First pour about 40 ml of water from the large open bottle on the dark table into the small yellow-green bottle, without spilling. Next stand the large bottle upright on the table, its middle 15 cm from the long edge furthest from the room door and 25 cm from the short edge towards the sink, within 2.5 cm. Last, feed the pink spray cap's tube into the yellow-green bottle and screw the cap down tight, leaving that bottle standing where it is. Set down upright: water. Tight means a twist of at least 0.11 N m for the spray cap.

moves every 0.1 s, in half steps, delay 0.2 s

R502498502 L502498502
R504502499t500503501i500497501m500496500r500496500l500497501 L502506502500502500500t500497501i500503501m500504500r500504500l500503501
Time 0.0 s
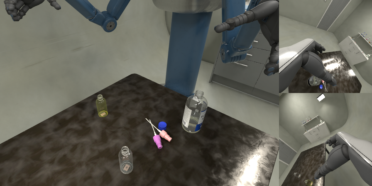C537 R393533438545544422414498449136t521485675i530648677m506649678r482650673l460647646e440579573 L568541358417538459450480584136t521515675i530352677m506351678r482350673l460353646e631597477

R512508492500498500500t500507501i500493501m500493500r500493500l500495503 L504516503498504500500t500493501i500507501m500507500r500507500l500505503
R522522482502496502500t500510501i500490501m500490500r500490500l500493504 L509534506496508499500t500490501i500510501m500510500r500510500l500507504
R532536472502492502500t500510500i500490500m500490500r500490500 L513552507492512498500t500494500i500510500m500510500r500510500e571484562
R545550460502490502500t500510500i500491500m500490500r500490500l501494503 L514576509490518498500t500495500i500504500m500505500r500505500l500502501e605470577
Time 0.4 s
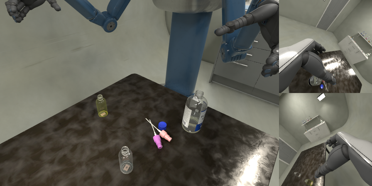C537 R395536436546545423415498448128t521492677i530640678m506642678r482642673l460642649e441580572 L568545358416539462452481586127t522508677i530360678m506358678r482358673l460358649e633597481

R558562449504488503500t500510500i500491500m500490500r500490500l501494503 L518596512488524498500t500499500i500499500m500501500r500503500l500503501e599466584
R565572442505488503500t500510500i500490500m500489500r500490500l500492503 L522610513486526499500t500491501i500503500m500502500e588462577
R565574440504488503500t500511500i500490500m500489500r500489500l500492503 L522614513486526499500t500498500i500501500l500498499
R565574440504486503500t500511500i500489500m500489500r500489500l500493502 L516610511486524497500t500496500l500499500
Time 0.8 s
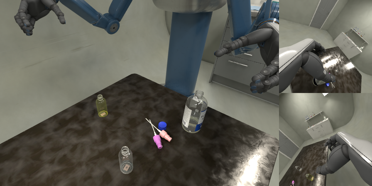C537 R407549425551548429420498440102t521505677i530628678m506628678r482629673l461633653e446583569 L570564361411538474468490594117t522503677i530364678m506364678r482364673l460363651e655590497

R565574440504486503500t500499500i500501500m500499500r500495500l500492501 L504604509488520498500t500502500i500499500l501502501
R564574440504486503500t500507500i500497500m500498500r500495500l500491501 L494592507492514498500l501503501
R563576442505488503500t500501500i500498500m500498500r500498500l500498500 L489574506494510499500t500502500
R565574442505488503500t500504500m500495500r500497500l500498500 L485550503496506497500
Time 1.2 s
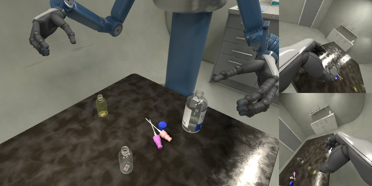C537 R421566412558551436427498432088t521512677i530622678m506621678r482619673l461622655e452586562 L571586363408537485483498599115t521501677i530365678m506365678r482364673l461364651e672580500

R565574442504488503500t500503500i500496500m500495500r500498500l500497500 L485530501l500501501
R563574442504488503500t500510500i500496500m500498500l500497500 L489512502l500502501
R563570442504488503500t501522498i500490499m500496499e504492462 L493502503l500500501
R556562448504488503500t500499500i500499500m500499500e488486469
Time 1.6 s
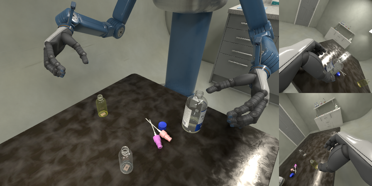C537 R436583399563555445434499424075t521519677i530616678m506615678r482616673l461618655e456587554 L569594363408537487486500599115t521502677i530365678m506365678r482364673l461365652e673579498

R545554458504492503500i500502500e494490470
R533538470502494502500e501494476 L501498504
R522522482e495492485
R510510492500500502500e491494492
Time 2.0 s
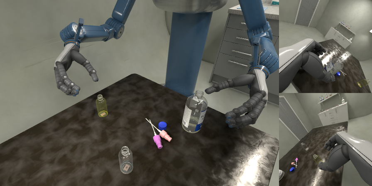C537 R446595389567557452441500419074t521519677i530614678m506614678r482616673l461618655e455585548 L568594363408538487486500599115t521502677i530365678m506365678r482364673l461366652e672579498

hold
R500498502500500500500
hold
hold
hold
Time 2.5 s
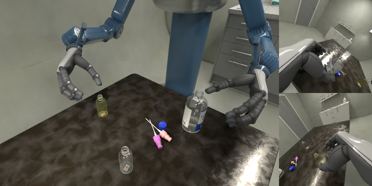C537 R448597388566557452442500419075t521519677i530615678m506614678r482616673l461618655e454584548 L568594363408538487486500599115t521502677i530365678m506365678r482364673l461366652e672579498

R499496504
R499494506 L499496504
L499494504
hold
hold
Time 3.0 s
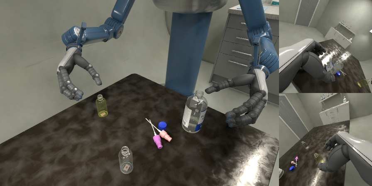C537 R448597388566557452441500419075t521519677i530615678m506614678r482616673l461618655e454584548 L568594363408538487486500599115t521502677i530365678m506365678r482364673l461366652e672579498

L500498502t500501500i500499500l499501501
L496500501t500498500i500502500m500504500r500504500l500504502
R500496502 L487502501t500494500i500506500m500507500r500508500l500507503
L477506501t500491500i500509500m500510500r500510500l500510502
L467510499t500490500i500510500m500510500r500510500l500505501
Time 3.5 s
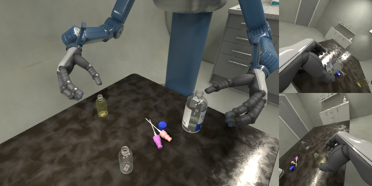C537 R448597388566557452441500419075t521519677i530615678m506614678r482616673l461618655e454584548 L567595363408538487486500599109t522499677i530367678m506369678r482368673l461371654e671580498

L458514497t500490500i500510500m500505500r500505500l500504500
L451518498t500492500i500503500m500505500r500505500
L449518498t500498500i500504500m500504500r500504500
L449516498t500502500i500499500m499500500
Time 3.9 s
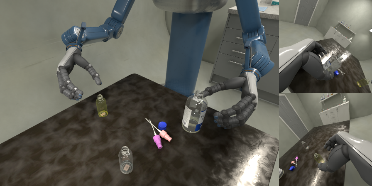C537 R447597388566557452441500419075t521519677i530615678m506614678r482616673l461618655e454584548 L559598362408538487486500599087t522487677i530379678m506379678r482378673l461378655e663585497

L456516497t500495500i500504500m500501500
L464512499t500500499i500500499m500501500
L475508501m500501500
L485504501t500501500i500501500m500501500
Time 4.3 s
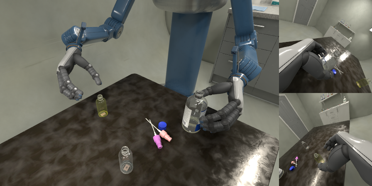C537 R448597388566557452441500419075t521519677i530615678m506614678r482616673l461618655e454584548 L549602361408537487486500599082t522484677i530381678m506381678r482381673l461379655e654590496

hold
hold
hold
Lt500497500i500503500m500503500r500503500l500503500
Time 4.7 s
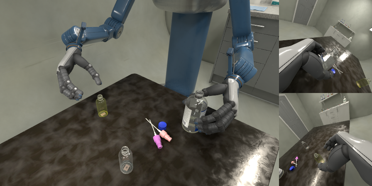C537 R448597388566557452441500419075t521519677i530615678m506614678r482616673l461618655e454584548 L547603361408538487486500599082t522485677i530382678m506382678r482381673l461379655e652591496

Lt500495500i500505500m500505500r500505500l500504500
Li500505500m500505500r500505500l500504500
Lt500496500i500505500m500505500r500505500l500504500
Lt500496500i500505500m500505500r500505500l500504500
Lt500496500i500505500m500505500r500505500l500504500
Lt500496500i500505500m500505500r500505500l500504500
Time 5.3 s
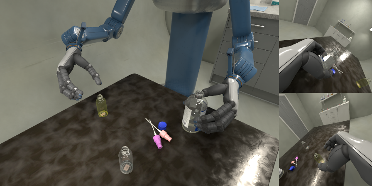C537 R447597388566557452441500419075t521519677i530615678m506614678r482616673l461618655e454584548 L547603361408538487486500599070t522480677i530389678m506388678r482387673l461385655e652591496

Lt499496500i500505500m500501500r500505500l500504500
Lt499500500i500505500r500505500l500504500
Li500505500r499500500l500504500
Lt500494499i500502499m500502499r500501500l500505500
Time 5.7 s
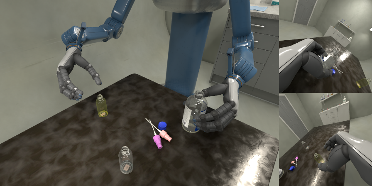C537 R447597388566557452441500419075t521519677i530615678m506614678r482616673l461618655e454584548 L547603361408538487486500599063t522477677i530395678m506392678r482393673l461390655e652591496

Lt501483498i500505499m500505499r500502500
Lt502475496i500510498m500507499
Lt501474496i500512498m500507499r500504499
L500498502t501475495i500515497m500509498l500502500
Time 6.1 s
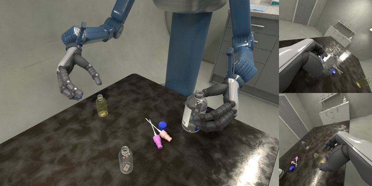C537 R447597388566557452441500419075t521519677i530615678m506614678r482616673l461618655e454584548 L547603361408538487486500599059t522475677i530396678m506393678r482394673l461395655e652591496

Lr500505499
Lt500475495l500502500
hold
hold
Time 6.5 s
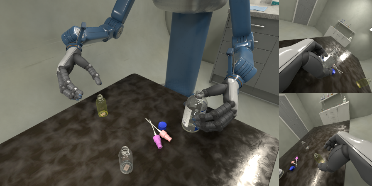C537 R448597388566557452441500419075t521519677i530615678m506614678r482616673l461618655e454584548 L547603361408538487486500599057t523474677i530397678m505394678r482395673l461397655e652591496

hold
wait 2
L500494502
L500488502
L500480502
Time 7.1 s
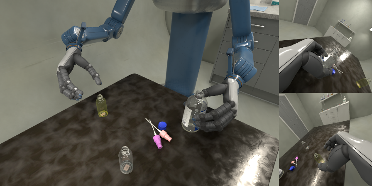C537 R448597388566557452441500419075t521519677i530615678m506614678r482616673l461618655e454584548 L547603361408538487486500599057t523474677i530397678m505394678r482395673l461398655e652592496

L499472504
L493462503496502499500
L485456501494506499500t499475495r501504499
L474454499489510496500
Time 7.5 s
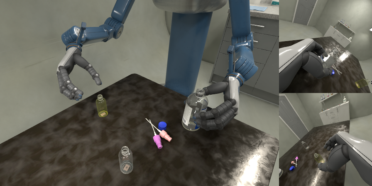C537 R448597388566557452441500419075t521519677i530615678m506614678r482616673l461618655e454584548 L547599361408538487486500599057t522474677i530397678m505394678r482395673l461398655e651592495

L462456498485514493500
L449458498481518492500
L440460496479522492500
L436466495476524489500
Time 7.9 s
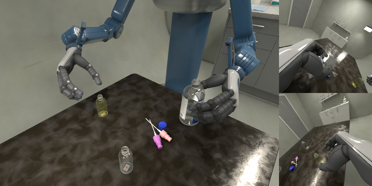C537 R448597388566557452441500419075t521519677i530615678m506614678r482616673l461618655e454584548 L540591361409540491495509599057t522474677i530397678m505394678r482395673l461398655e653591486

L433472496476524489500
L433478496476524489500
L431482496476524489500
L431486496474524488500
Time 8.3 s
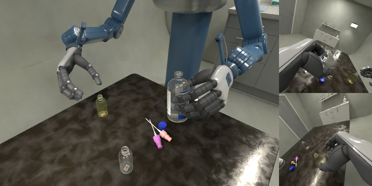C537 R448597388566557452441500419075t521519677i530615678m506614678r482616673l461618655e454584548 L526585360412547500513526596057t522474677i530397678m505394678r482395673l461398655e658585466

L431490496474522488500
L433490496474522488500
L431490498476524489500
L431492496476524489500
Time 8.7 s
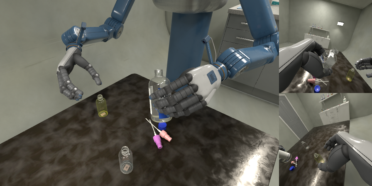C537 R448597388566557452441500419075t521519677i530615678m506614678r482616673l461618655e454584548 L511584359416555506532541585057t522474677i530397678m505394678r482395673l461398655e658576445

L432494494474524488500
L433496496474524488500
L433498496476522489500
L433500496476522489500
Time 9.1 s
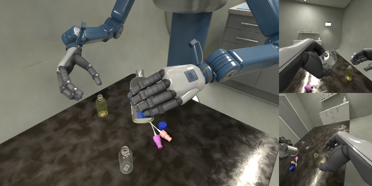C537 R448597388566557452441500419075t521519677i530615678m506614678r482616673l461618655e454584548 L496584358423563510551551569057t522474677i530397678m505394678r482395673l461398655e654563421

L431500498474524488500
L431502498474524488500
L431504500474522488500
L429510500475522491500
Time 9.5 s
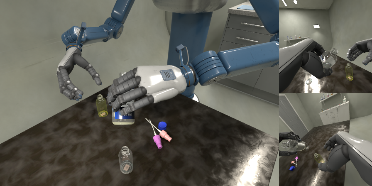C537 R448597388566557452441500419075t521519677i530615678m506614678r482616673l461618655e454584548 L482586357431571511566557548057t522474677i530397678m505394678r482395672l461398655e642558409

L429516500475524491500
L430524502476522489500
L436526501476520489500
L447526501479518492500
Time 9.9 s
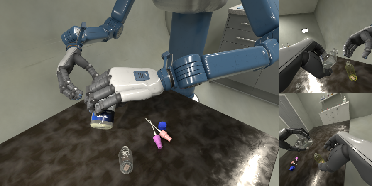C537 R447597388566557452441500419075t521519677i530615678m506614678r482616673l461618655e454584548 L467590356438578509577558525057t522474677i530397678m505394678r482395672l461398655e623561406

L457518501483514494500
L471512504489508496500
L483506503493504496500
L493500503
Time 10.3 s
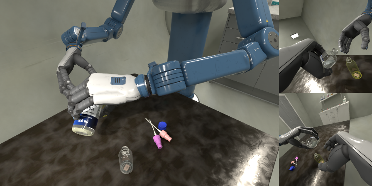C537 R447597388566557452441500419075t521519677i530615678m506614678r482616673l461618655e454584548 L457597356444583506583556507057t522474677i530397678m505394678r482395672l461398655e610562404

L498496502498500500500
hold
hold
L501498504496500501500
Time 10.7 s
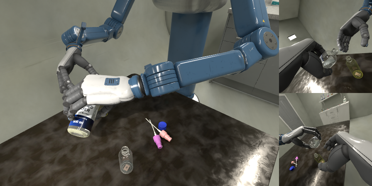C537 R448597388566557452441500419075t521519677i530615678m506614678r482616673l461618655e454584548 L455597356445583505584555505057t522474677i530397678m505394678r482395672l461398655e609562404

L503498507494500501500
L505498507492500500500
L504498509489500502500
L504502511485500501500
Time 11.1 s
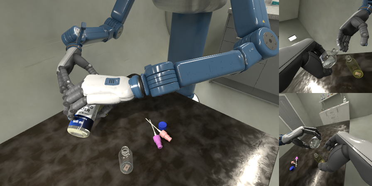C537 R447597388566557452441500419075t521519677i530615678m506614678r482616673l461618655e454584548 L455598356445583503583555503057t522474677i530397678m505394678r482395672l461398655e610562405

L504502511484500501500
L504502511483500503500
L505504515483500503500
L503502513485500501500
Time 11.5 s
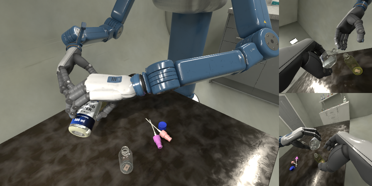C537 R448597388566557452441500419075t521519677i530615678m506614678r482616673l461618655e454584548 L456599357444583494583556498057t522474677i530397678m505394678r482395672l461398655e613564406

L502500511487500501500t501474495r500503500l500501500
L502500509492500500500
L503500507
L501494504498502502500
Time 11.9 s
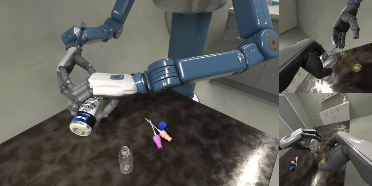C537 R448597388566557452441500419075t521519677i530615678m506614678r482616673l461618655e454584548 L457600358443581486582557492057t522474677i530397678m505394678r482395673l461398655e615565408

hold
hold
L500496502
hold
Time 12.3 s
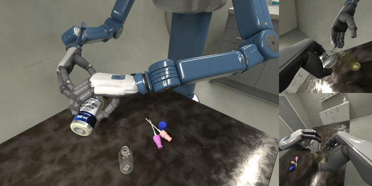C537 R447597388566557452441500419075t521519677i530615678m506614678r482616673l461618655e454584548 L457600359442580485582557491057t522474677i530397678m505394678r482395673l461399655e615565408

hold
hold
L500494502498498500500
hold
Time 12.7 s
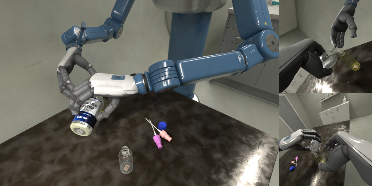C537 R447597388566557452441500419075t521519677i530615678m506614678r482616673l461618655e454584548 L457600359442580485582557491057t522474677i530397678m505394678r482395673l461399655e615565408

hold
L501496504
hold
hold
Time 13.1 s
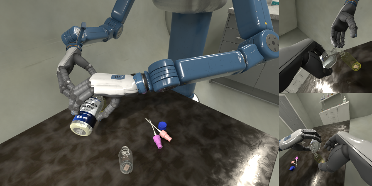C537 R448597388566557452441500419075t521519677i530615678m506614678r482616673l461618655e454584548 L457600358443580484582557491057t522474677i530397678m505394678r482395673l461399655e616565408

hold
hold
hold
hold
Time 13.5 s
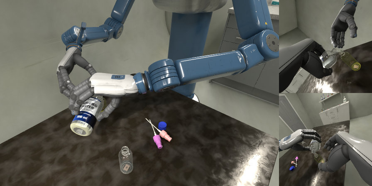C537 R448597388566557452441500419075t521519677i530615678m506614678r482616673l461618655e454584548 L457600359443580484582557491057t522474677i530397678m505394678r482395673l461399655e616565408

hold
L499494504498500500500
L499494504496500499500
L499494504496500501500
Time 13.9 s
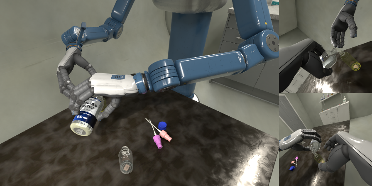C537 R448597388566557452441500419075t521519677i530615678m506614678r482616673l461618655e454584548 L457600359443580484582557491057t522474677i530397678m505394678r482395673l461399655e616565408

L499494504494500501500
L499494506494500501500
L499494504494500501500
L499494504494500501500
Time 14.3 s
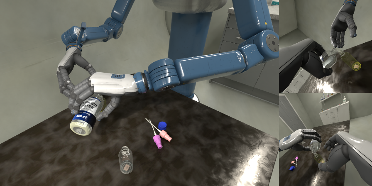C537 R448597388566557452441500419075t521519677i530615678m506614678r482616673l461618655e454584548 L456600359442580482582557489057t523474677i530397678m505394678r482395673l461399655e616565408

L499492504496500501500
L499494506496500501500
hold
hold
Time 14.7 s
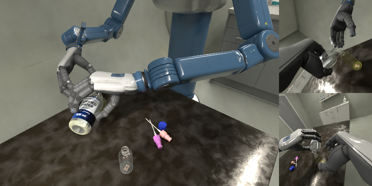C537 R447597388566557452441500419075t521519677i530615678m506614678r482616673l461618655e454584548 L456599359442578479581557487057t523474677i530397678m505394678r482395673l461399655e616565408

hold
hold
hold
L502494502498500500500
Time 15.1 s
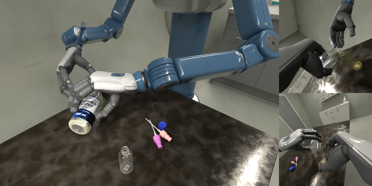C537 R447597388566557452441500419075t521519677i530615678m506614678r482616673l461618655e454584548 L456599359442578478581557487057t523474677i530397678m505394678r482395673l461399655e616565409

hold
hold
hold
hold
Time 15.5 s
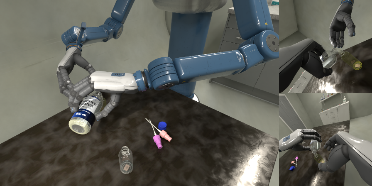C537 R448597388566557452441500419075t521519677i530615678m506614678r482616673l461618655e454584548 L456599359442578478581557487057t523474677i530397678m505394678r482395673l461399655e616565408

L499496504498500502500
L499494504
hold
hold
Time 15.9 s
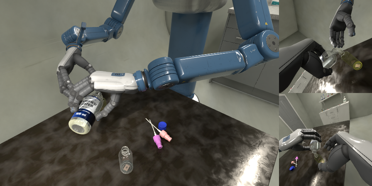C537 R447597388566557452441500419075t521519677i530615678m506614678r482616673l461618655e454584548 L456599359441578477581557486057t523474677i530397678m505394678r482395673l461399655e616566409

hold
hold
hold
L501496504498500500500
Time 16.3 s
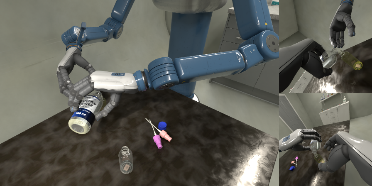C537 R447597388566557452441500419075t521519677i530615678m506614678r482616673l461618655e454584548 L456599359441578477581557486057t523474677i530397678m505394678r482395673l461399655e616566409

hold
hold
L500494502
hold
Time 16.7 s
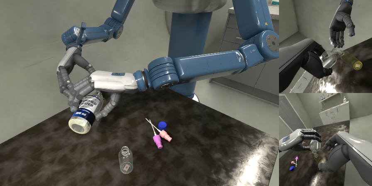C537 R448597388566557452441500419075t521519677i530615678m506614678r482616673l461618655e454584548 L456599359441578477581557486057t523474677i530397678m505394678r482395673l461399655e617566409

hold
hold
hold
hold
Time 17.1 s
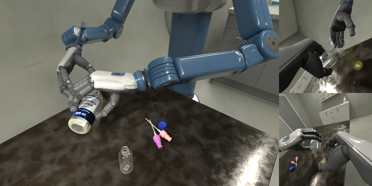C537 R447597388566557452441500419075t521519677i530615678m506614678r482616673l461618655e454584548 L456599359441578477581557486057t523474677i530397678m505394678r482395673l461399655e616566409

hold
hold
hold
hold
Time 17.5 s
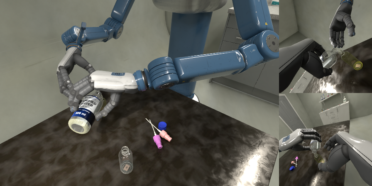C537 R447597388566557452441500419075t521519677i530615678m506614678r482616673l461618655e454584548 L456599359441578477581557486057t523474677i530397678m505394678r482395673l461399655e616566409

L501496504498500500500
hold
hold
hold
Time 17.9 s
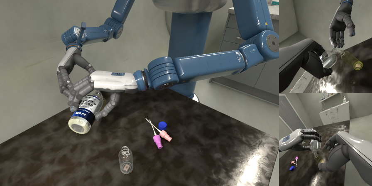C537 R447597388566557452441500419075t521519677i530615678m506614678r482616673l461618655e454584548 L456599359441577476581557485057t523474677i530397678m505394678r482395673l461399655e617566409

hold
hold
L500494502
hold
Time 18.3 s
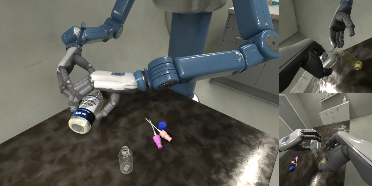C537 R447597388566557452441500419075t521519677i530615678m506614678r482616673l461618655e454584548 L456599359441577476581557485057t523474677i530397678m505394678r482395673l461399655e617566409

hold
hold
hold
hold
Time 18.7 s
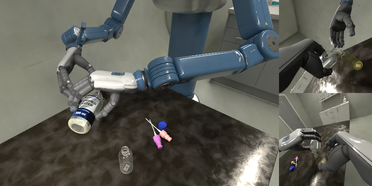C537 R447597388566557452441500419075t521519677i530615678m506614678r482616673l461618655e454584548 L456599359441577476581557485057t523474677i530397678m505394678r482395673l461399655e617565409

hold
L501496504498500502500
hold
hold
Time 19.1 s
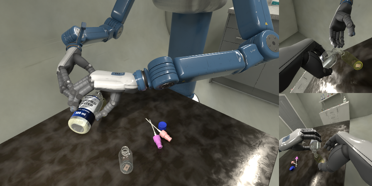C537 R447597388566557452441500419075t521519677i530615678m506614678r482616673l461618655e454584548 L456599359441577476581557485057t523474677i530397678m505394678r482395673l461399655e617566409

hold
hold
hold
hold
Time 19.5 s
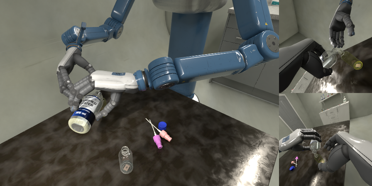C537 R448597388566557452441500419075t521519677i530615678m506614678r482616673l461618655e454584548 L456599359441577476581557485057t523474677i530397678m505394678r482395673l461399655e617566409

hold
hold
hold
hold
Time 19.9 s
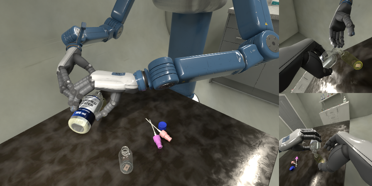C537 R447597388566557452441500419075t521519677i530615678m506614678r482616673l461618655e454584548 L456599359441577476581557485057t523474677i530397678m505394678r482395673l461399655e617566409

hold
hold
hold
hold
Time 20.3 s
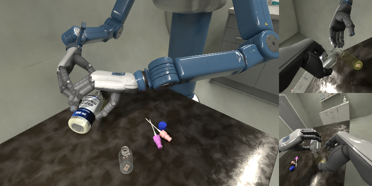C537 R448597388566557452441500419075t521519677i530615678m506614678r482616673l461618655e454584548 L456599359441577476581557485057t523474677i530397678m505394678r482395673l461399655e617566409

hold
hold
hold
L500494502
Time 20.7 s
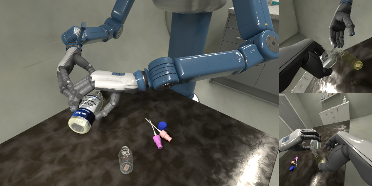C537 R447597388566557452441500419075t521519677i530615678m506614678r482616673l461618655e454584548 L456599359441577476581557485057t523474677i530397678m505394678r482395673l461399655e617566409

hold
L501494504498500500500
hold
hold
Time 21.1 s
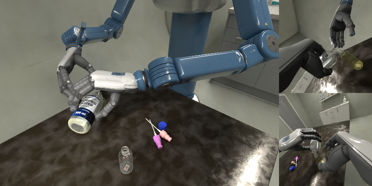C537 R447597388566557452441500419075t521519677i530615678m506614678r482616673l461618655e454584548 L456598359441577476581557485057t523474677i530397678m505394678r482395673l461399655e617566409

hold
L500496502
hold
hold
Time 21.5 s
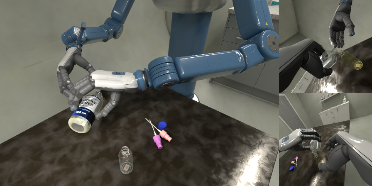C537 R448597388566557452441500419075t521519677i530615678m506614678r482616673l461618655e454584548 L456598359441577475581557485057t523474677i530397678m505394678r482395673l461399655e617566409

hold
hold
hold
hold
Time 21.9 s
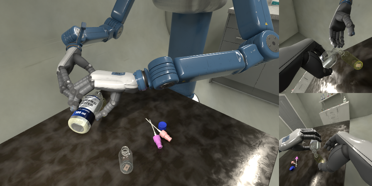C537 R447597388566557452441500419075t521519677i530615678m506614678r482616673l461618655e454584548 L456598359441577475581557485057t523474677i530397678m505394678r482395673l461399655e617566409

hold
hold
hold
L501494504498500500500
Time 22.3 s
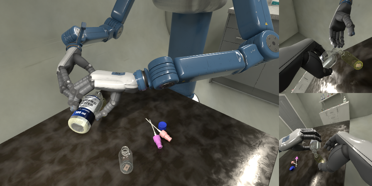C537 R448597388566557452441500419075t521519677i530615678m506614678r482616673l461618655e454584548 L456598359441577475581557485057t523474677i530397678m505394678r482395673l461399655e617566409

hold
hold
hold
hold
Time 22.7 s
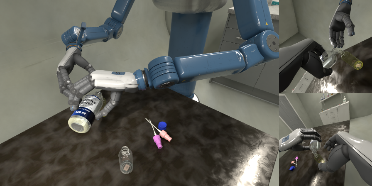C537 R448597388566557452441500419075t521519677i530615678m506614678r482616673l461618655e454584548 L456598359441577475581557484057t523474677i530397678m505394678r482395673l461399655e617566409

hold
hold
hold
hold
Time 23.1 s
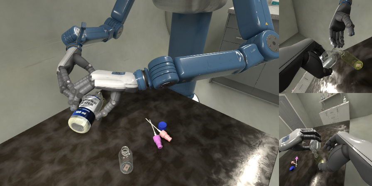C537 R447597388566557452441500419075t521519677i530615678m506614678r482616673l461618655e454584548 L456598359441577475581557484057t523474677i530397678m505394678r482395673l461399655e617566409

hold
hold
hold
hold
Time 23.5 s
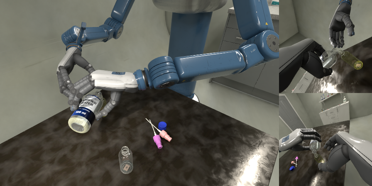C537 R447597388566557452441500419075t521519677i530615678m506614678r482616673l461618655e454584548 L456598359441577475581557484057t523474677i530397678m505394678r482395673l461399655e617566409

hold
hold
hold
L500496502498500502500
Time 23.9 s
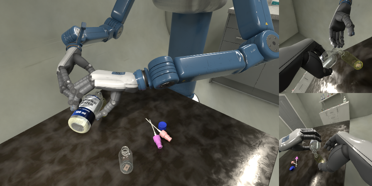C537 R447597388566557452441500419075t521519677i530615678m506614678r482616673l461618655e454584548 L456598359441577475581557484057t523474677i530397678m505394678r482395673l461399655e617566409

hold
L501496504
L501494504
hold
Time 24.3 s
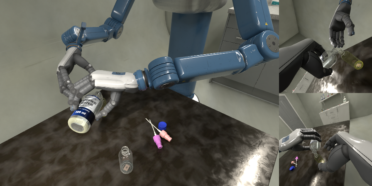C537 R447597388566557452441500419075t521519677i530615678m506614678r482616673l461618655e454584548 L456598359440576474580557484057t523474677i530397678m505394678r482395673l461399655e617566409

hold
hold
hold
hold
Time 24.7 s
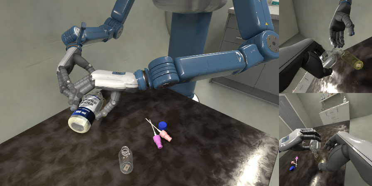C537 R447597388566557452441500419075t521519677i530615678m506614678r482616673l461618655e454584548 L456598359440576474580557484057t523474677i530397678m505394678r482395673l461399655e617566409

hold
hold
hold
hold
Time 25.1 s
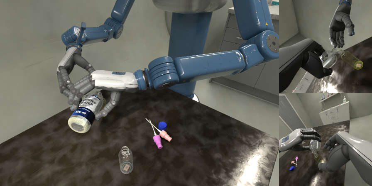C537 R447597388566557452441500419075t521519677i530615678m506614678r482616673l461618655e454584548 L456598359440576474580557484057t523474677i530397678m505394678r482395673l461399655e617566409

L499494504498500500500
hold
hold
hold
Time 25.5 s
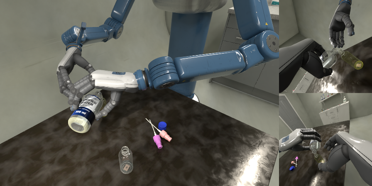C537 R448597388566557452441500419075t521519677i530615678m506614678r482616673l461618655e454584548 L456598359441576474580557483057t523474677i530397678m505394678r482395673l461399655e617566409

hold
hold
hold
hold
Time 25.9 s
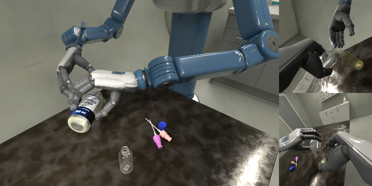C537 R448597388566557452441500419075t521519677i530615678m506614678r482616673l461618655e454584548 L456598359441576474580557483057t523474677i530397678m505394678r482395673l461399655e617566409

hold
hold
hold
hold
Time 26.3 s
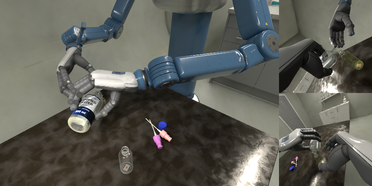C537 R447597388566557452441500419075t521519677i530615678m506614678r482616673l461618655e454584548 L456598359441576474580557483057t523474677i530397678m505394678r482395673l461399655e617566409

hold
hold
hold
hold
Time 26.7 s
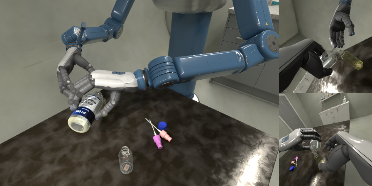C537 R448597388566557452441500419075t521519677i530615678m506614678r482616673l461618655e454584548 L456598359441576474580557483057t523474677i530397678m505394678r482395673l461399655e617566409

hold
hold
hold
hold
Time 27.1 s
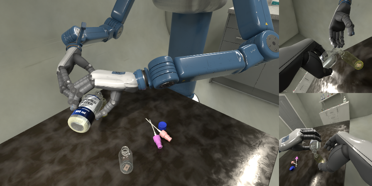C537 R447597388566557452441500419075t521519677i530615678m506614678r482616673l461618655e454584548 L456598359441576474580557483057t523474677i530397678m505394678r482395673l461399655e617566409

L502496502498500500500
hold
hold
hold
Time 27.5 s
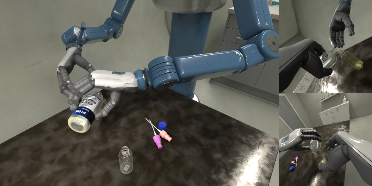C537 R447597388566557452441500419075t521519677i530615678m506614678r482616673l461618655e454584548 L456598359441576473580557483057t523474677i530397678m505394678r482395673l461399655e617566409

hold
L499494504
hold
hold
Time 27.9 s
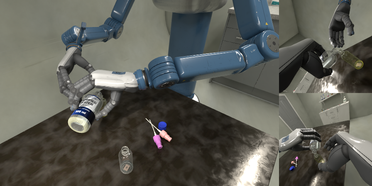C537 R447597388566557452441500419075t521519677i530615678m506614678r482616673l461618655e454584548 L456598359441576473580557483057t523474677i530397678m505394678r482395673l461399655e617566409

hold
hold
hold
hold
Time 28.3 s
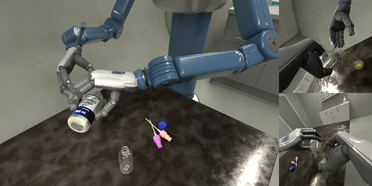C537 R448597388566557452441500419075t521519677i530615678m506614678r482616673l461618655e454584548 L456598359441576473580557483057t523474677i530397678m505394678r482395673l461399655e617566409

hold
hold
hold
hold
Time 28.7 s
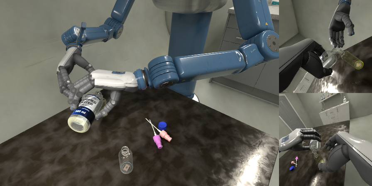C537 R447597388566557452441500419075t521519677i530615678m506614678r482616673l461618655e454584548 L456598359441576473580557483057t523474677i530397678m505394678r482395673l461399655e617566409

hold
L501494504498500500500
hold
hold
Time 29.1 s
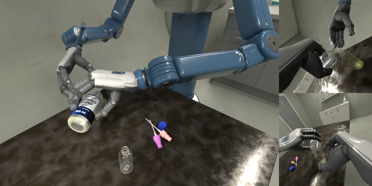C537 R448597388566557452441500419075t521519677i530615678m506614678r482616673l461618655e454584548 L456598359441576473580557483057t523474677i530397678m505394678r482395673l461399655e617566409

hold
hold
hold
hold
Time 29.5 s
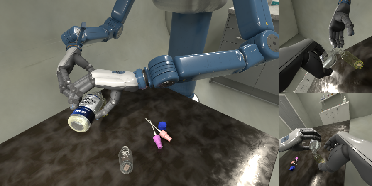C537 R448597388566557452441500419075t521519677i530615678m506614678r482616673l461618655e454584548 L456598359441576473581557483057t523474677i530397678m505394678r482395673l461399655e617566409

hold
hold
L500496502498500502500
hold
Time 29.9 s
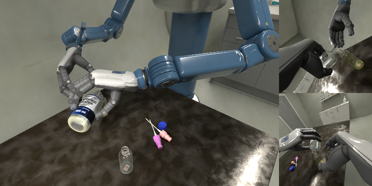C537 R447597388566557452441500419075t521519677i530615678m506614678r482616673l461618655e454584548 L456598359441576473581557483057t523474677i530397678m505394678r482395673l461399655e617566409

L501496504
hold
hold
hold
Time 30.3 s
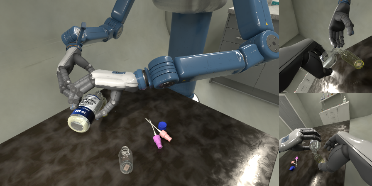C537 R447597388566557452441500419075t521519677i530615678m506614678r482616673l461618655e454584548 L456598359440575472580557482057t523474677i530397678m505394678r482395673l461399655e618566409

hold
hold
hold
hold
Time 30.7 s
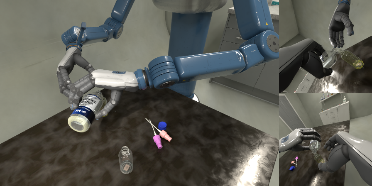C537 R447597388566557452441500419075t521519677i530615678m506614678r482616673l461618655e454584548 L456598359440575472580557482057t523474677i530397678m505394678r482395673l461399655e618566409

hold
hold
hold
hold
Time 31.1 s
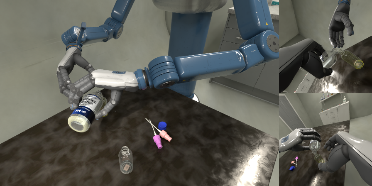C537 R447597388566557452441500419075t521519677i530615678m506614678r482616673l461618655e454584548 L456598359440575472580557482057t523474677i530397678m505394678r482395673l461399655e618566409

hold
hold
hold
hold
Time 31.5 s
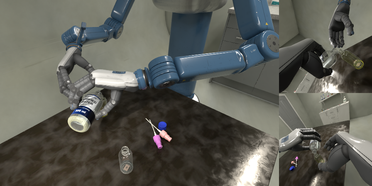C537 R447597388566557452441500419075t521519677i530615678m506614678r482616673l461618655e454584548 L456598359440575472580557482057t523474677i530397678m505394678r482395673l461399655e618566409

L499494504498500500500
hold
hold
L502496502
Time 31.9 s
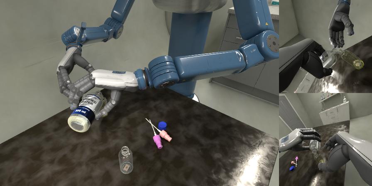C537 R448597388566557452441500419075t521519677i530615678m506614678r482616673l461618655e454584548 L456598359440575472580557482057t523474677i530397678m505394678r482395673l461399655e617566409

hold
hold
hold
hold
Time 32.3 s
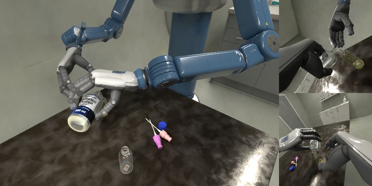C537 R448597388566557452441500419075t521519677i530615678m506614678r482616673l461618655e454584548 L456598359440575472580557482057t523474677i530397678m505394678r482395673l461399655e618566409

hold
hold
hold
hold
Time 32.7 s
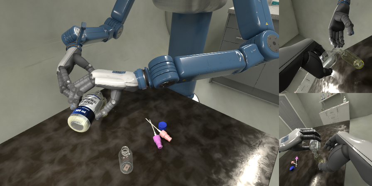C537 R447597388566557452441500419075t521519677i530615678m506614678r482616673l461618655e454584548 L456598359440575472580557482057t523474677i530397678m505394678r482395673l461399655e618566409

hold
hold
hold
hold
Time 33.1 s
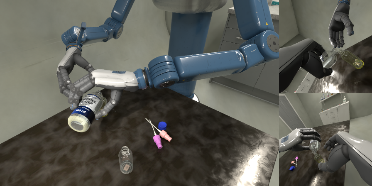C537 R448597388566557452441500419075t521519677i530615678m506614678r482616673l461618655e454584548 L456598359440575472580557482057t523474677i530397678m505394678r482395673l461399655e618566409

hold
hold
hold
hold
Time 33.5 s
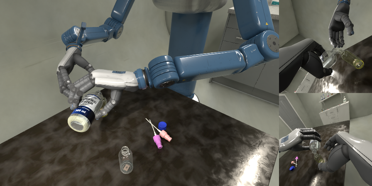C537 R448597388566557452441500419075t521519677i530615678m506614678r482616673l461618655e454584548 L456598359440575472580557482057t523474677i530397678m505394678r482395673l461399655e618566409

hold
hold
hold
hold
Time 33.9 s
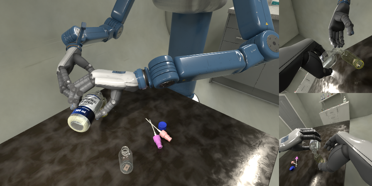C537 R448597388566557452441500419075t521519677i530615678m506614678r482616673l461618655e454584548 L456598359440575472580557482057t523474677i530397678m505394678r482395673l461399655e618566409

L501494504498500500500
hold
hold
hold
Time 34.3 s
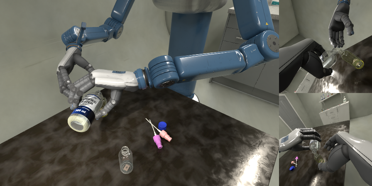C537 R447597388566557452441500419075t521519677i530615678m506614678r482616673l461618655e454584548 L456597359440575472580557481057t523474677i530397678m505394678r482395673l461399655e618566409

hold
hold
hold
hold
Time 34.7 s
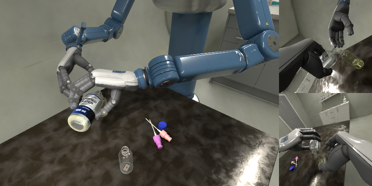C537 R447597388566557452441500419075t521519677i530615678m506614678r482616673l461618655e454584548 L456597359440575472580557481057t523474677i530397678m505394678r482395673l461399655e618566409

hold
hold
hold
hold
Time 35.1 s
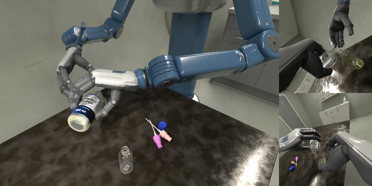C537 R447597388566557452441500419075t521519677i530615678m506614678r482616673l461618655e454584548 L456597359440575472580557481057t523474677i530397678m505394678r482395673l461399655e618566409

hold
L499496504498500502500
hold
hold
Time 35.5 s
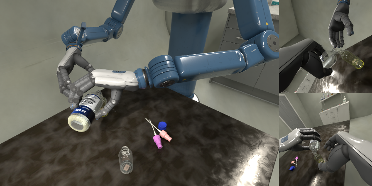C537 R447597388566557452441500419075t521519677i530615678m506614678r482616673l461618655e454584548 L456597359440575471580557481057t523474677i530397678m505394678r482395673l461399655e618566409

hold
hold
hold
hold
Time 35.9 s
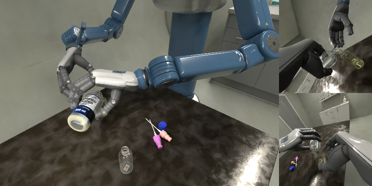C537 R448597388566557452441500419075t521519677i530615678m506614678r482616673l461618655e454584548 L456597359440574471580557481057t523474677i530397678m505394678r482395673l461399655e618566409

hold
hold
hold
hold
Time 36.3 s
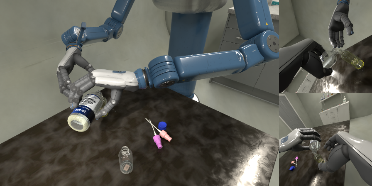C537 R447597388566557452441500419075t521519677i530615678m506614678r482616673l461618655e454584548 L456597359440574471580557481057t523474677i530397678m505394678r482395673l461399655e618566409

hold
hold
hold
L502494502
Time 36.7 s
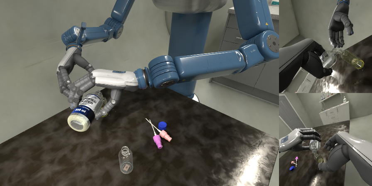C537 R447597388566557452441500419075t521519677i530615678m506614678r482616673l461618655e454584548 L456597359440574471580557481057t523474677i530397678m505394678r482395673l461399655e618566409

hold
hold
L499496504
hold
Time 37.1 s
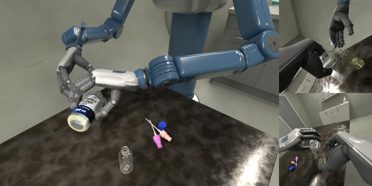C537 R448597388566557452441500419075t521519677i530615678m506614678r482616673l461618655e454584548 L456597359440574471580557481057t523474677i530397678m505394678r482395673l461399655e618566409

hold
L501494504498500500500
hold
hold
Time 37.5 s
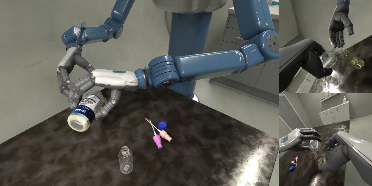C537 R447597388566557452441500419075t521519677i530615678m506614678r482616673l461618655e454584548 L456597359440574471580557481057t523474677i530397678m505394678r482395673l461399655e618566409

hold
hold
L500496502
hold
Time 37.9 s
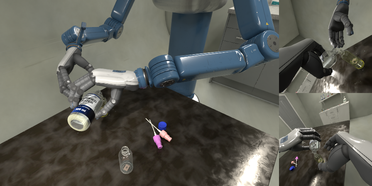C537 R448597388566557452441500419075t521519677i530615678m506614678r482616673l461618655e454584548 L456597359440574471580557481057t523474677i530397678m505394678r482395673l461399655e618566409

hold
hold
hold
hold
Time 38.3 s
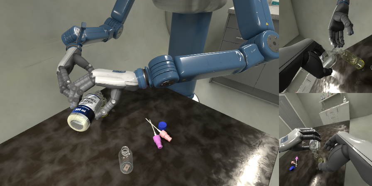C537 R447597388566557452441500419075t521519677i530615678m506614678r482616673l461618655e454584548 L456597359440574471580557481057t523474677i530397678m505394678r482395673l461399655e618566409

hold
hold
hold
hold
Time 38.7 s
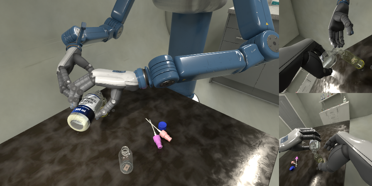C537 R448597388566557452441500419075t521519677i530615678m506614678r482616673l461618655e454584548 L456597359440574471580557481057t523474677i530397678m505394678r482395673l461399655e618566409

hold
hold
hold
hold
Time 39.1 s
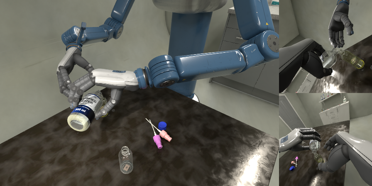C537 R448597388566557452441500419075t521519677i530615678m506614678r482616673l461618655e454584548 L456597359440574471580557481057t523474677i530397678m505394678r482395673l461399655e618566409

hold
hold
hold
hold
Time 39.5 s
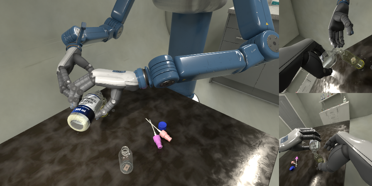C537 R447597388566557452441500419075t521519677i530615678m506614678r482616673l461618655e454584548 L456597359440574471580557481057t523474677i530397678m505394678r482395673l461399655e618566409

hold
hold
hold
L501496504498500500500
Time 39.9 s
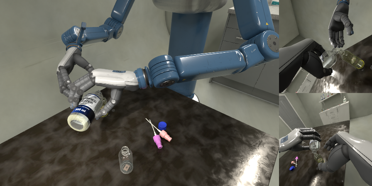C537 R447597388566557452441500419075t521519677i530615678m506614678r482616673l461618655e454584548 L456597359440574471580557481057t523474677i530397678m505394678r482395673l461399655e618566409

hold
hold
hold
hold
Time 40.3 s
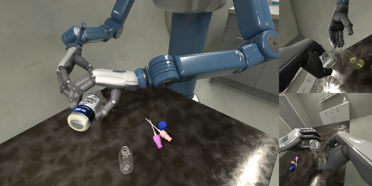C537 R448597388566557452441500419075t521519677i530615678m506614678r482616673l461618655e454584548 L456597359440574470580557480057t523474677i530397678m505394678r482395673l461399655e618566409

hold
hold
hold
L499494504
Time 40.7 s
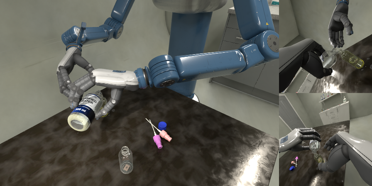C537 R448597388566557452441500419075t521519677i530615678m506614678r482616673l461618655e454584548 L456597359440574470580557480057t523474677i530397678m505394678r482395673l461399655e618566409

hold
hold
hold
hold
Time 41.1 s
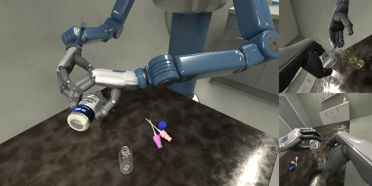C537 R448597388566557452441500419075t521519677i530615678m506614678r482616673l461618655e454584548 L456597359440574470580557480057t523474677i530397678m505394678r482395673l461399655e618566409

hold
L502496502498500502500
hold
hold
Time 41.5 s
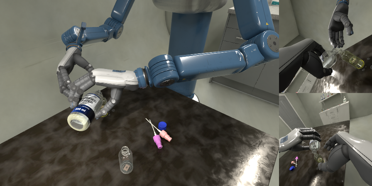C537 R447597388566557452441500419075t521519677i530615678m506614678r482616673l461618655e454584548 L456597359440574470580557480057t523474677i530397678m505394678r482395673l461399655e618566409

hold
L499496504
hold
hold
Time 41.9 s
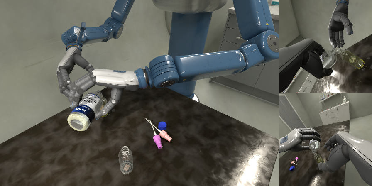C537 R448597388566557452441500419075t521519677i530615678m506614678r482616673l461618655e454584548 L456597359439574469580557480057t523474677i530397678m505394678r482395673l461399655e618566409

hold
hold
hold
hold
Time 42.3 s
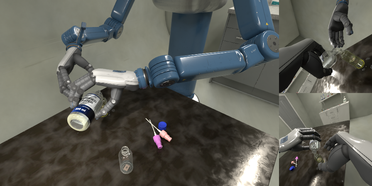C537 R448597388566557452441500419075t521519677i530615678m506614678r482616673l461618655e454584548 L456597359440574470580557480057t523474677i530397678m505394678r482395673l461399655e618566409

hold
hold
hold
hold
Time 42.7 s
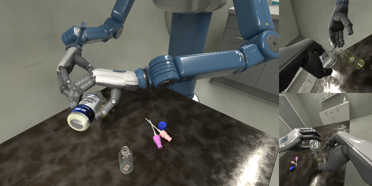C537 R447597388566557452441500419075t521519677i530615678m506614678r482616673l461618655e454584548 L456597359440574469580557480057t523474677i530397678m505394678r482395673l461399655e618566409

hold
hold
hold
hold
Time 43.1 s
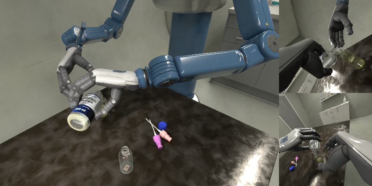C537 R448597388566557452441500419075t521519677i530615678m506614678r482616673l461618655e454584548 L456597359440574469580557480057t523474677i530397678m505394678r482395673l461399655e618566409

hold
hold
L499494504498500500500
hold
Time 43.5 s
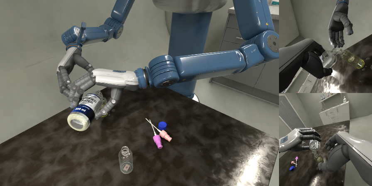C537 R448597388566557452441500419075t521519677i530615678m506614678r482616673l461618655e454584548 L456597359440574469580557480057t523474677i530397678m505394678r482395673l461399655e618566409

hold
hold
L502496502
L502498502504500499500
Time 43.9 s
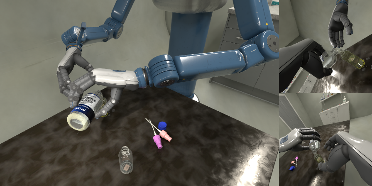C537 R447597388566557452441500419075t521519677i530615678m506614678r482616673l461618655e454584548 L456597359440573469580557479057t523474677i530397678m505394678r482395673l461399655e618566409

L500500502509500498500
L500502502511500498500
L500504502511500498500
L500504502511500498500
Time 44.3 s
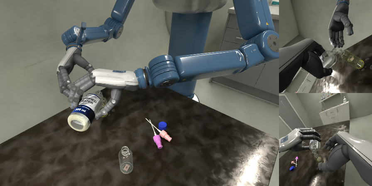C537 R448597388566557452441500419075t521519677i530615678m506614678r482616673l461618655e454584548 L456597359440575472580557482057t523474677i530397678m505394678r482395673l461399655e617566409

L500502500513500499500
L500504500511498498500
L500502502509500498500
L499500504
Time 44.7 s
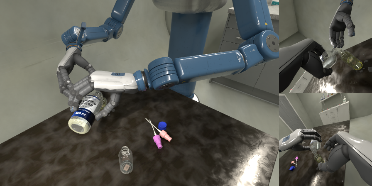C537 R447597388566557452441500419075t521519677i530615678m506614678r482616673l461618655e454584548 L456599359441578479581557487057t523474677i530397678m505394678r482395673l461399655e616565408

hold
L501496504500498500500
hold
hold
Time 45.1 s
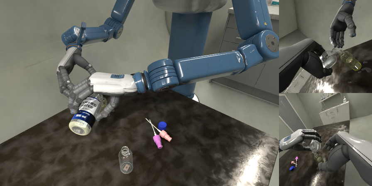C537 R447597388566557452441500419075t521519677i530615678m506614678r482616673l461618655e454584548 L456600359442579482581557489057t523474677i530397678m505394678r482395673l461399655e615565408

L500496502
hold
hold
hold
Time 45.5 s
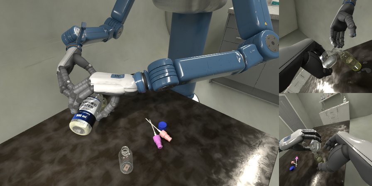C537 R448597388566557452441500419075t521519677i530615678m506614678r482616673l461618655e454584548 L456600359442579482581557489057t523474677i530397678m505394678r482395673l461399655e615565408

hold
hold
hold
hold
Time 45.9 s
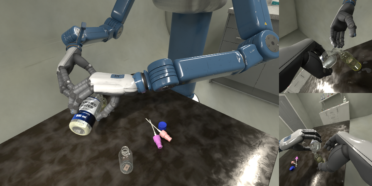C537 R448597388566557452441500419075t521519677i530615678m506614678r482616673l461618655e454584548 L456600359442579482581557489057t523474677i530397678m505394678r482395673l461399655e615565408

L500494502502500498500
L500494500507500497500
L501492496511500498500
L499488496517500497500
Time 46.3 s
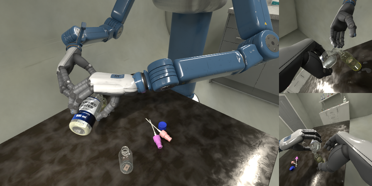C537 R448597388566557452441500419075t521519677i530615678m506614678r482616673l461618655e454584548 L456600359443580483582557490057t523474677i530397678m505394678r482395673l461399655e615565408

L499478496523500497500
L502466500526498495500
L507450506527496497500
L509434514527496499500e505472476
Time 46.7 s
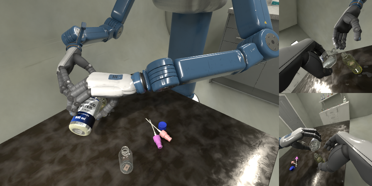C537 R447597388566557452441500419075t521519677i530615678m506614678r482616673l461618655e454584548 L456598358445583495583555499057t523474677i530397678m505394678r482395673l461399655e613562405

L514424521529494500500
L519420528529492500500
L522430533531490500500
L521440537532490503500
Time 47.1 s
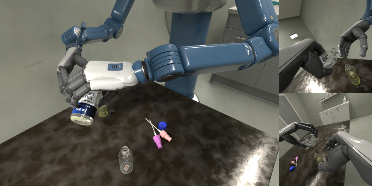C537 R448597388566557452441500419075t521519677i530615678m506614678r482616673l461618655e454584548 L458584362445583510584553514057t523474677i530397678m505394678r482395673l461399655e618556401

L521458539534490503500
L522472541536490501500
L524480542536490501500
L524486542536490501500
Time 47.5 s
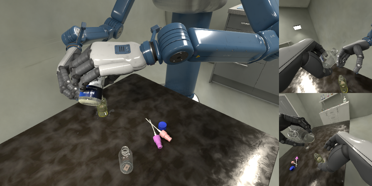C537 R447597388566557452441500419075t521519677i530615678m506614678r482616673l461618655e454584548 L463573370443578526581548533057t522474677i530397678m505394678r482395673l461399655e625554401

L524496540536490501500
L524504542536490501500
L524510542536490501500
L524516542535490501500e529510520
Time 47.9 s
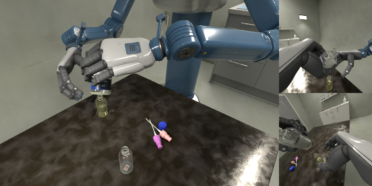C537 R448597388566557452441500419075t521519677i530615678m506614678r482616673l461618655e454584548 L468571379440568541577537552057t522474677i530397678m505394678r482395673l461399655e633556404

L524530542535490501500e528514524
L524542542535490501500e525522530
L523560539533490501500e519530535
L519572537530492502500e514534540
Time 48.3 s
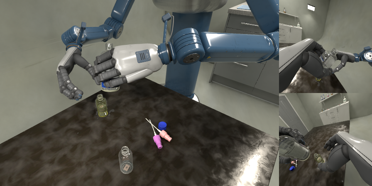C537 R448596388566557452441500419075t521519677i530615678m506614678r482616673l461618655e454584548 L473576388435555553572522566057t522474677i530397678m505394678r482395673l461399655e641559410

L515582534526494501500e506538542
L515582528520494500500e500540541
L512570521515496499500
L507556514509498498500
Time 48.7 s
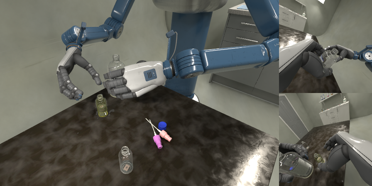C537 R447597388566557452441500419075t521519677i530615678m506614678r482616673l461618655e454584548 L477591396431542559568507573057t522474677i530397678m505394678r482395673l461399655e644566419

L503538507504498499500
L501526504
L501512504
L502504502
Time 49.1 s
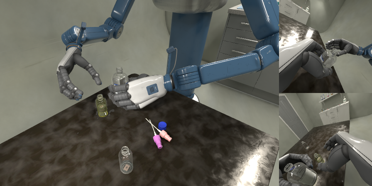C537 R448597388566557452441500419075t521519677i530615678m506614678r482616673l461618655e454584548 L478602398430538560566502575057t522474677i530397678m505394678r482395673l461399655e643571424

hold
L500500502
hold
hold
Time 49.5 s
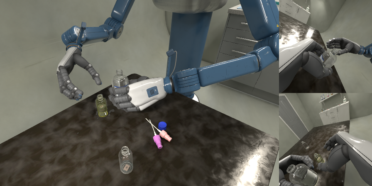C537 R448596388566557452441500419075t521519677i530615678m506614678r482616673l461618655e454584548 L478604398430538560566502575057t523474677i530397678m505394678r482395673l461399655e643571424

Lt500480497i499511499m500506499
Lt500493499i500504499m500502499r500501500
Lt500501500i500499500m500499500r500499500
Ll500499500
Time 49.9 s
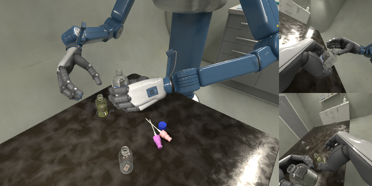C537 R448597388566557452441500419075t521519677i530615678m506614678r482616673l461618655e454584548 L478604398430538560566502575057t523474677i530397678m505394678r482395673l461399655e643571424

Lt499500500i500499500m500499500r500499500l500498500
Li500499500m500499500r500498500
Lt499501500i500497500m500497500r500497500l500496500
Lt499505500i500492500m500494500r500492500l500491500
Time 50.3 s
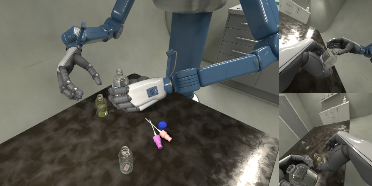C537 R448597388566557452441500419075t521519677i530615678m506614678r482616673l461618655e454584548 L478604398430538560566502575062t524477677i530395678m505392678r482394673l461397655e643571424

Lt498509499i500490500m500491500r500490500l500485500
Lt498510500i500489500m500490500r500489500l501487500
Lt499509500i500489500m500489500r500490500l501489500
Lm500493500r500493500l500490499
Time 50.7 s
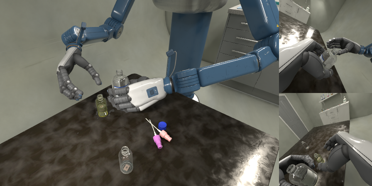C537 R448597388566557452441500419075t521519677i530615678m506614678r482616673l461618655e454584548 L478604398430538560566502575077t522484677i530385678m505384678r482384673l461384656e643571424

Lt500503500
hold
hold
hold
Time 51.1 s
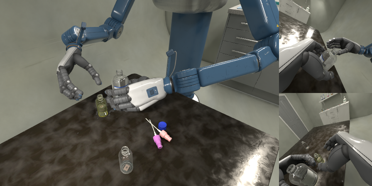C537 R448597388566557452441500419075t521519677i530615678m506614678r482616673l461618655e454584548 L478604398430538560566502575093t521491677i530376678m505376678r482376673l461372655e643571424

L509492496
L519488486
L537478469
L552470458
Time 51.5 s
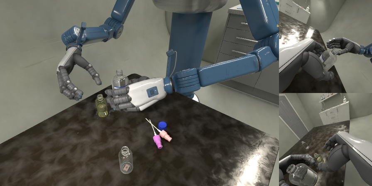C537 R447597388566557452441500419075t521519677i530615678m506614678r482616673l461618655e454584548 L480603397430539560566502575094t521491677i530376678m505376678r482376673l461372655e644571424

L559466453
L556468456
L542474466
L527484479
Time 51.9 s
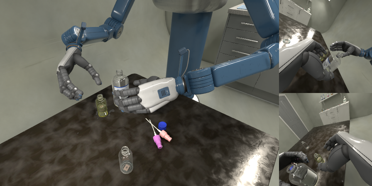C537 R448596388566557452441500419075t521519677i530615678m506614678r482616673l461618655e454584548 L491598387430539560566502575094t521491677i530376678m505376678r482376673l461372655e652566423

L512492492
hold
hold
hold
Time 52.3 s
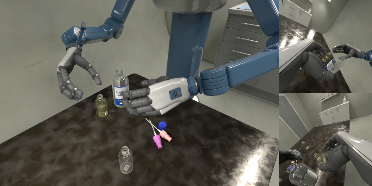C537 R447597388566557452441500419075t521519677i530615678m506614678r482616673l461618655e454584548 L496595383430539560566502575094t521491677i530376678m505376678r482376673l461372655e654565423

Lt500503500i499496501m500507498r500501500
Lt500510501i496488501m501531486r500523494l501511503
Lt500518500i494483500m502551461r502556470l506546497
Lt500519499i493486499m503549444r503559442l510571468
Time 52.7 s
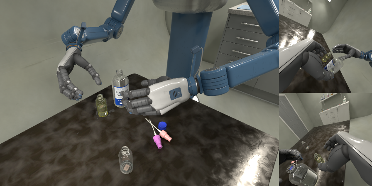C537 R448597388566557452441500419075t521519677i530615678m506614678r482616673l461618655e454584548 L496595383430539560566502575094t521493677i529373679m505381676r482377673l461373655e653565423

Lt500513498i497492499m500527448r503537432l507556434
Li497492497m501510471r502511457l502522442
Li498496498m501503490l499497469
Lm501500496r500499496l501498492
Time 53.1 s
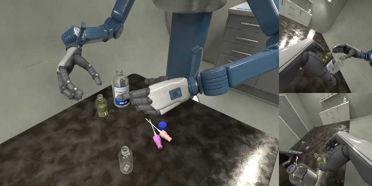C537 R448597388566557452441500419075t521519677i530615678m506614678r482616673l461618655e454584548 L496595383430539560566502575096t521514676i523356678m508437613r485443603l470449605e654565423

Rt500502500i500498500m500498500r500498500l500498500 L500496502t500498501i499500500r500500497l501499494
R500498500500496500500t500503500m500499500r500497500 L505496495498500498500t500495501i500502500r500500498
R499498496500492500500t500509500i500496500m500498500r500498500l500498500 L515498487497500495500t500492501i500505500e505484487
R494500491500484500500t500502500i500499500m500499500 L530498472491500492500t500490501i500508500e512472480
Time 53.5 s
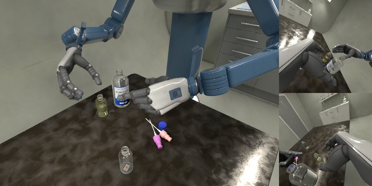C537 R448597388567557452442500419073t521519677i530614678m506613678r482614673l461617655e454584548 L496595383430539560566502575095t521514676i521358678m509438606r486443594l470445586e654564423

R493500486500476498500t500499500 L544500456488498487500t500489500i500504498e519464475
R490498481498468498500t500496500 L557500440485498483500e525452468
R490500478498466500500t500498500 L566500430482498480500i500503499
R490498480498468500500 L573498423480498478500t500499499i500507500
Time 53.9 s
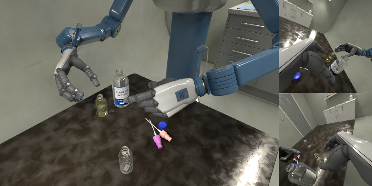C537 R447597386573557462454501411068t521522677i530612678m506612678r482613673l461616655e448577539 L503596375433547557565502576075t521500679i522369679m509438606r486443594l470445585e659556418

R493498484500472500500 L575498422480498478500t500495500i500510500
R494496491500480500500 L575498422479498475500t500491500i500510500
R497496495500490502500 L573502423479498475500t500489500i500510500
R498498500500496502500 L566508430480500478500t500489500i500510500
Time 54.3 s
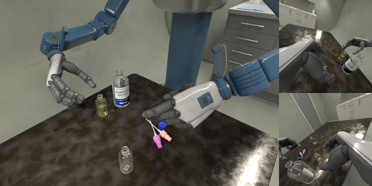C537 R446598382581556480476500403070t521521677i530612678m506612678r482613673l461616655e445568525 L519598357441565548565502576067t521496677i522378678m509438606r486443594l470445585e666543412

L557518440483500482500t500489500i500511500e499476484
L542524456487498485500t500490500i500511500e494488489
L531526470490498490500t500490500i500511500e491502494
L517524485t500490500i500510500
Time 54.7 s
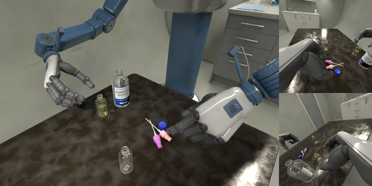C537 R446598382581556483479500402070t521521677i530612678m506612678r482613673l461616655e444566523 L533602342452579538565503576046t521482677i522392678m509438606r486443594l470445585e668537409

L507518497496500497500t500490500i500510500
L500508502498500498500t500490500i500511500
L500500502t500489500i500506500
Lt500489500i500505500
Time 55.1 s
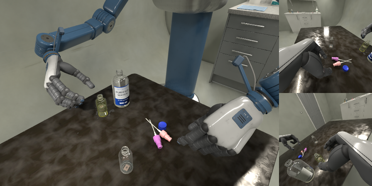C537 R446598382581556483479500402070t521521677i530612678m506612678r482613673l461616655e444566524 L537607338454582535565503576027t521470677i522405679m509438606r486443594l470445585e667538409

Lt500499499i500504499
Lt500493498i501512497m500500497r500500498l500499498
R502498502t500502500i500498500m500498500r500498500l500498500 L499498504t500498500i500501500m499500500r500500501l500499500
R506500501t500505500i500495500m500495500r500495500l500495500 L494500507m500500501r500500501l500500501
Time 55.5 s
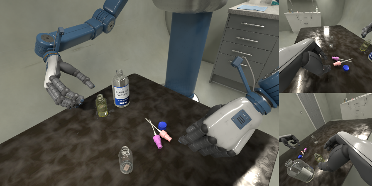C537 R445598382581556483479500402070t521521677i530612678m506612678r482613673l461616655e444566524 L537607338455582535564503576014t521460676i522413678m509438606r486443594l470445584e667538409

R510504502i500495500m500495500r500495500l500495500 L487506512t500498501r500500501
R516508499t500505500i500495500m500495500r500495500l500495500 L478514516500502500500t500494499i500505499m500500499r500500499l501500499
R523514497t500506499i500496499m500498499 L469522522t500498500i500499500m500501500r500500499l501500500
R530520494t500500499i500499500m500499500r500499500l500499500 L467524524500502500500r500499500
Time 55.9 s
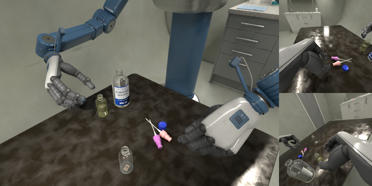C537 R447599381581556483479500402060t521525677i530607678m506607678r483608673l461611655e445567524 L535609339455582535565503576009t521456677i522413678m509438606r486443594l470445585e665540409

R534522493t500501500i500498500m500499500r500499500 L469526522r500500501
R536522493t500499501i500501501 L478524518498502500500i499498500
R534522493 L485520515
R530522494i500501500 L489516512
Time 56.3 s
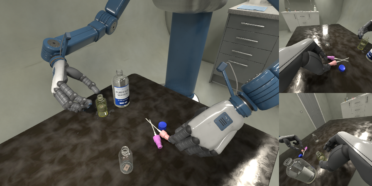C537 R453603379581556483479500402055t521528676i530604678m506605678r483606673l461609655e449570523 L528615344455582536566503575008t521455677i522413678m509438606r486443594l470445585e661545410

R527516495 L491516512
R519510498 L491512512
R510506500 L492508511
R504502503 L492504509
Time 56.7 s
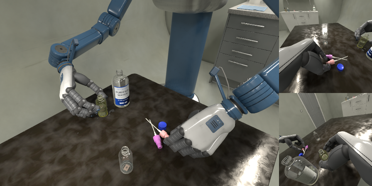C537 R460608378581556483479500402056t521528677i530605678m506605678r483606673l461609655e453571522 L526619346456582536566503575008t521455677i522412678m509438606r486443594l470445585e659547411

L494504507500500500500t499501500
hold
R500498502
hold
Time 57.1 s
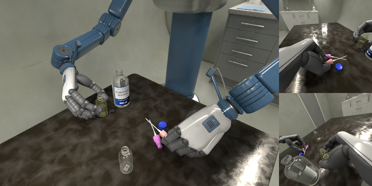C537 R461609378581556483479500402056t521528677i530605678m506605678r483606673l461609655e453572522 L524620347456582536566503575007t522454676i522413678m509438606r486443594l470445585e659548411

R502496502 Lt498502501
Rt500503500i500498500m500499500r500498500l500498500 Lt498501500i500501500
Rt500506500i500495500m500496500r500495500l500495500 Lt499497500i501504500
Ri500495500r500495500l500495500 Lt499496500
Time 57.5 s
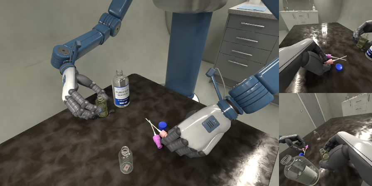C537 R461609377581556483479500402055t521528677i530605678m506605678r483606673l461609655e453572522 L524620347456582536566503575007t522454676i522413678m509438606r486443594l470445585e659548411

R500498502t500505500i500494500m500496501r500495500l500495500 Li501504500
Rt500505500i500494500m500496500r500495500l500495500 Lt498496500i500504500
Rt500505500i500494500m500495500r500495500l500495500 Lt499497499i500503499m500500499r500500499
Rt500505500i500494500m500494500r500495500l500495500 Lt499491497i501509497m500500496r500500496l500499497
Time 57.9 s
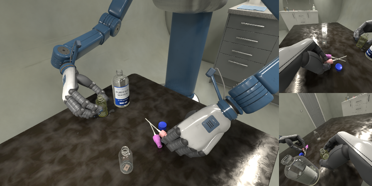C537 R461609377581556483479500402043t522535677i530598678m506600678r483599673l461602655e453572522 L524620347456582536566503575003t523452677i523416678m509439606r486443594l470445585e659548411

Rt500505500i500494500m500495500r500495500l500495500 Lt499485495i502514495m500501495l501500496
Rt500502500i500494500m500495500r500495500l500495500 Lt499485495i502514495m500500495r500500496l501499496
Rt500505498i500498499m500499499r500495500l500494500 Lt499485495i502515495m500500495r500500496l501499496
Rt500512497i500496498m500498499 Lm500500495r500500496
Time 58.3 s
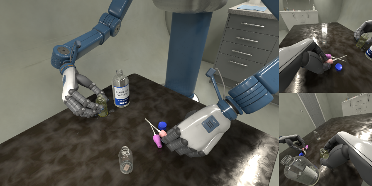C537 R461609377581556483479500402033t522539677i530592679m506594678r483593673l461596655e453572522 L524620347456582536566503575001t523451676i523418678m509439602r486443591l470444581e659548411

Rt501518495i500494497m500497498 Lm500500496r500499496l500499497
Ri500492498 Lm500500496r500499496l500499497
Ri500491498m500495498r500499500 Lm500500496r499499496l500499497
Rm500494498 Lm500500496r499499496l500499497
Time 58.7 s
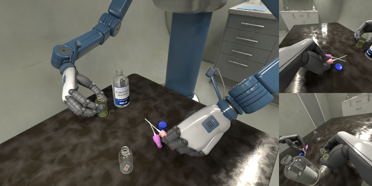C537 R461609377581556483479500402030t522542676i530592678m506595678r483589673l461591655e453572522 L524620347455582536566503575001t523451676i523418678m509438596r486443586l470442577e659548411

Lm500499496l500499497
Lr500498498
Lm500498498r500498498
R500500502 L502498502
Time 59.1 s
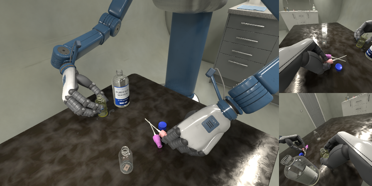C537 R461609377581556483479500402030t522542676i530592678m506595678r483588673l461591655e453572522 L524620347455582536566503575001t523451676i523418678m510437591r486442581l469441573e659548411

R500502502 L504496501m500499499r499498499
L509488496
L512480492
L515466489t500490498i502510497r500499499
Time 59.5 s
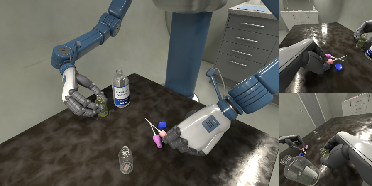C537 R461609377581556483479500402030t522542676i530592678m506595678r483588673l461591655e453571521 L525620347456582536566503575002t523450676i523418678m510436589r486439580l469441572e659547411

L517458487t500494499i501506498l500500499
L520452484
L519454486
L512464490l501500501
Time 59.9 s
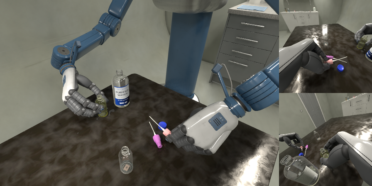C537 R461609377581556483479500402030t522542676i530592678m506595678r483588673l461591655e453571521 L528613344456582536566503575003t522451677i523418678m510436589r486439579l469441572e662543409

L509476496
L504488499
L500494500
hold
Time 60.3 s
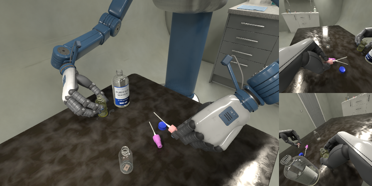C537 R461609377581556483479500402030t522542676i530592678m506595678r483588673l461591655e453571521 L531607341456582536566503575003t522452677i523418678m510436589r486438579l469441572e664540409

hold
L493492507496502499500
L485486513491502496500
L471476523482504490500
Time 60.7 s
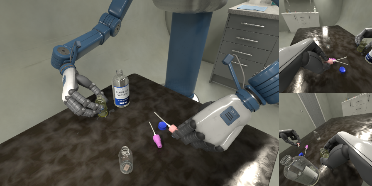C537 R461609377581556483479500402030t522542676i530592678m506595678r483588673l461591655e453571521 L531607341456582536566503575003t522452677i523418678m510436589r486438579l469441572e664540408

L457468530475508485500t502493498i501505499e484478476
L443458537467510481500t502492497i501506498e475478470
L432452543460512477500t502489497i501508497
L424450552456514477500t501489497i501511497
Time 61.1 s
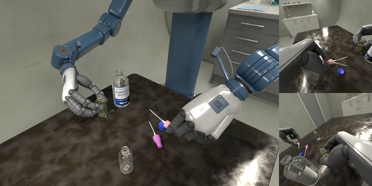C537 R461609377581556483479500402030t522542676i530592678m506595678r483588673l461591655e453571521 L524602345464590525570508571003t522451677i523417678m510436589r486438579l469441572e662535404

L421448555454516474500t501487496i502512496
L421448555452516474500t501486496i502514496
L420450553452514474500t501485496i502515495
L420452553452514474500
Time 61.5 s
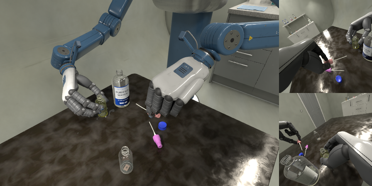C537 R461609377581556483479500402030t522542676i530592678m506595678r483588673l461591655e453571521 L509592354482598497579516559002t523450676i523418678m510436589r486438579l469441572e650541401

L419452555452516474500t502484495i503515495
L421454555453516472500
L421454555455514472500
L421456555454514474500
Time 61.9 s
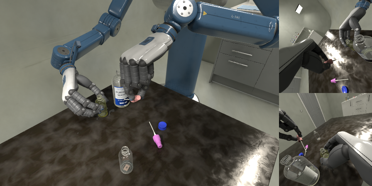C537 R461609377581556483479500402030t522542676i530592678m506595678r483588673l461591655e453571521 L493582363498593463588519543001t523450676i523418678m510436589r486438579l469441572e628548397

L421458555452516474500e384506490
R501500504t499514497i499490497 L424460554453516472500e385498493
L426460550455514472500t501490497i501511496e388494497
L433472547458514477500t501492498i501510497e403494504
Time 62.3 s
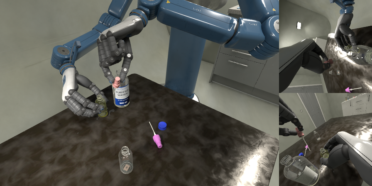C537 R461609377581556483479500402030t522542676i530592678m506595678r483588673l461591655e453572522 L477572372509574433595514528001t523450676i523418678m510436589r486438579l469441572e603550395

L442486541463512480500t500494498i500507498
L457500530473510484500t501492498i501508498
L469508520482508490500t501493498i501507498
L483512513489504496500
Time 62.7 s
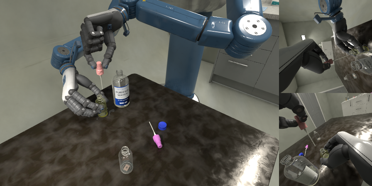C537 R461609377581556483479500402030t522541677i530591678m506594678r483588673l461591655e454571522 L463565380512549414599504516002t523450676i523417678m510436589r486438579l469441572e586549396

L494514507
L499510504500502500500
hold
hold
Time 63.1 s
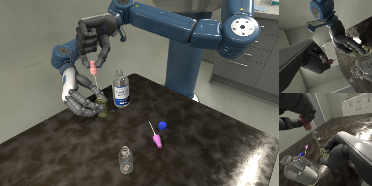C537 R461609377581556483479500402030t522541677i530591678m506594678r483588673l461591655e454571522 L460568382512542410599502514002t523450676i523417678m510436589r486438579l469441572e584551398

hold
L502502502
L502506502498500498500
L502512502
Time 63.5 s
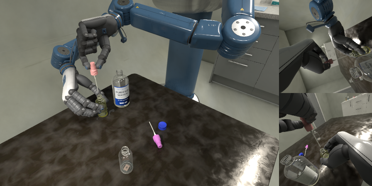C537 R461609377581556483479500402030t522541677i530591678m506594678r483588673l461591655e454571522 L460568382511543410599502513002t523450676i523417678m510436589r486438579l469441572e584551398

L500516502498500500500
L500518502498500500500
L502516502
L501516504
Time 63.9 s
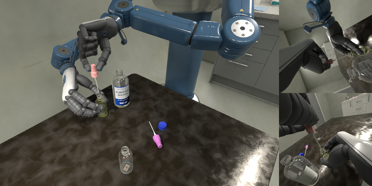C537 R461609377581556483479500402030t522541677i530591678m506594678r483588673l461591655e454571522 L460571382512541410599501513002t523450676i523417678m510436589r486438579l469441572e584552399

L501518504e498502502
L501518504
L499516504
L499514504
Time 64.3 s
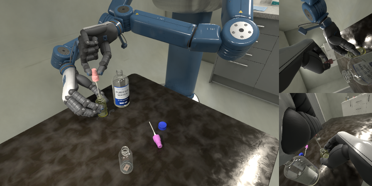C537 R461609377581556483479500402030t522541677i530591678m506594678r483588673l461591655e453572522 L460576382512541410599501513002t523450676i523417678m510436589r486438579l469441572e585553399

L500508502
hold
L502498502
hold
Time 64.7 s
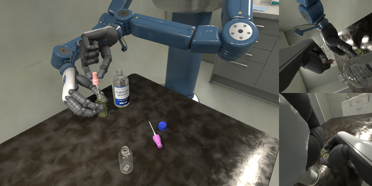C537 R461609377581556483479500402030t522541677i530591678m506594678r483588673l461591655e453572522 L460578382512541410599501513002t523450676i523417678m510436589r486438579l469441572e585554400

hold
L500500500
R499498504 L500504500
R499496504500498500500 L502508502
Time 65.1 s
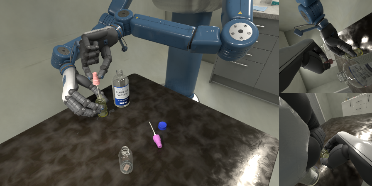C537 R461609377581556483479500402030t522541677i530591678m506594678r483588673l461591655e453572522 L460579382512541410599501513002t523450676i523417678m510436589r486438579l469441572e585554400

R500496502500496500500 L499512504
R498496502500490500500 L497514504
R496496501500486500500 L497514505
R494494501500484500500 L497514505500502500500
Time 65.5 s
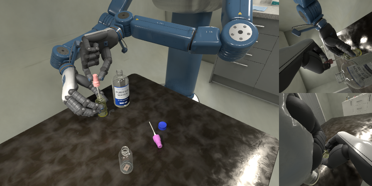C537 R461609378581556485481500402030t521541677i530591678m506594678r483588673l461591655e453570520 L460581382512541410599501513002t523450676i523417678m510436589r486438579l469441572e585555401

R496496499500482500500t502515496i499491498 L497514505
R494496501500480500500 L497514505
R496496501500482502500 L495514505500502502500
R496496501500484502500 L497514505
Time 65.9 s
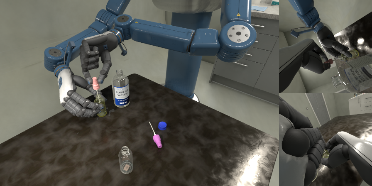C537 R459609378583556495494500400030t521541677i529591678m506594678r483588673l461591655e451561510 L459584383511541410599501512002t523450676i523417678m510436589r486438579l469441572e585556402

R498496502500486502500t501516496r500499500l500499500e492434441 L499516504
R499498504500490502500 L499516504
L500516502
R499500504r500498499 L500512502
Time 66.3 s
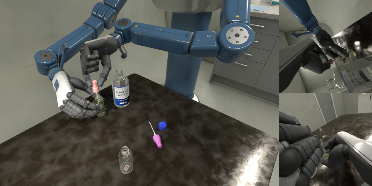C537 R459609378583556505506500400030t522542676i529592678m506594678r483587673l460590655e450552501 L458588383510541409599501512002t523450676i523417678m510436589r486438579l469441572e585558403

Re496472479 L502508502e496498499
hold
L500500502
R501500506
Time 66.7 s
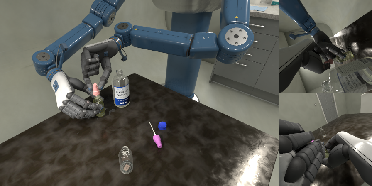C537 R458609378583556506507500400030t522542677i529592678m506594678r483587672l460590655e450550500 L458591383510541409599502512002t523450676i523417678m510436589r486438579l469441572e585558403

hold
hold
hold
L500500502
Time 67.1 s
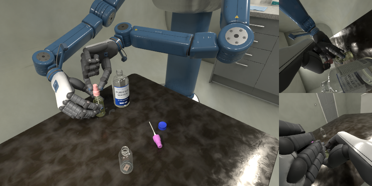C537 R458609378582556505507500400030t522542677i529592678m506594678r483587672l460590655e450551501 L458591383510541409599501512002t523450676i523417678m510436589r486438579l469441572e585558403

L500502502498500498500
L498504502
L498506502
L500510502
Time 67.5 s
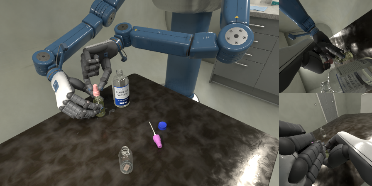C537 R458609378582556505507500400030t522542677i529592678m506594678r483587672l460590655e450551501 L458592383510541409599501512002t523450676i523417678m510436589r486438579l469441572e585558403

L502510502
L502510502t501493498i501509497
L500508502t500494498i501508497
L500506502
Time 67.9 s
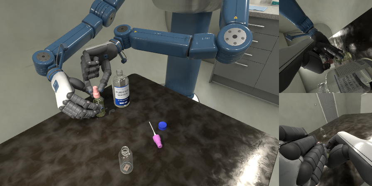C537 R458609378582556505507500400030t522542677i529592678m506594678r483587672l460590655e450551501 L458594383511541409599500512002t523450676i523417678m510436589r486438579l469441572e585559404

Li501507498
hold
R501500504 Lt501491498i501508498
Lt501489497i501510497
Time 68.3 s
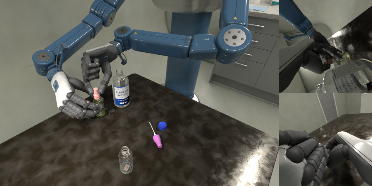C537 R458609378582556505507500400030t522542677i529592678m506594678r483587672l460590655e450551501 L458595383511541409599501512003t523451676i523418678m510436589r486438579l469441572e585560404

Lt501491498i501508498
Lt500497499i500503499
Lt500501500i500499500l500500501
L500498502t500501500l500500501
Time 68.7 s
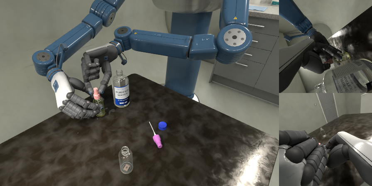C537 R458609378582556505507500400030t522542677i529592678m506594678r483587672l460590655e450550501 L458595383510541409599501512002t523451677i522418678m510436589r486438579l469441572e585560404

Lt500501500i500499500l501500500
Lt500501500i500499500l501500500
Lt501503500i500497500
Lt500506500i499493500m500502504r500502503l501502503
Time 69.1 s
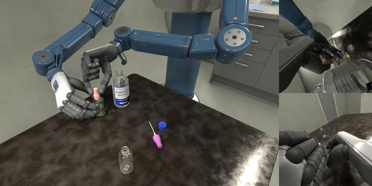C537 R458609378582556505507500400030t522542677i529592678m506594678r483587672l460590655e450550501 L458595383510541409599500512005t522453677i522416678m510436589r486438579l469441573e585560404

Lm500501505r500504505l501503504
Lt499502500m499502510r500503509l501502508
Lt499500500i499497500m499500507r500500506l501501506
Lm499499506r500501504l501501505
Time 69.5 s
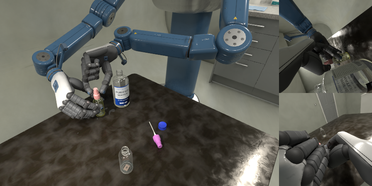C537 R458609378583556505507500400030t522542677i529592678m506594678r483587672l460590655e450550500 L458595383510541409599500512013t522458677i522411678m510437594r486442584l469443576e585560404

L500496502i499498500m500499505r500500503l501501503
L500492502504500501500m500500503r500500503
L500486502508500502500i500499500m500500503r500500503l500500502
L500478500512500500500m500500502r500500503
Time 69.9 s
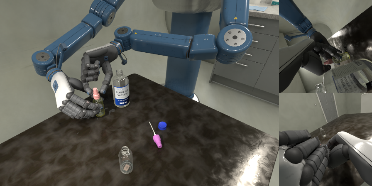C537 R458609378583556506507500400030t522542677i529592678m506594678r483587672l460590655e450550500 L458595383510541409599500511013t521458677i522409678m509437602r486442590l470445583e585559404

L500472500518498502500m499500502r500501502
L501470496526496503500i500501500
L501472494534492505500m499500501e499484487
L502474490541488508500e496484489
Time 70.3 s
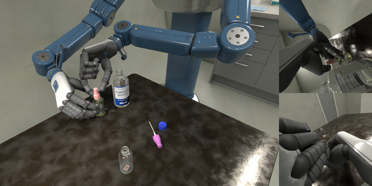C537 R458609378582556505507500400030t522542677i529592678m506594678r483587672l460590655e450550501 L458591383510551415599501512014t521458677i522408678m509438604r486443593l469445584e586557402

L500476490547486510500
L500480490549482512500
L500482490548478514500i501500500
L500486492544470515500m499500501
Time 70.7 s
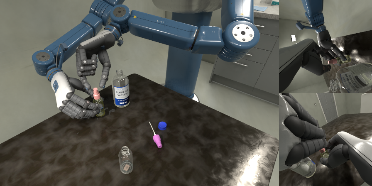C537 R458609378582556505507500400030t522542677i529592678m506594678r483587672l460590655e450550501 L458588382513575436598501521013t521458677i522409678m508438605r486443594l469445584e586555400

L500488492540462516500
L499490496535458517500
L501492494531454517500m499500500
L501494494525450517500i501500500e473520523
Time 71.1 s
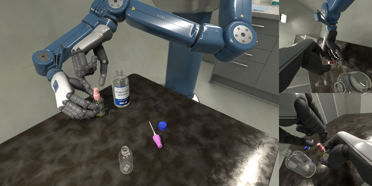C537 R458609378582556505507500400030t522542677i529592678m506594678r483586672l460590655e450550501 L458587381514593467590502544013t521458677i523409678m507438606r486443594l469445584e583558403

L502498498517446516500
L502498500511444515500i501500500
L502496500509442514500i501500500
L502498500507444514500m499500500
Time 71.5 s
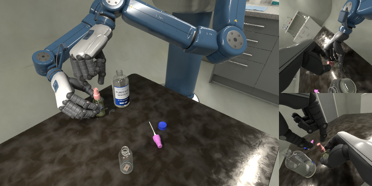C537 R458609378582556505507500400030t522542677i529592678m506594678r483586672l460590655e450551501 L458586381509599490566501575013t521458677i525409678m507438606r486443594l469445584e578563409

L502500500506448511500
L502498500503460507500
L500498502502474502500e475500511
L500498502498488500500
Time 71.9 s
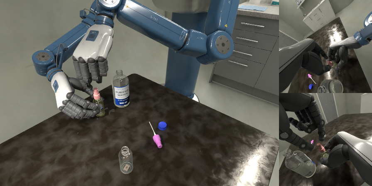C537 R458609378582556505507500400030t522542677i529592678m506594678r483586672l460590655e450551501 L458586381500600500532500595013t521458677i526409678m506438606r486443594l469445584e572568416

hold
L502498502m499500500
Li501500500
L500498502500500500500m498500500
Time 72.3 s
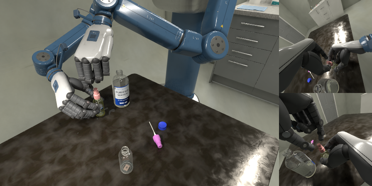C537 R458609378582556505507500400030t522542677i529592678m506594678r483586672l460590655e450551501 L458586381500600500524500597013t521458677i526409678m506438606r486443594l469445584e570568417

Lt500506501i502491502m498501504
Lt499523503i502477503m498494529
Lt500538503i506458502m499463560
Lt500547498i507462500m504429562
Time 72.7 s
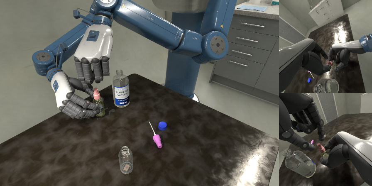C537 R458609378582556505507500400030t522542677i529592678m506594678r483587672l460590655e450551501 L458586381500600500524500597019t521462677i528404680m503439610r486443594l469445584e570568417

Lt501534495i505475496m498421539
Li504484496m496457512
Li500490497m499479500
Lm501492498
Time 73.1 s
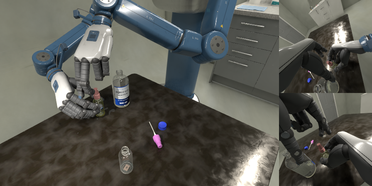C537 R458609378582556505507500400030t522542677i529592678m506594678r483586672l460590655e450551501 L458586381500600500524500597128t521512676i538361680m505363679r486443594l469445584e570568417

Lt500498500i498499499m502498498
L502498502500496500500t500495501i498505500m502506499
L502498502500492500500t500492501i499507500m502509500
L500500502500488500500t500491501i499505499m501510501
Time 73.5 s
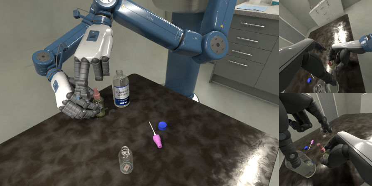C537 R458609378582556505507500400030t522542677i529592678m506594678r483587672l460590655e450551501 L458586381500600500524500597136t522513676i536357679m506354678r486443594l469445584e570568417

L499502504500482500500t500490500i499504498m501510500
L499502504500476500500t500490500i499505499m501511500
L499502504498472500500t500490500i500507500m501511500
L502502502498470498500t499490500i500509500m501511500
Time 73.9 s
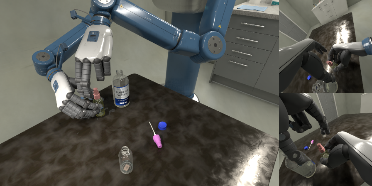C537 R458609378582556505507500400030t522542677i529592678m506594678r483586672l460590655e450550501 L458587381499600500512500599113t522501677i534366678m508367678r486443594l469445584e566568419

L499504504500470498500t500489500i499510500m501510500
L500504502500470500500t500489500i499510500m500510500
L497502504498472500500t500490500i500510500m500510500
L498502502498474500500t500490500i500511500m500511500e447518560
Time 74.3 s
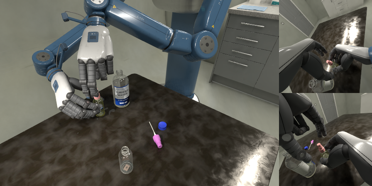C537 R458609378582556505507500400030t522542677i529592678m506594678r483586672l460590655e450550501 L458588381499600501490499600087t521488677i534377678m509381678r486443594l469445584e559568423

L500506502500476498500t500491500i500511500m500511500e436530593
L501512506500476498500t500491500i500511500m500511500e438524593
L501510506496472497500t500491500i500510500m500505500e441510580
L501512504496470497500t500490500m500505500e442502572
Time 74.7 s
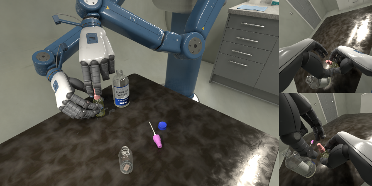C537 R458609378582556505507500400030t522542677i529592678m506594678r483587672l460590655e450551501 L458589381499600501471498596061t521476677i534391678m509395678r486443594l469445584e548573439

L501512504496472497500t500497500i500506500m500504500e444494564
L502512502496474499500t500497500e453490550
L500512502498478500500t500498499i500503499e464488534
L500512502498486498500t500492499i499504499m500503499r500499498l501499498
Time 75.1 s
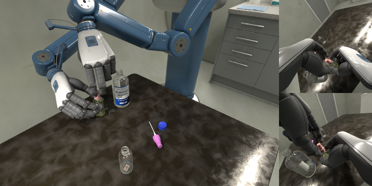C537 R458609378582556505507500400030t522542677i529592678m506594678r483587672l460590655e450551501 L458592381499600501451499587044t521467677i534401678m509402678r486443594l469445584e538573452

L502512502498492498500t500498500i500501500m501500500r500500501l501500500
L502512502498496500500t500498500i500502500m500502500r500500499
L502512500t500503500i500498500m500499500r500500501e504498489
L502510500t500502500l500500501e505498485
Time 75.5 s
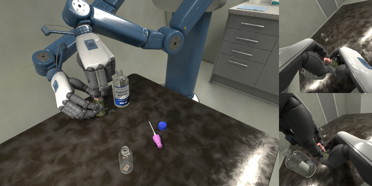C537 R458609378582556505507499400030t522542677i529592678m506594678r483587672l460590655e450551501 L458595381500600500443500582037t522462676i533404678m509404678r486443593l470445584e535573455

L502506498e502496488
L502502500
hold
hold
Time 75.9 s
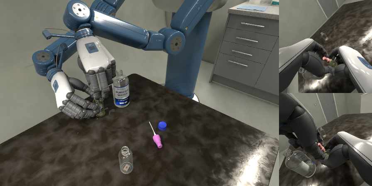C537 R458609378583556505507499400030t522542677i529592678m506594678r483587672l460590655e450550501 L458597381500600500442500582039t521464676i533403678m509403677r486443594l470445585e537573453

Lt500501501
hold
hold
Rt500520494i500489497m500494498 L500498498t500499500m500501500
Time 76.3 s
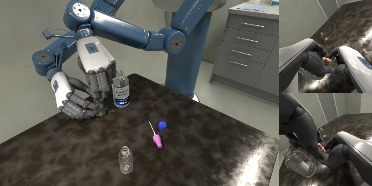C537 R458609378583556505507499400030t522542677i529592678m506594678r483587672l460590655e450550501 L458597381500600500443500582039t521463677i533403678m509403677r486443594l470445585e537573453

Rt501527492i500485496m500492498r500498500 L501500496t500495500i500504500m500504500
Rt501528491 L504500493e499494484
Ri499484495m500491497r500497499 L504500491t500495500i500504500m500504500e502492478
L504498491t500496500i500504501m500504501e500492482
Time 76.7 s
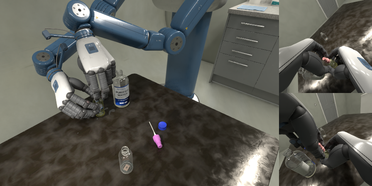C537 R458609378583556505507499400029t522542676i530591678m506594678r482587672l460590655e450551501 L458598381500600500443500582034t522460677i533405678m509406677r486443594l470445585e537573452

L503498495t500496500m500504501e498492489
L502498498t500496500i500505500m500505500e497494493
Lt500495500i500507500m500506500
Lt499500500i500507500m500506500
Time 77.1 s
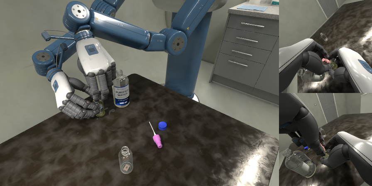C537 R458609378582556505507500400029t522543676i530591678m505594678r482586672l460590655e450550501 L458598379500600500443500582024t522455677i533409679m509411678r486443594l470445585e538572450

Lt500501500i500506500m500506500
Li500507499m500501499
Lt501487497i500505498m500504498r500500498l500500499
Lt502476493i498508497m499508496r500500496l501500496
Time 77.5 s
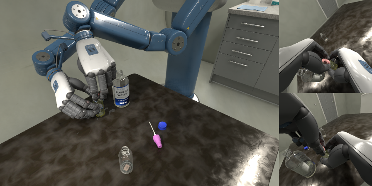C537 R458609378582556505507500400029t522542676i530591678m505594678r482586672l460590655e450550501 L458598379500600500443500582017t521456677i533417679m509417679r486443594l470445585e538572450

L502498500t502475492i498509496m499510496r500500496l501499496
Lt502479493m499509496r500500496l501499496
Lr500500496l501499496
Lr500500496
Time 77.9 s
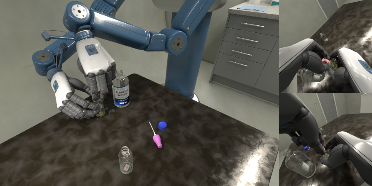C537 R458609378582556505507499400029t522543676i530591678m505594678r482586672l460590655e450550501 L458598379500600500443500582013t521452676i534418678m508417678r486443590l470444581e538572450

Lr500499496l500499497
Lr500499496l500499497
hold
Lr499499496l500499497
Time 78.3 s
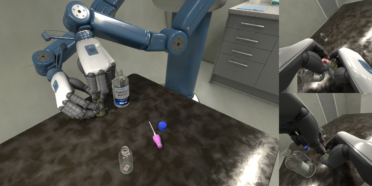C537 R458609378582556505507500400029t522543676i530591678m505594678r482586672l460590655e450550501 L458598378500600500443500582013t522452676i534418678m508417678r486442585l470443576e538572450

hold
hold
L502498500500514500500r500498499l500499499e517502479
L502496500500530500500e541510458
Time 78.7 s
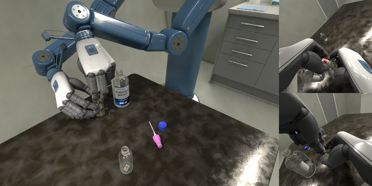C537 R458609378582556505507500400029t522543676i530591678m505594678r482586672l460590655e450550501 L458598378500600500443500582013t522452676i534418678m508417678r486441581l469442573e538572450

L504496499500548500500t501479493i498511496m500510496r500498499e570514437
L504498499500564502500t501475492i497513496m500511495e584518440
L504498499502578502500t502472490i497514495m500513494
L504498501502586502500
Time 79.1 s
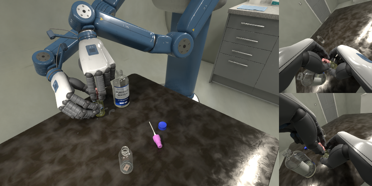C537 R458609378582556505507500400029t523543676i530592678m505594678r482586672l460590655e450551501 L458598379501600499466501594013t522452676i534418678m508417678r486439580l469441572e552576440

L504500499502590502500e596512450
L502498498502592502500
L504498499502590502500e580500459
L504498499502586502500
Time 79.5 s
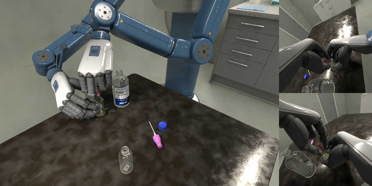C537 R458609378582556505507500400028t523543676i530592678m505594678r482586672l460590655e450551501 L458598379502600499529500596012t522452677i534418678m509418678r486439580l469441572e571578430

Rt499526491i499483495 L504498501503586505500
L504498499503588505500
L504498499503588505500
L502498498504588503500
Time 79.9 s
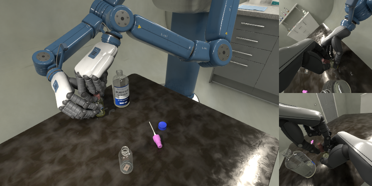C537 R458609378582556505507500400029t523543676i529592678m505594678r482586672l460590655e450550501 L459598379502600499581499558012t522452676i534418678m509418678r486439580l469441572e585574419

L502496498504586503500
L502496498504584503500
L502496498504582503500
L502496500502584500500
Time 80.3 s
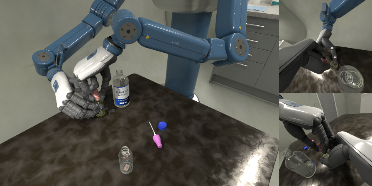C537 R458609378582556505507500400028t523543676i529592678m505594678r482586672l460590655e450551501 L459598379501600499600499497012t522452676i534418678m509418678r486439580l469441572e587564408

L502496500502586500500
L500496500502588498500
L500496500502590498500
L500496500500590498500
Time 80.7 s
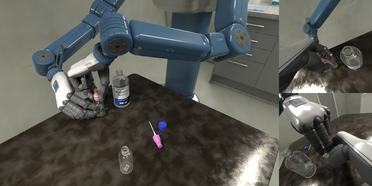C537 R458609378582556505507500400028t523543676i529592678m505594678r482586672l460590655e450551501 L459599378499600499579500439012t523452676i534418678m509417678r486439580l469441572e576554402

Rt498526492m501491497 L500496500500590498500t500472490
L500494502499592496500
L500494502499592496500
L500494502499592496500
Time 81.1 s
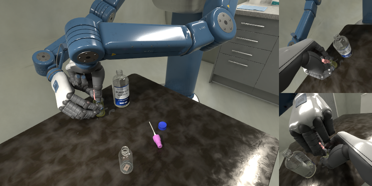C537 R458609378582556505507500400028t523543676i529592678m506594678r482586672l460590655e450551501 L459599378498600500524501403012t522452677i534418678m509417678r486439580l469441572e555539401

L502494502497588495500
L502494502496576497500e407426534
L502492502496564497500e427430526
L502492498496560497500e437436528
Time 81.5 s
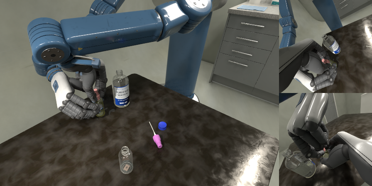C537 R458609378582556505507500400029t522543676i529592678m506594678r482586672l460590655e450551501 L458599378498600501459500409012t522452677i534418678m509418678r486439580l469441572e536525406

L502492498496566497500e445446528
Re498476481 L502492498496572499500e459460518
L502492500498562500500e472474515
L504492503498544500500
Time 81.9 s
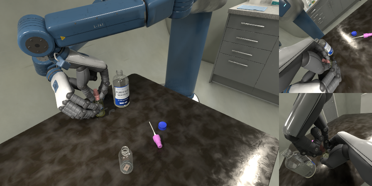C537 R458609378582556505507500400028t522543676i529592678m506594678r482586672l460590655e449550501 L458599378499600500421500438012t522451677i534418678m509417678r486439580l469441572e530515406

L504492503498524500500
hold
hold
Lt501476492i497512496m499510496
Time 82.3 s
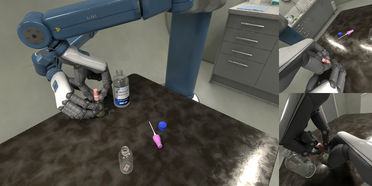C537 R458609377582557505507500400029t522543676i529592678m506594678r482586672l460590655e448550501 L458599378499600500407499463012t522452677i534418678m509417678r486439580l469441572e530514406

Lt500490497i499505498m500504498
Lt500501500i501500500m501500500
L504492503498500500500i500499500m500499500
hold
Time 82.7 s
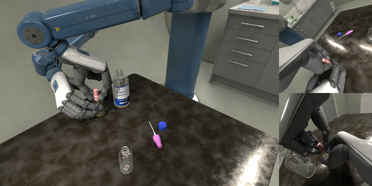C537 R458609378582557505507500400029t522543676i529592678m506594678r482586672l460590655e448550501 L458599378499600500407500462014t521452677i534417678m509417678r486439580l469441572e530514406

Lt500500499i499499500m500499500
Lt500501500i500498500m500498500
Lt500505499i500494499m500494499r500501502l500501502
Lt500508500i500491500m500490499r500501505l501503504
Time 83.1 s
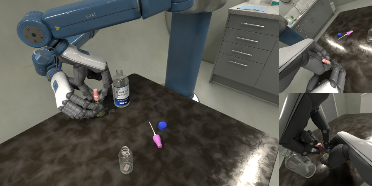C537 R458609378582557505507500400029t522543676i529592678m506594678r482586672l460590655e448550501 L458599378500600499407499462018t521455677i534416678m509415678r486439580l469441572e530513406

Li500491500m500490499r500502505l502504506
Lm500495500r500502510l501502507
hold
Li500499500m500501501r500501506l500499504
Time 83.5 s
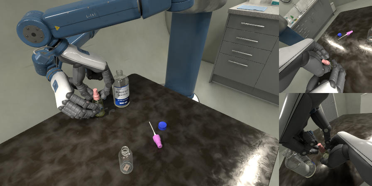C537 R458609378582556505507499400029t522543676i529592678m506594678r482586672l460590655e448550501 L459598378500600499407499462035t521462676i534406678m509404677r486441585l470444578e530513406

Ll501500503
L502498502500498500500r500500502
L502498502500488500500l500501502
L502496502500472500500l500500501
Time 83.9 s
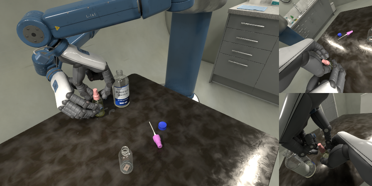C537 R458609378582556505507499400029t522543676i529592678m506594678r482586672l460590655e448550501 L458599378500600499407499462037t521463677i534405678m509404678r486443593l470444583e530513406

L504494503502446500500
L503494505502422500500
L505496503500410502500e519510486
L505496503500408502500
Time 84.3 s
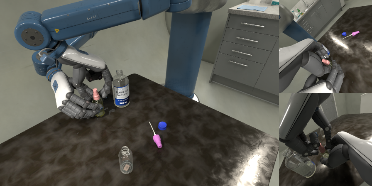C537 R458609378582556505507499400029t522543676i529592678m506594678r482586672l460590655e448550501 L458598378500600500423500437037t521463677i534405678m509404678r486443594l470444584e529515407

L506494499502408502500e575520454
L506496499501406504500t502502501
L506498499501406504500
L504496501503404505500t501502500e619540457
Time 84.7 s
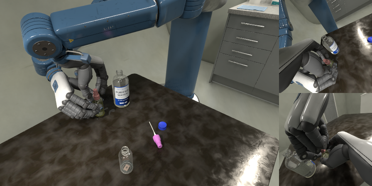C537 R458609378582556505507500400029t522543676i529592678m506594678r482586672l460590655e448550501 L458598378502600498480499402036t521462676i534405678m509404678r486443594l470444584e547519396

L502496500503406507500t501500500
L504496501501410506500
L504496503501414506500t500499500
L502496502501420506500e593518484
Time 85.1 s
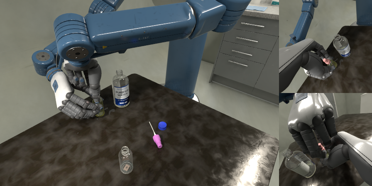C537 R458609378582557505507500400029t522543676i529592678m506594678r482586672l460590655e448550501 L458597378502600499548498412037t522463677i534405678m509404678r486443594l470444584e572527388

L502496502501428506500
L501498504501432506500
L501500506499434504500
L501498506499436504500e540538512
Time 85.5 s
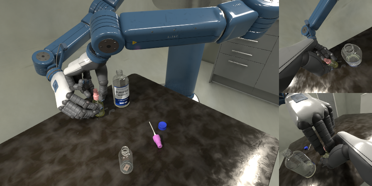C537 R458609378582557505507500400029t522543676i529592678m506594678r482586672l460590655e448550501 L458597378502600500588499453037t522463677i534405678m509404678r486443594l470444584e590529385

L501498506499436504500e528570530
L503502507498434502500e513592546
L499500506498430502500e494602558
L499500506498426500500e478606567
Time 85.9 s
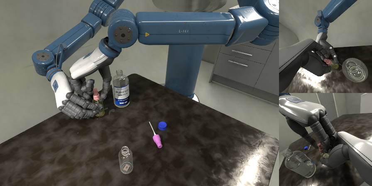C537 R458609378582556505507500400029t522543676i529592678m506594678r482586672l460590655e448550501 L458597378500600501600500500037t522463677i534405678m509404678r486443594l470444584e598540389

L502500502496422497500e465584560
L505502497496416497500
R498500510 L506502493496408497500
L503502495497400495500m498495501
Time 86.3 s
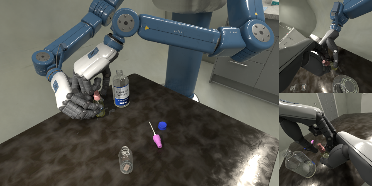C537 R459609377582556507508501400029t522543676i529592678m506594678r482587672l460590655e449548499 L458597380499600502585500553035t522463677i534405678m511407677r486443594l470444584e593558402

R500500508 L499502504497400495500m499494501
R501500506498502500500 L496498507497404495500
L499498506497420493500m500499500e399504543
L499498506497444493500m500501500
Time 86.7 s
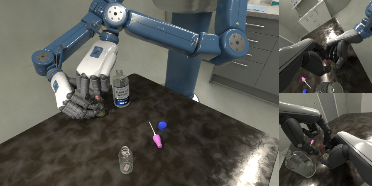C537 R458609378582556506507500400029t521543676i529591678m506594678r482587672l460590655e449550501 L459597378497600501529500596037t522463677i534405678m508403678r486443594l470444584e576566413

L502496502497468495500i500498501
L502498502i500497501
hold
hold
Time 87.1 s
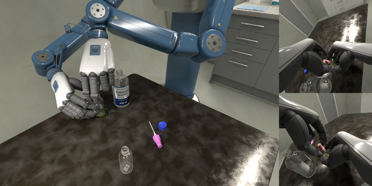C537 R458609378583556506507500400029t521543676i529591678m506594678r482587672l460590655e449549500 L458597378499600500493500600036t522462677i534406678m508404678r486443594l470444584e567566417

L500500502500500498500t500498500i500501500m501502500
L497502504t500495500i500505500m501505500
L497504504t499495500m500505500
L497504504t499495500i500505500m500505500
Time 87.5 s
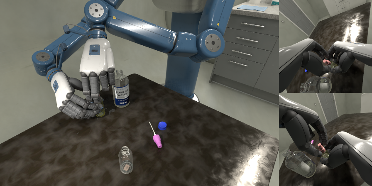C537 R458609378583556506507500400029t521543676i529591678m506594678r482587672l460590655e449549500 L458597378500600500493500600034t522461677i533407678m509405678r486443594l470444584e566566417

Lt500496500i500505500m500505500
Lt500499500i500505500m500505500
Lt500501500i500505500m500505500
Li500505500m500505500
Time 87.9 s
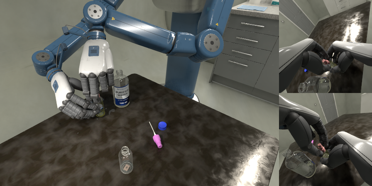C537 R458609378583556506507500400029t521543676i529591678m506594678r482587672l460590655e449549501 L458598379500600500493500600022t521456677i533414678m509412678r486443594l470444584e565566417

Li500505500m500505500
Li500506500m500506500
Li500506500m500500499
Lt501493499i500502499m500503499
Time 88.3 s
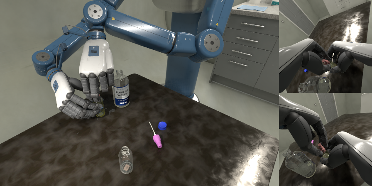C537 R458609378583556506507500400029t521543676i529591678m506594678r482587672l460590655e449550501 L458598378500600500493500600018t521458677i534420678m509417678r486443594l470444584e565566417

Lt502482495i498506497m499507496r500500497l500500497
Lt502477493i498508496m499511496r500500496l501499496
Li498509496r500500496
Li498510496r500500496l501499496
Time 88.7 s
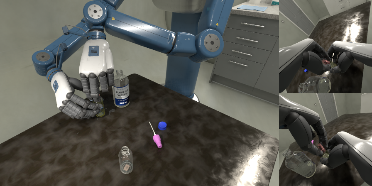C537 R458609378583556506507500400029t521543676i529591678m506594678r482587672l460590655e449550501 L458598378500600500493500600014t521456677i534421678m509418678r486443592l470444583e565566417

L502498502500502500500m499511495r499500496
L502498502500512500500r499500496l500499497
L500498502500528500500r500499496l500499497
Rt501526491r501496499 L500498502500550500500t501478493i497511496m500511495r500499496l500499497
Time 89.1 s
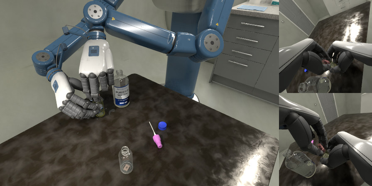C537 R458609378583556506507500400029t521543676i529591678m506594678r482587672l460590655e449550501 L458598379500600500495500600013t521455676i534422678m508419678r486443587l470443578e567566417

L500498502500570502500t501476493i497512496m500512495r500499496l500499497e572488458
L502498502500582502500t501473491i497514495m500513494r500499497l500499497
L502498502502586502500t501472491r500499497
L502498502504588503500t501472490r499498498
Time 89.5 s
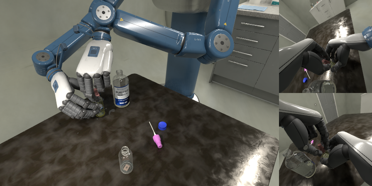C537 R458609378583556505507500400029t522543676i529591678m506594678r483587672l460590655e449550501 L457598379501600499535500594013t522455676i533421678m508420678r486442582l469441574e580564409

L502498502504588503500e564462456
L502498502501584504500
L502498502503580505500
L502496502504578503500
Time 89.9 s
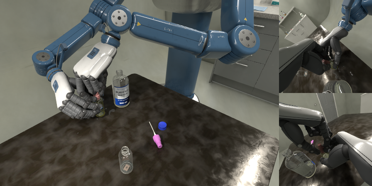C537 R458609378583556505507500400029t522542676i529591678m506594678r483587672l460590655e449550501 L458599379502600499585499553012t523454676i534422678m509420678r486440580l469441573e593556400

R503500507 L502496502504574503500e503450466
L501496504504572503500e492430458
L502496502502570502500e481418455
L502496500502570502500t500472490i497514494r500499499e464434468
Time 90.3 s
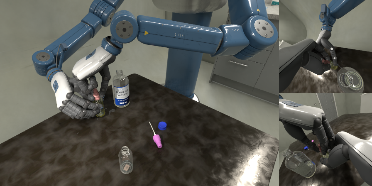C537 R458609378582556505507500400029t522542676i529591678m506594678r483586672l460590655e449550501 L458599380501600499600499499012t522454676i534422678m509419678r485440580l469441573e595544392

L504494501504570501500
L502496502504572501500
L502496502502576498500
L502496502500582498500
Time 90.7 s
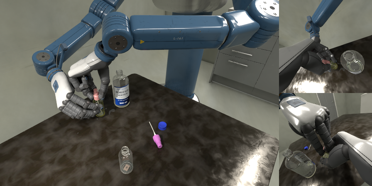C537 R458609378582556505507500400029t522542676i529591678m506594677r483586672l460590655e449550501 L458599380500600499586500449012t522454676i535422678m509419678r486439579l469441572e587535388

L501496504500586498500e380466516
L503496505499588496500
L504494503499586496500t499472491
L502494502499586496500
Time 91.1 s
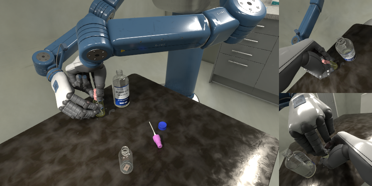C537 R458609378582556505507499400029t522542676i529591678m506594677r483586672l460590655e449551502 L459599380498600500541501409012t523454676i535422678m509420678r486439579l469441572e567530391

L502494502499580496500
L504494503497572495500t496473490
L504494503497564495500
L504494503497558495500t492473490
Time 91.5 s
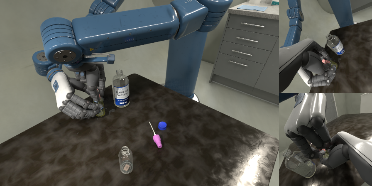C537 R458609378583556505506499400029t523542676i529591678m506593677r483585672l460590655e449551502 L459599379498600501483500402011t526454677i535422678m509421677r486439579l469441572e546523397

L504494501497554495500e423466545
Rt497528491m500493498r500501500 L504494501496554497500t487473490i496516494m500509496
L504494501496554497500
L504496503496554497500t483473489m500507496
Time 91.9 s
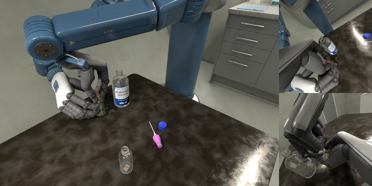C537 R458610377583556505506500400028t526542676i529591678m506592677r483583671l460590655e449551502 L459599379498600501444500417010t531454676i535420678m508424677r486439579l469441572e535518403

Rt494525492r500498500 L506496501495552497500
L506494501495552497500t482472489e470484518
L506494501496544497500
Rt492525492r500497499 L504494499496532497500m501505497e481478512
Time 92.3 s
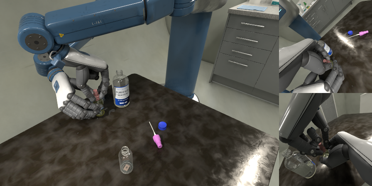C537 R459610377582556504506500400025t527544676i529589677m505592677r483585672l460590655e449552502 L459599379499600501417500444010t531454676i535420678m507425676r486439579l469441572e531515406

L506496499496520499500
Rt491524492 Li495518493m501504498
hold
Rt490524491
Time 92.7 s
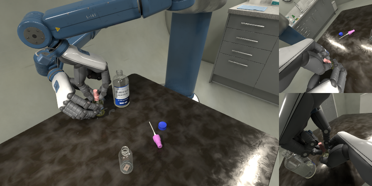C537 R459610377582557504506499400025t527544677i529590678m505592677r482585671l460590655e449552502 L459599379499600501408500462010t529454676i535419679m508426676r486439579l469441572e531512405

Lm501503499
Rt489524491 Lt493486496i498510497m501501500
R498496510 Lt499500500i501500500m500499500
R498494510 Lt499500500i500499500
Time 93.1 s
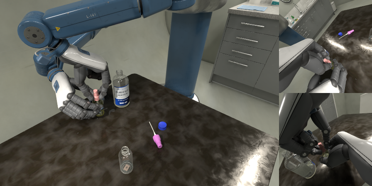C537 R459610377582557505506499400025t526544677i529589678m505592677r482585671l460590655e449552502 L459599379499600501408500462011t529454676i534419679m508426676r486439579l469441572e530512405

Lt498500500
Rt491522492r501494498 Lt498500499i499498500m500498500
R499496506 Li500498500m500498500
Lt497503499i500495500m500493501r500500501l500500501
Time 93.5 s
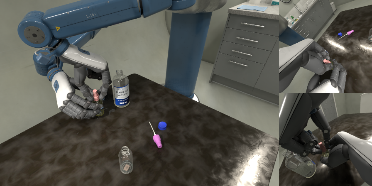C537 R458609378582557505506500400025t523546676i529590678m505594678r482588672l460590655e448551502 L459599379500600500407500462015t531458677i534418679m507425676r486439579l469441572e531512405

Lt494505499i500490499m501484501r500504504l500501502
Ri500488496 Lt492509499i500489499m501480501r500503509l501503507
L501498504t494507500i500491499m501486501r500501506l501502504
Lt497503501r500500504l501502507
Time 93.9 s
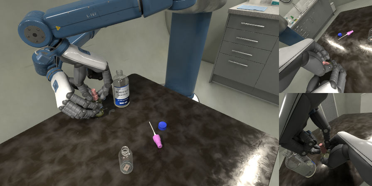C537 R458609378582556506507500400025t520544676i529588677m505593677r482589673l460590655e448551502 L459599379500600500407500462030t526462676i534410678m508412677r486442582l468442574e531512404

Rt496518494i500492497m501494498r501494498 Lt499501501i499497500m500498501r500500503l501501506
Rt498506498i500497499m500498499r500498499 L503492505t500503500i499495500m500495500
Rt500499500i500501500m500501500r500501500 L503486505t500507500i500492500m500492500r500500503
Rl500501500 L504476503t500510500i500490500m500490500r500500503e484486507
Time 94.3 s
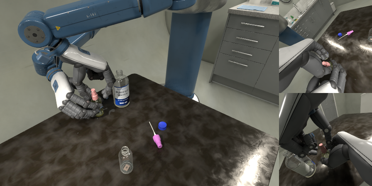C537 R458609378582556506507500400026t520544676i530588677m506593677r482589673l460590655e448551502 L459599379500600500407500462044t522468677i534402678m509402678r486443589l470445583e531512404

Ri500501500m500501500r500501500l500502500 L502468502t500510500i500489500m500490500r500500503e487474505
Rt499500500i500501500m500501500r500501500l500502500 L502456502t500506500i500493500l500500501e485464501
Rt499498500i500503500m500503500r500503500l500504500 L501446504t500502500m500497500e487468501
Rt500492500i500509500m500507500r501507500l500508500 L502434502e488462500
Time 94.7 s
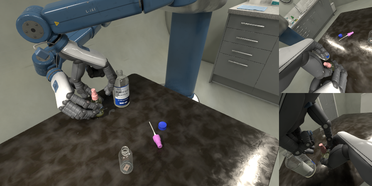C537 R458610378583556506507500400029t521541676i530589677m505595678r482590673l460591655e449551502 L459594379500600499407499462067t521479677i533390678m509390678r486443593l470445584e532507402

Rt500488500i500512500m500509500r501513500l500514500 L504428503e490450498
R501492504t501488500i500513500m500511500r500513500l500515500 L502428502l501500500e487446501
R497490504t501489500i500512500m500511500r500513500l500513500 L501434504e487450505
R493486505t500490500i500511500m500511500r500511500l501510500 L502450502e484468509
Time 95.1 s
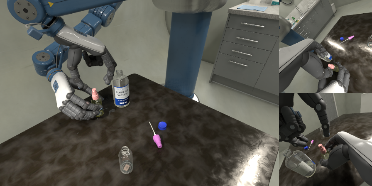C537 R458610378583556506507500400049t521532676i530600677m505604678r482601673l460603655e449550501 L459580379499600499407499462070t521479677i534388678m509388678r486443593l469445585e534495399

R489482504t500489500i500511500m500510500r500511500l501510500 L502468502e485482511
R483474503 L502486502e481494514
R477466501m500502500l500504500 Le481504514
R471460502m500499500
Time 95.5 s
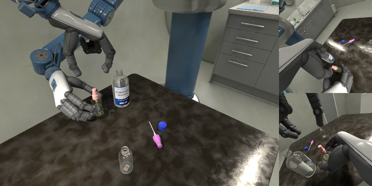C537 R456607378583556506507500400076t521518676i530615677m505617678r482616673l461618655e447549501 L459571379499600499407499462070t521479677i534388678m509388678r486443593l470445585e534489398

R469458504
R469456504
R471458504
R478468506
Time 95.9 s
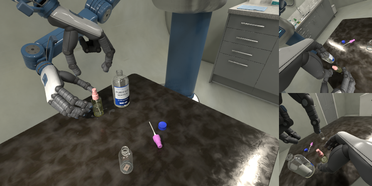C537 R449600377583556506507500400080t521516676i530617677m505618678r482618673l461621655e444543499 L459571379500600500407500462070t521479677i534388678m509388678r486443593l470445585e534489398

R489478506
R499488506
hold
hold
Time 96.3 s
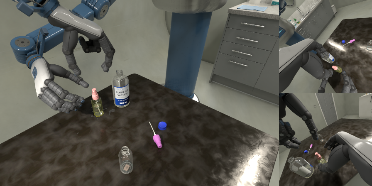C537 R444595377583556506507500400080t521516676i530617677m505618678r482618673l461621655e443539497 L459571379500600500407500462070t521479677i534388678m509388678r486443593l470445585e534489398

hold
hold
hold
L503498505
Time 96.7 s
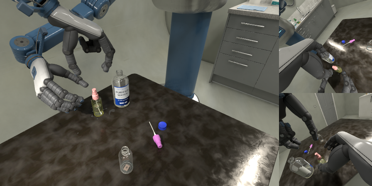C537 R444594377583556506507500400080t521516676i530617677m505618678r482618673l461621655e443539497 L459571379500600500407500462070t521479677i534388678m509388678r486443593l470445585e534489398

hold
hold
hold
hold
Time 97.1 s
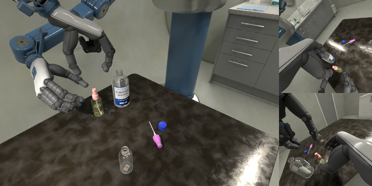C537 R444594377583556506507500400080t521516676i530617677m505618678r482618673l461621655e443539497 L459571379500600500407500462070t521479677i534388678m509388678r486443593l470445585e534489398

hold
hold
hold
hold
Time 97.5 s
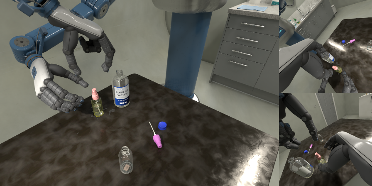C537 R444594377583556506507500400080t521516676i530617677m505618678r482618673l461621655e443539497 L459571379500600500407500462070t521479677i534388678m509388678r486443593l470445585e534489398

hold
hold
hold
hold
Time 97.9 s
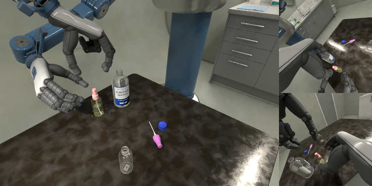C537 R444594377583556506507500400080t521516676i530617677m505618678r482618673l461621655e443539497 L459571379500600500407500462070t521479677i534388678m509388678r486443593l470445585e534489398

hold
hold
hold
hold
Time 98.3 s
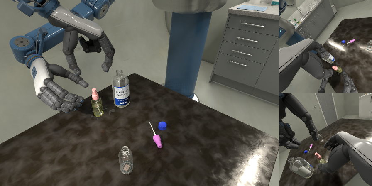C537 R444594377583556506507500400080t521516676i530617677m505618678r482618673l461621655e443539497 L459571379500600500407500462070t521479677i534388678m509388678r486443593l470445585e534489398

done
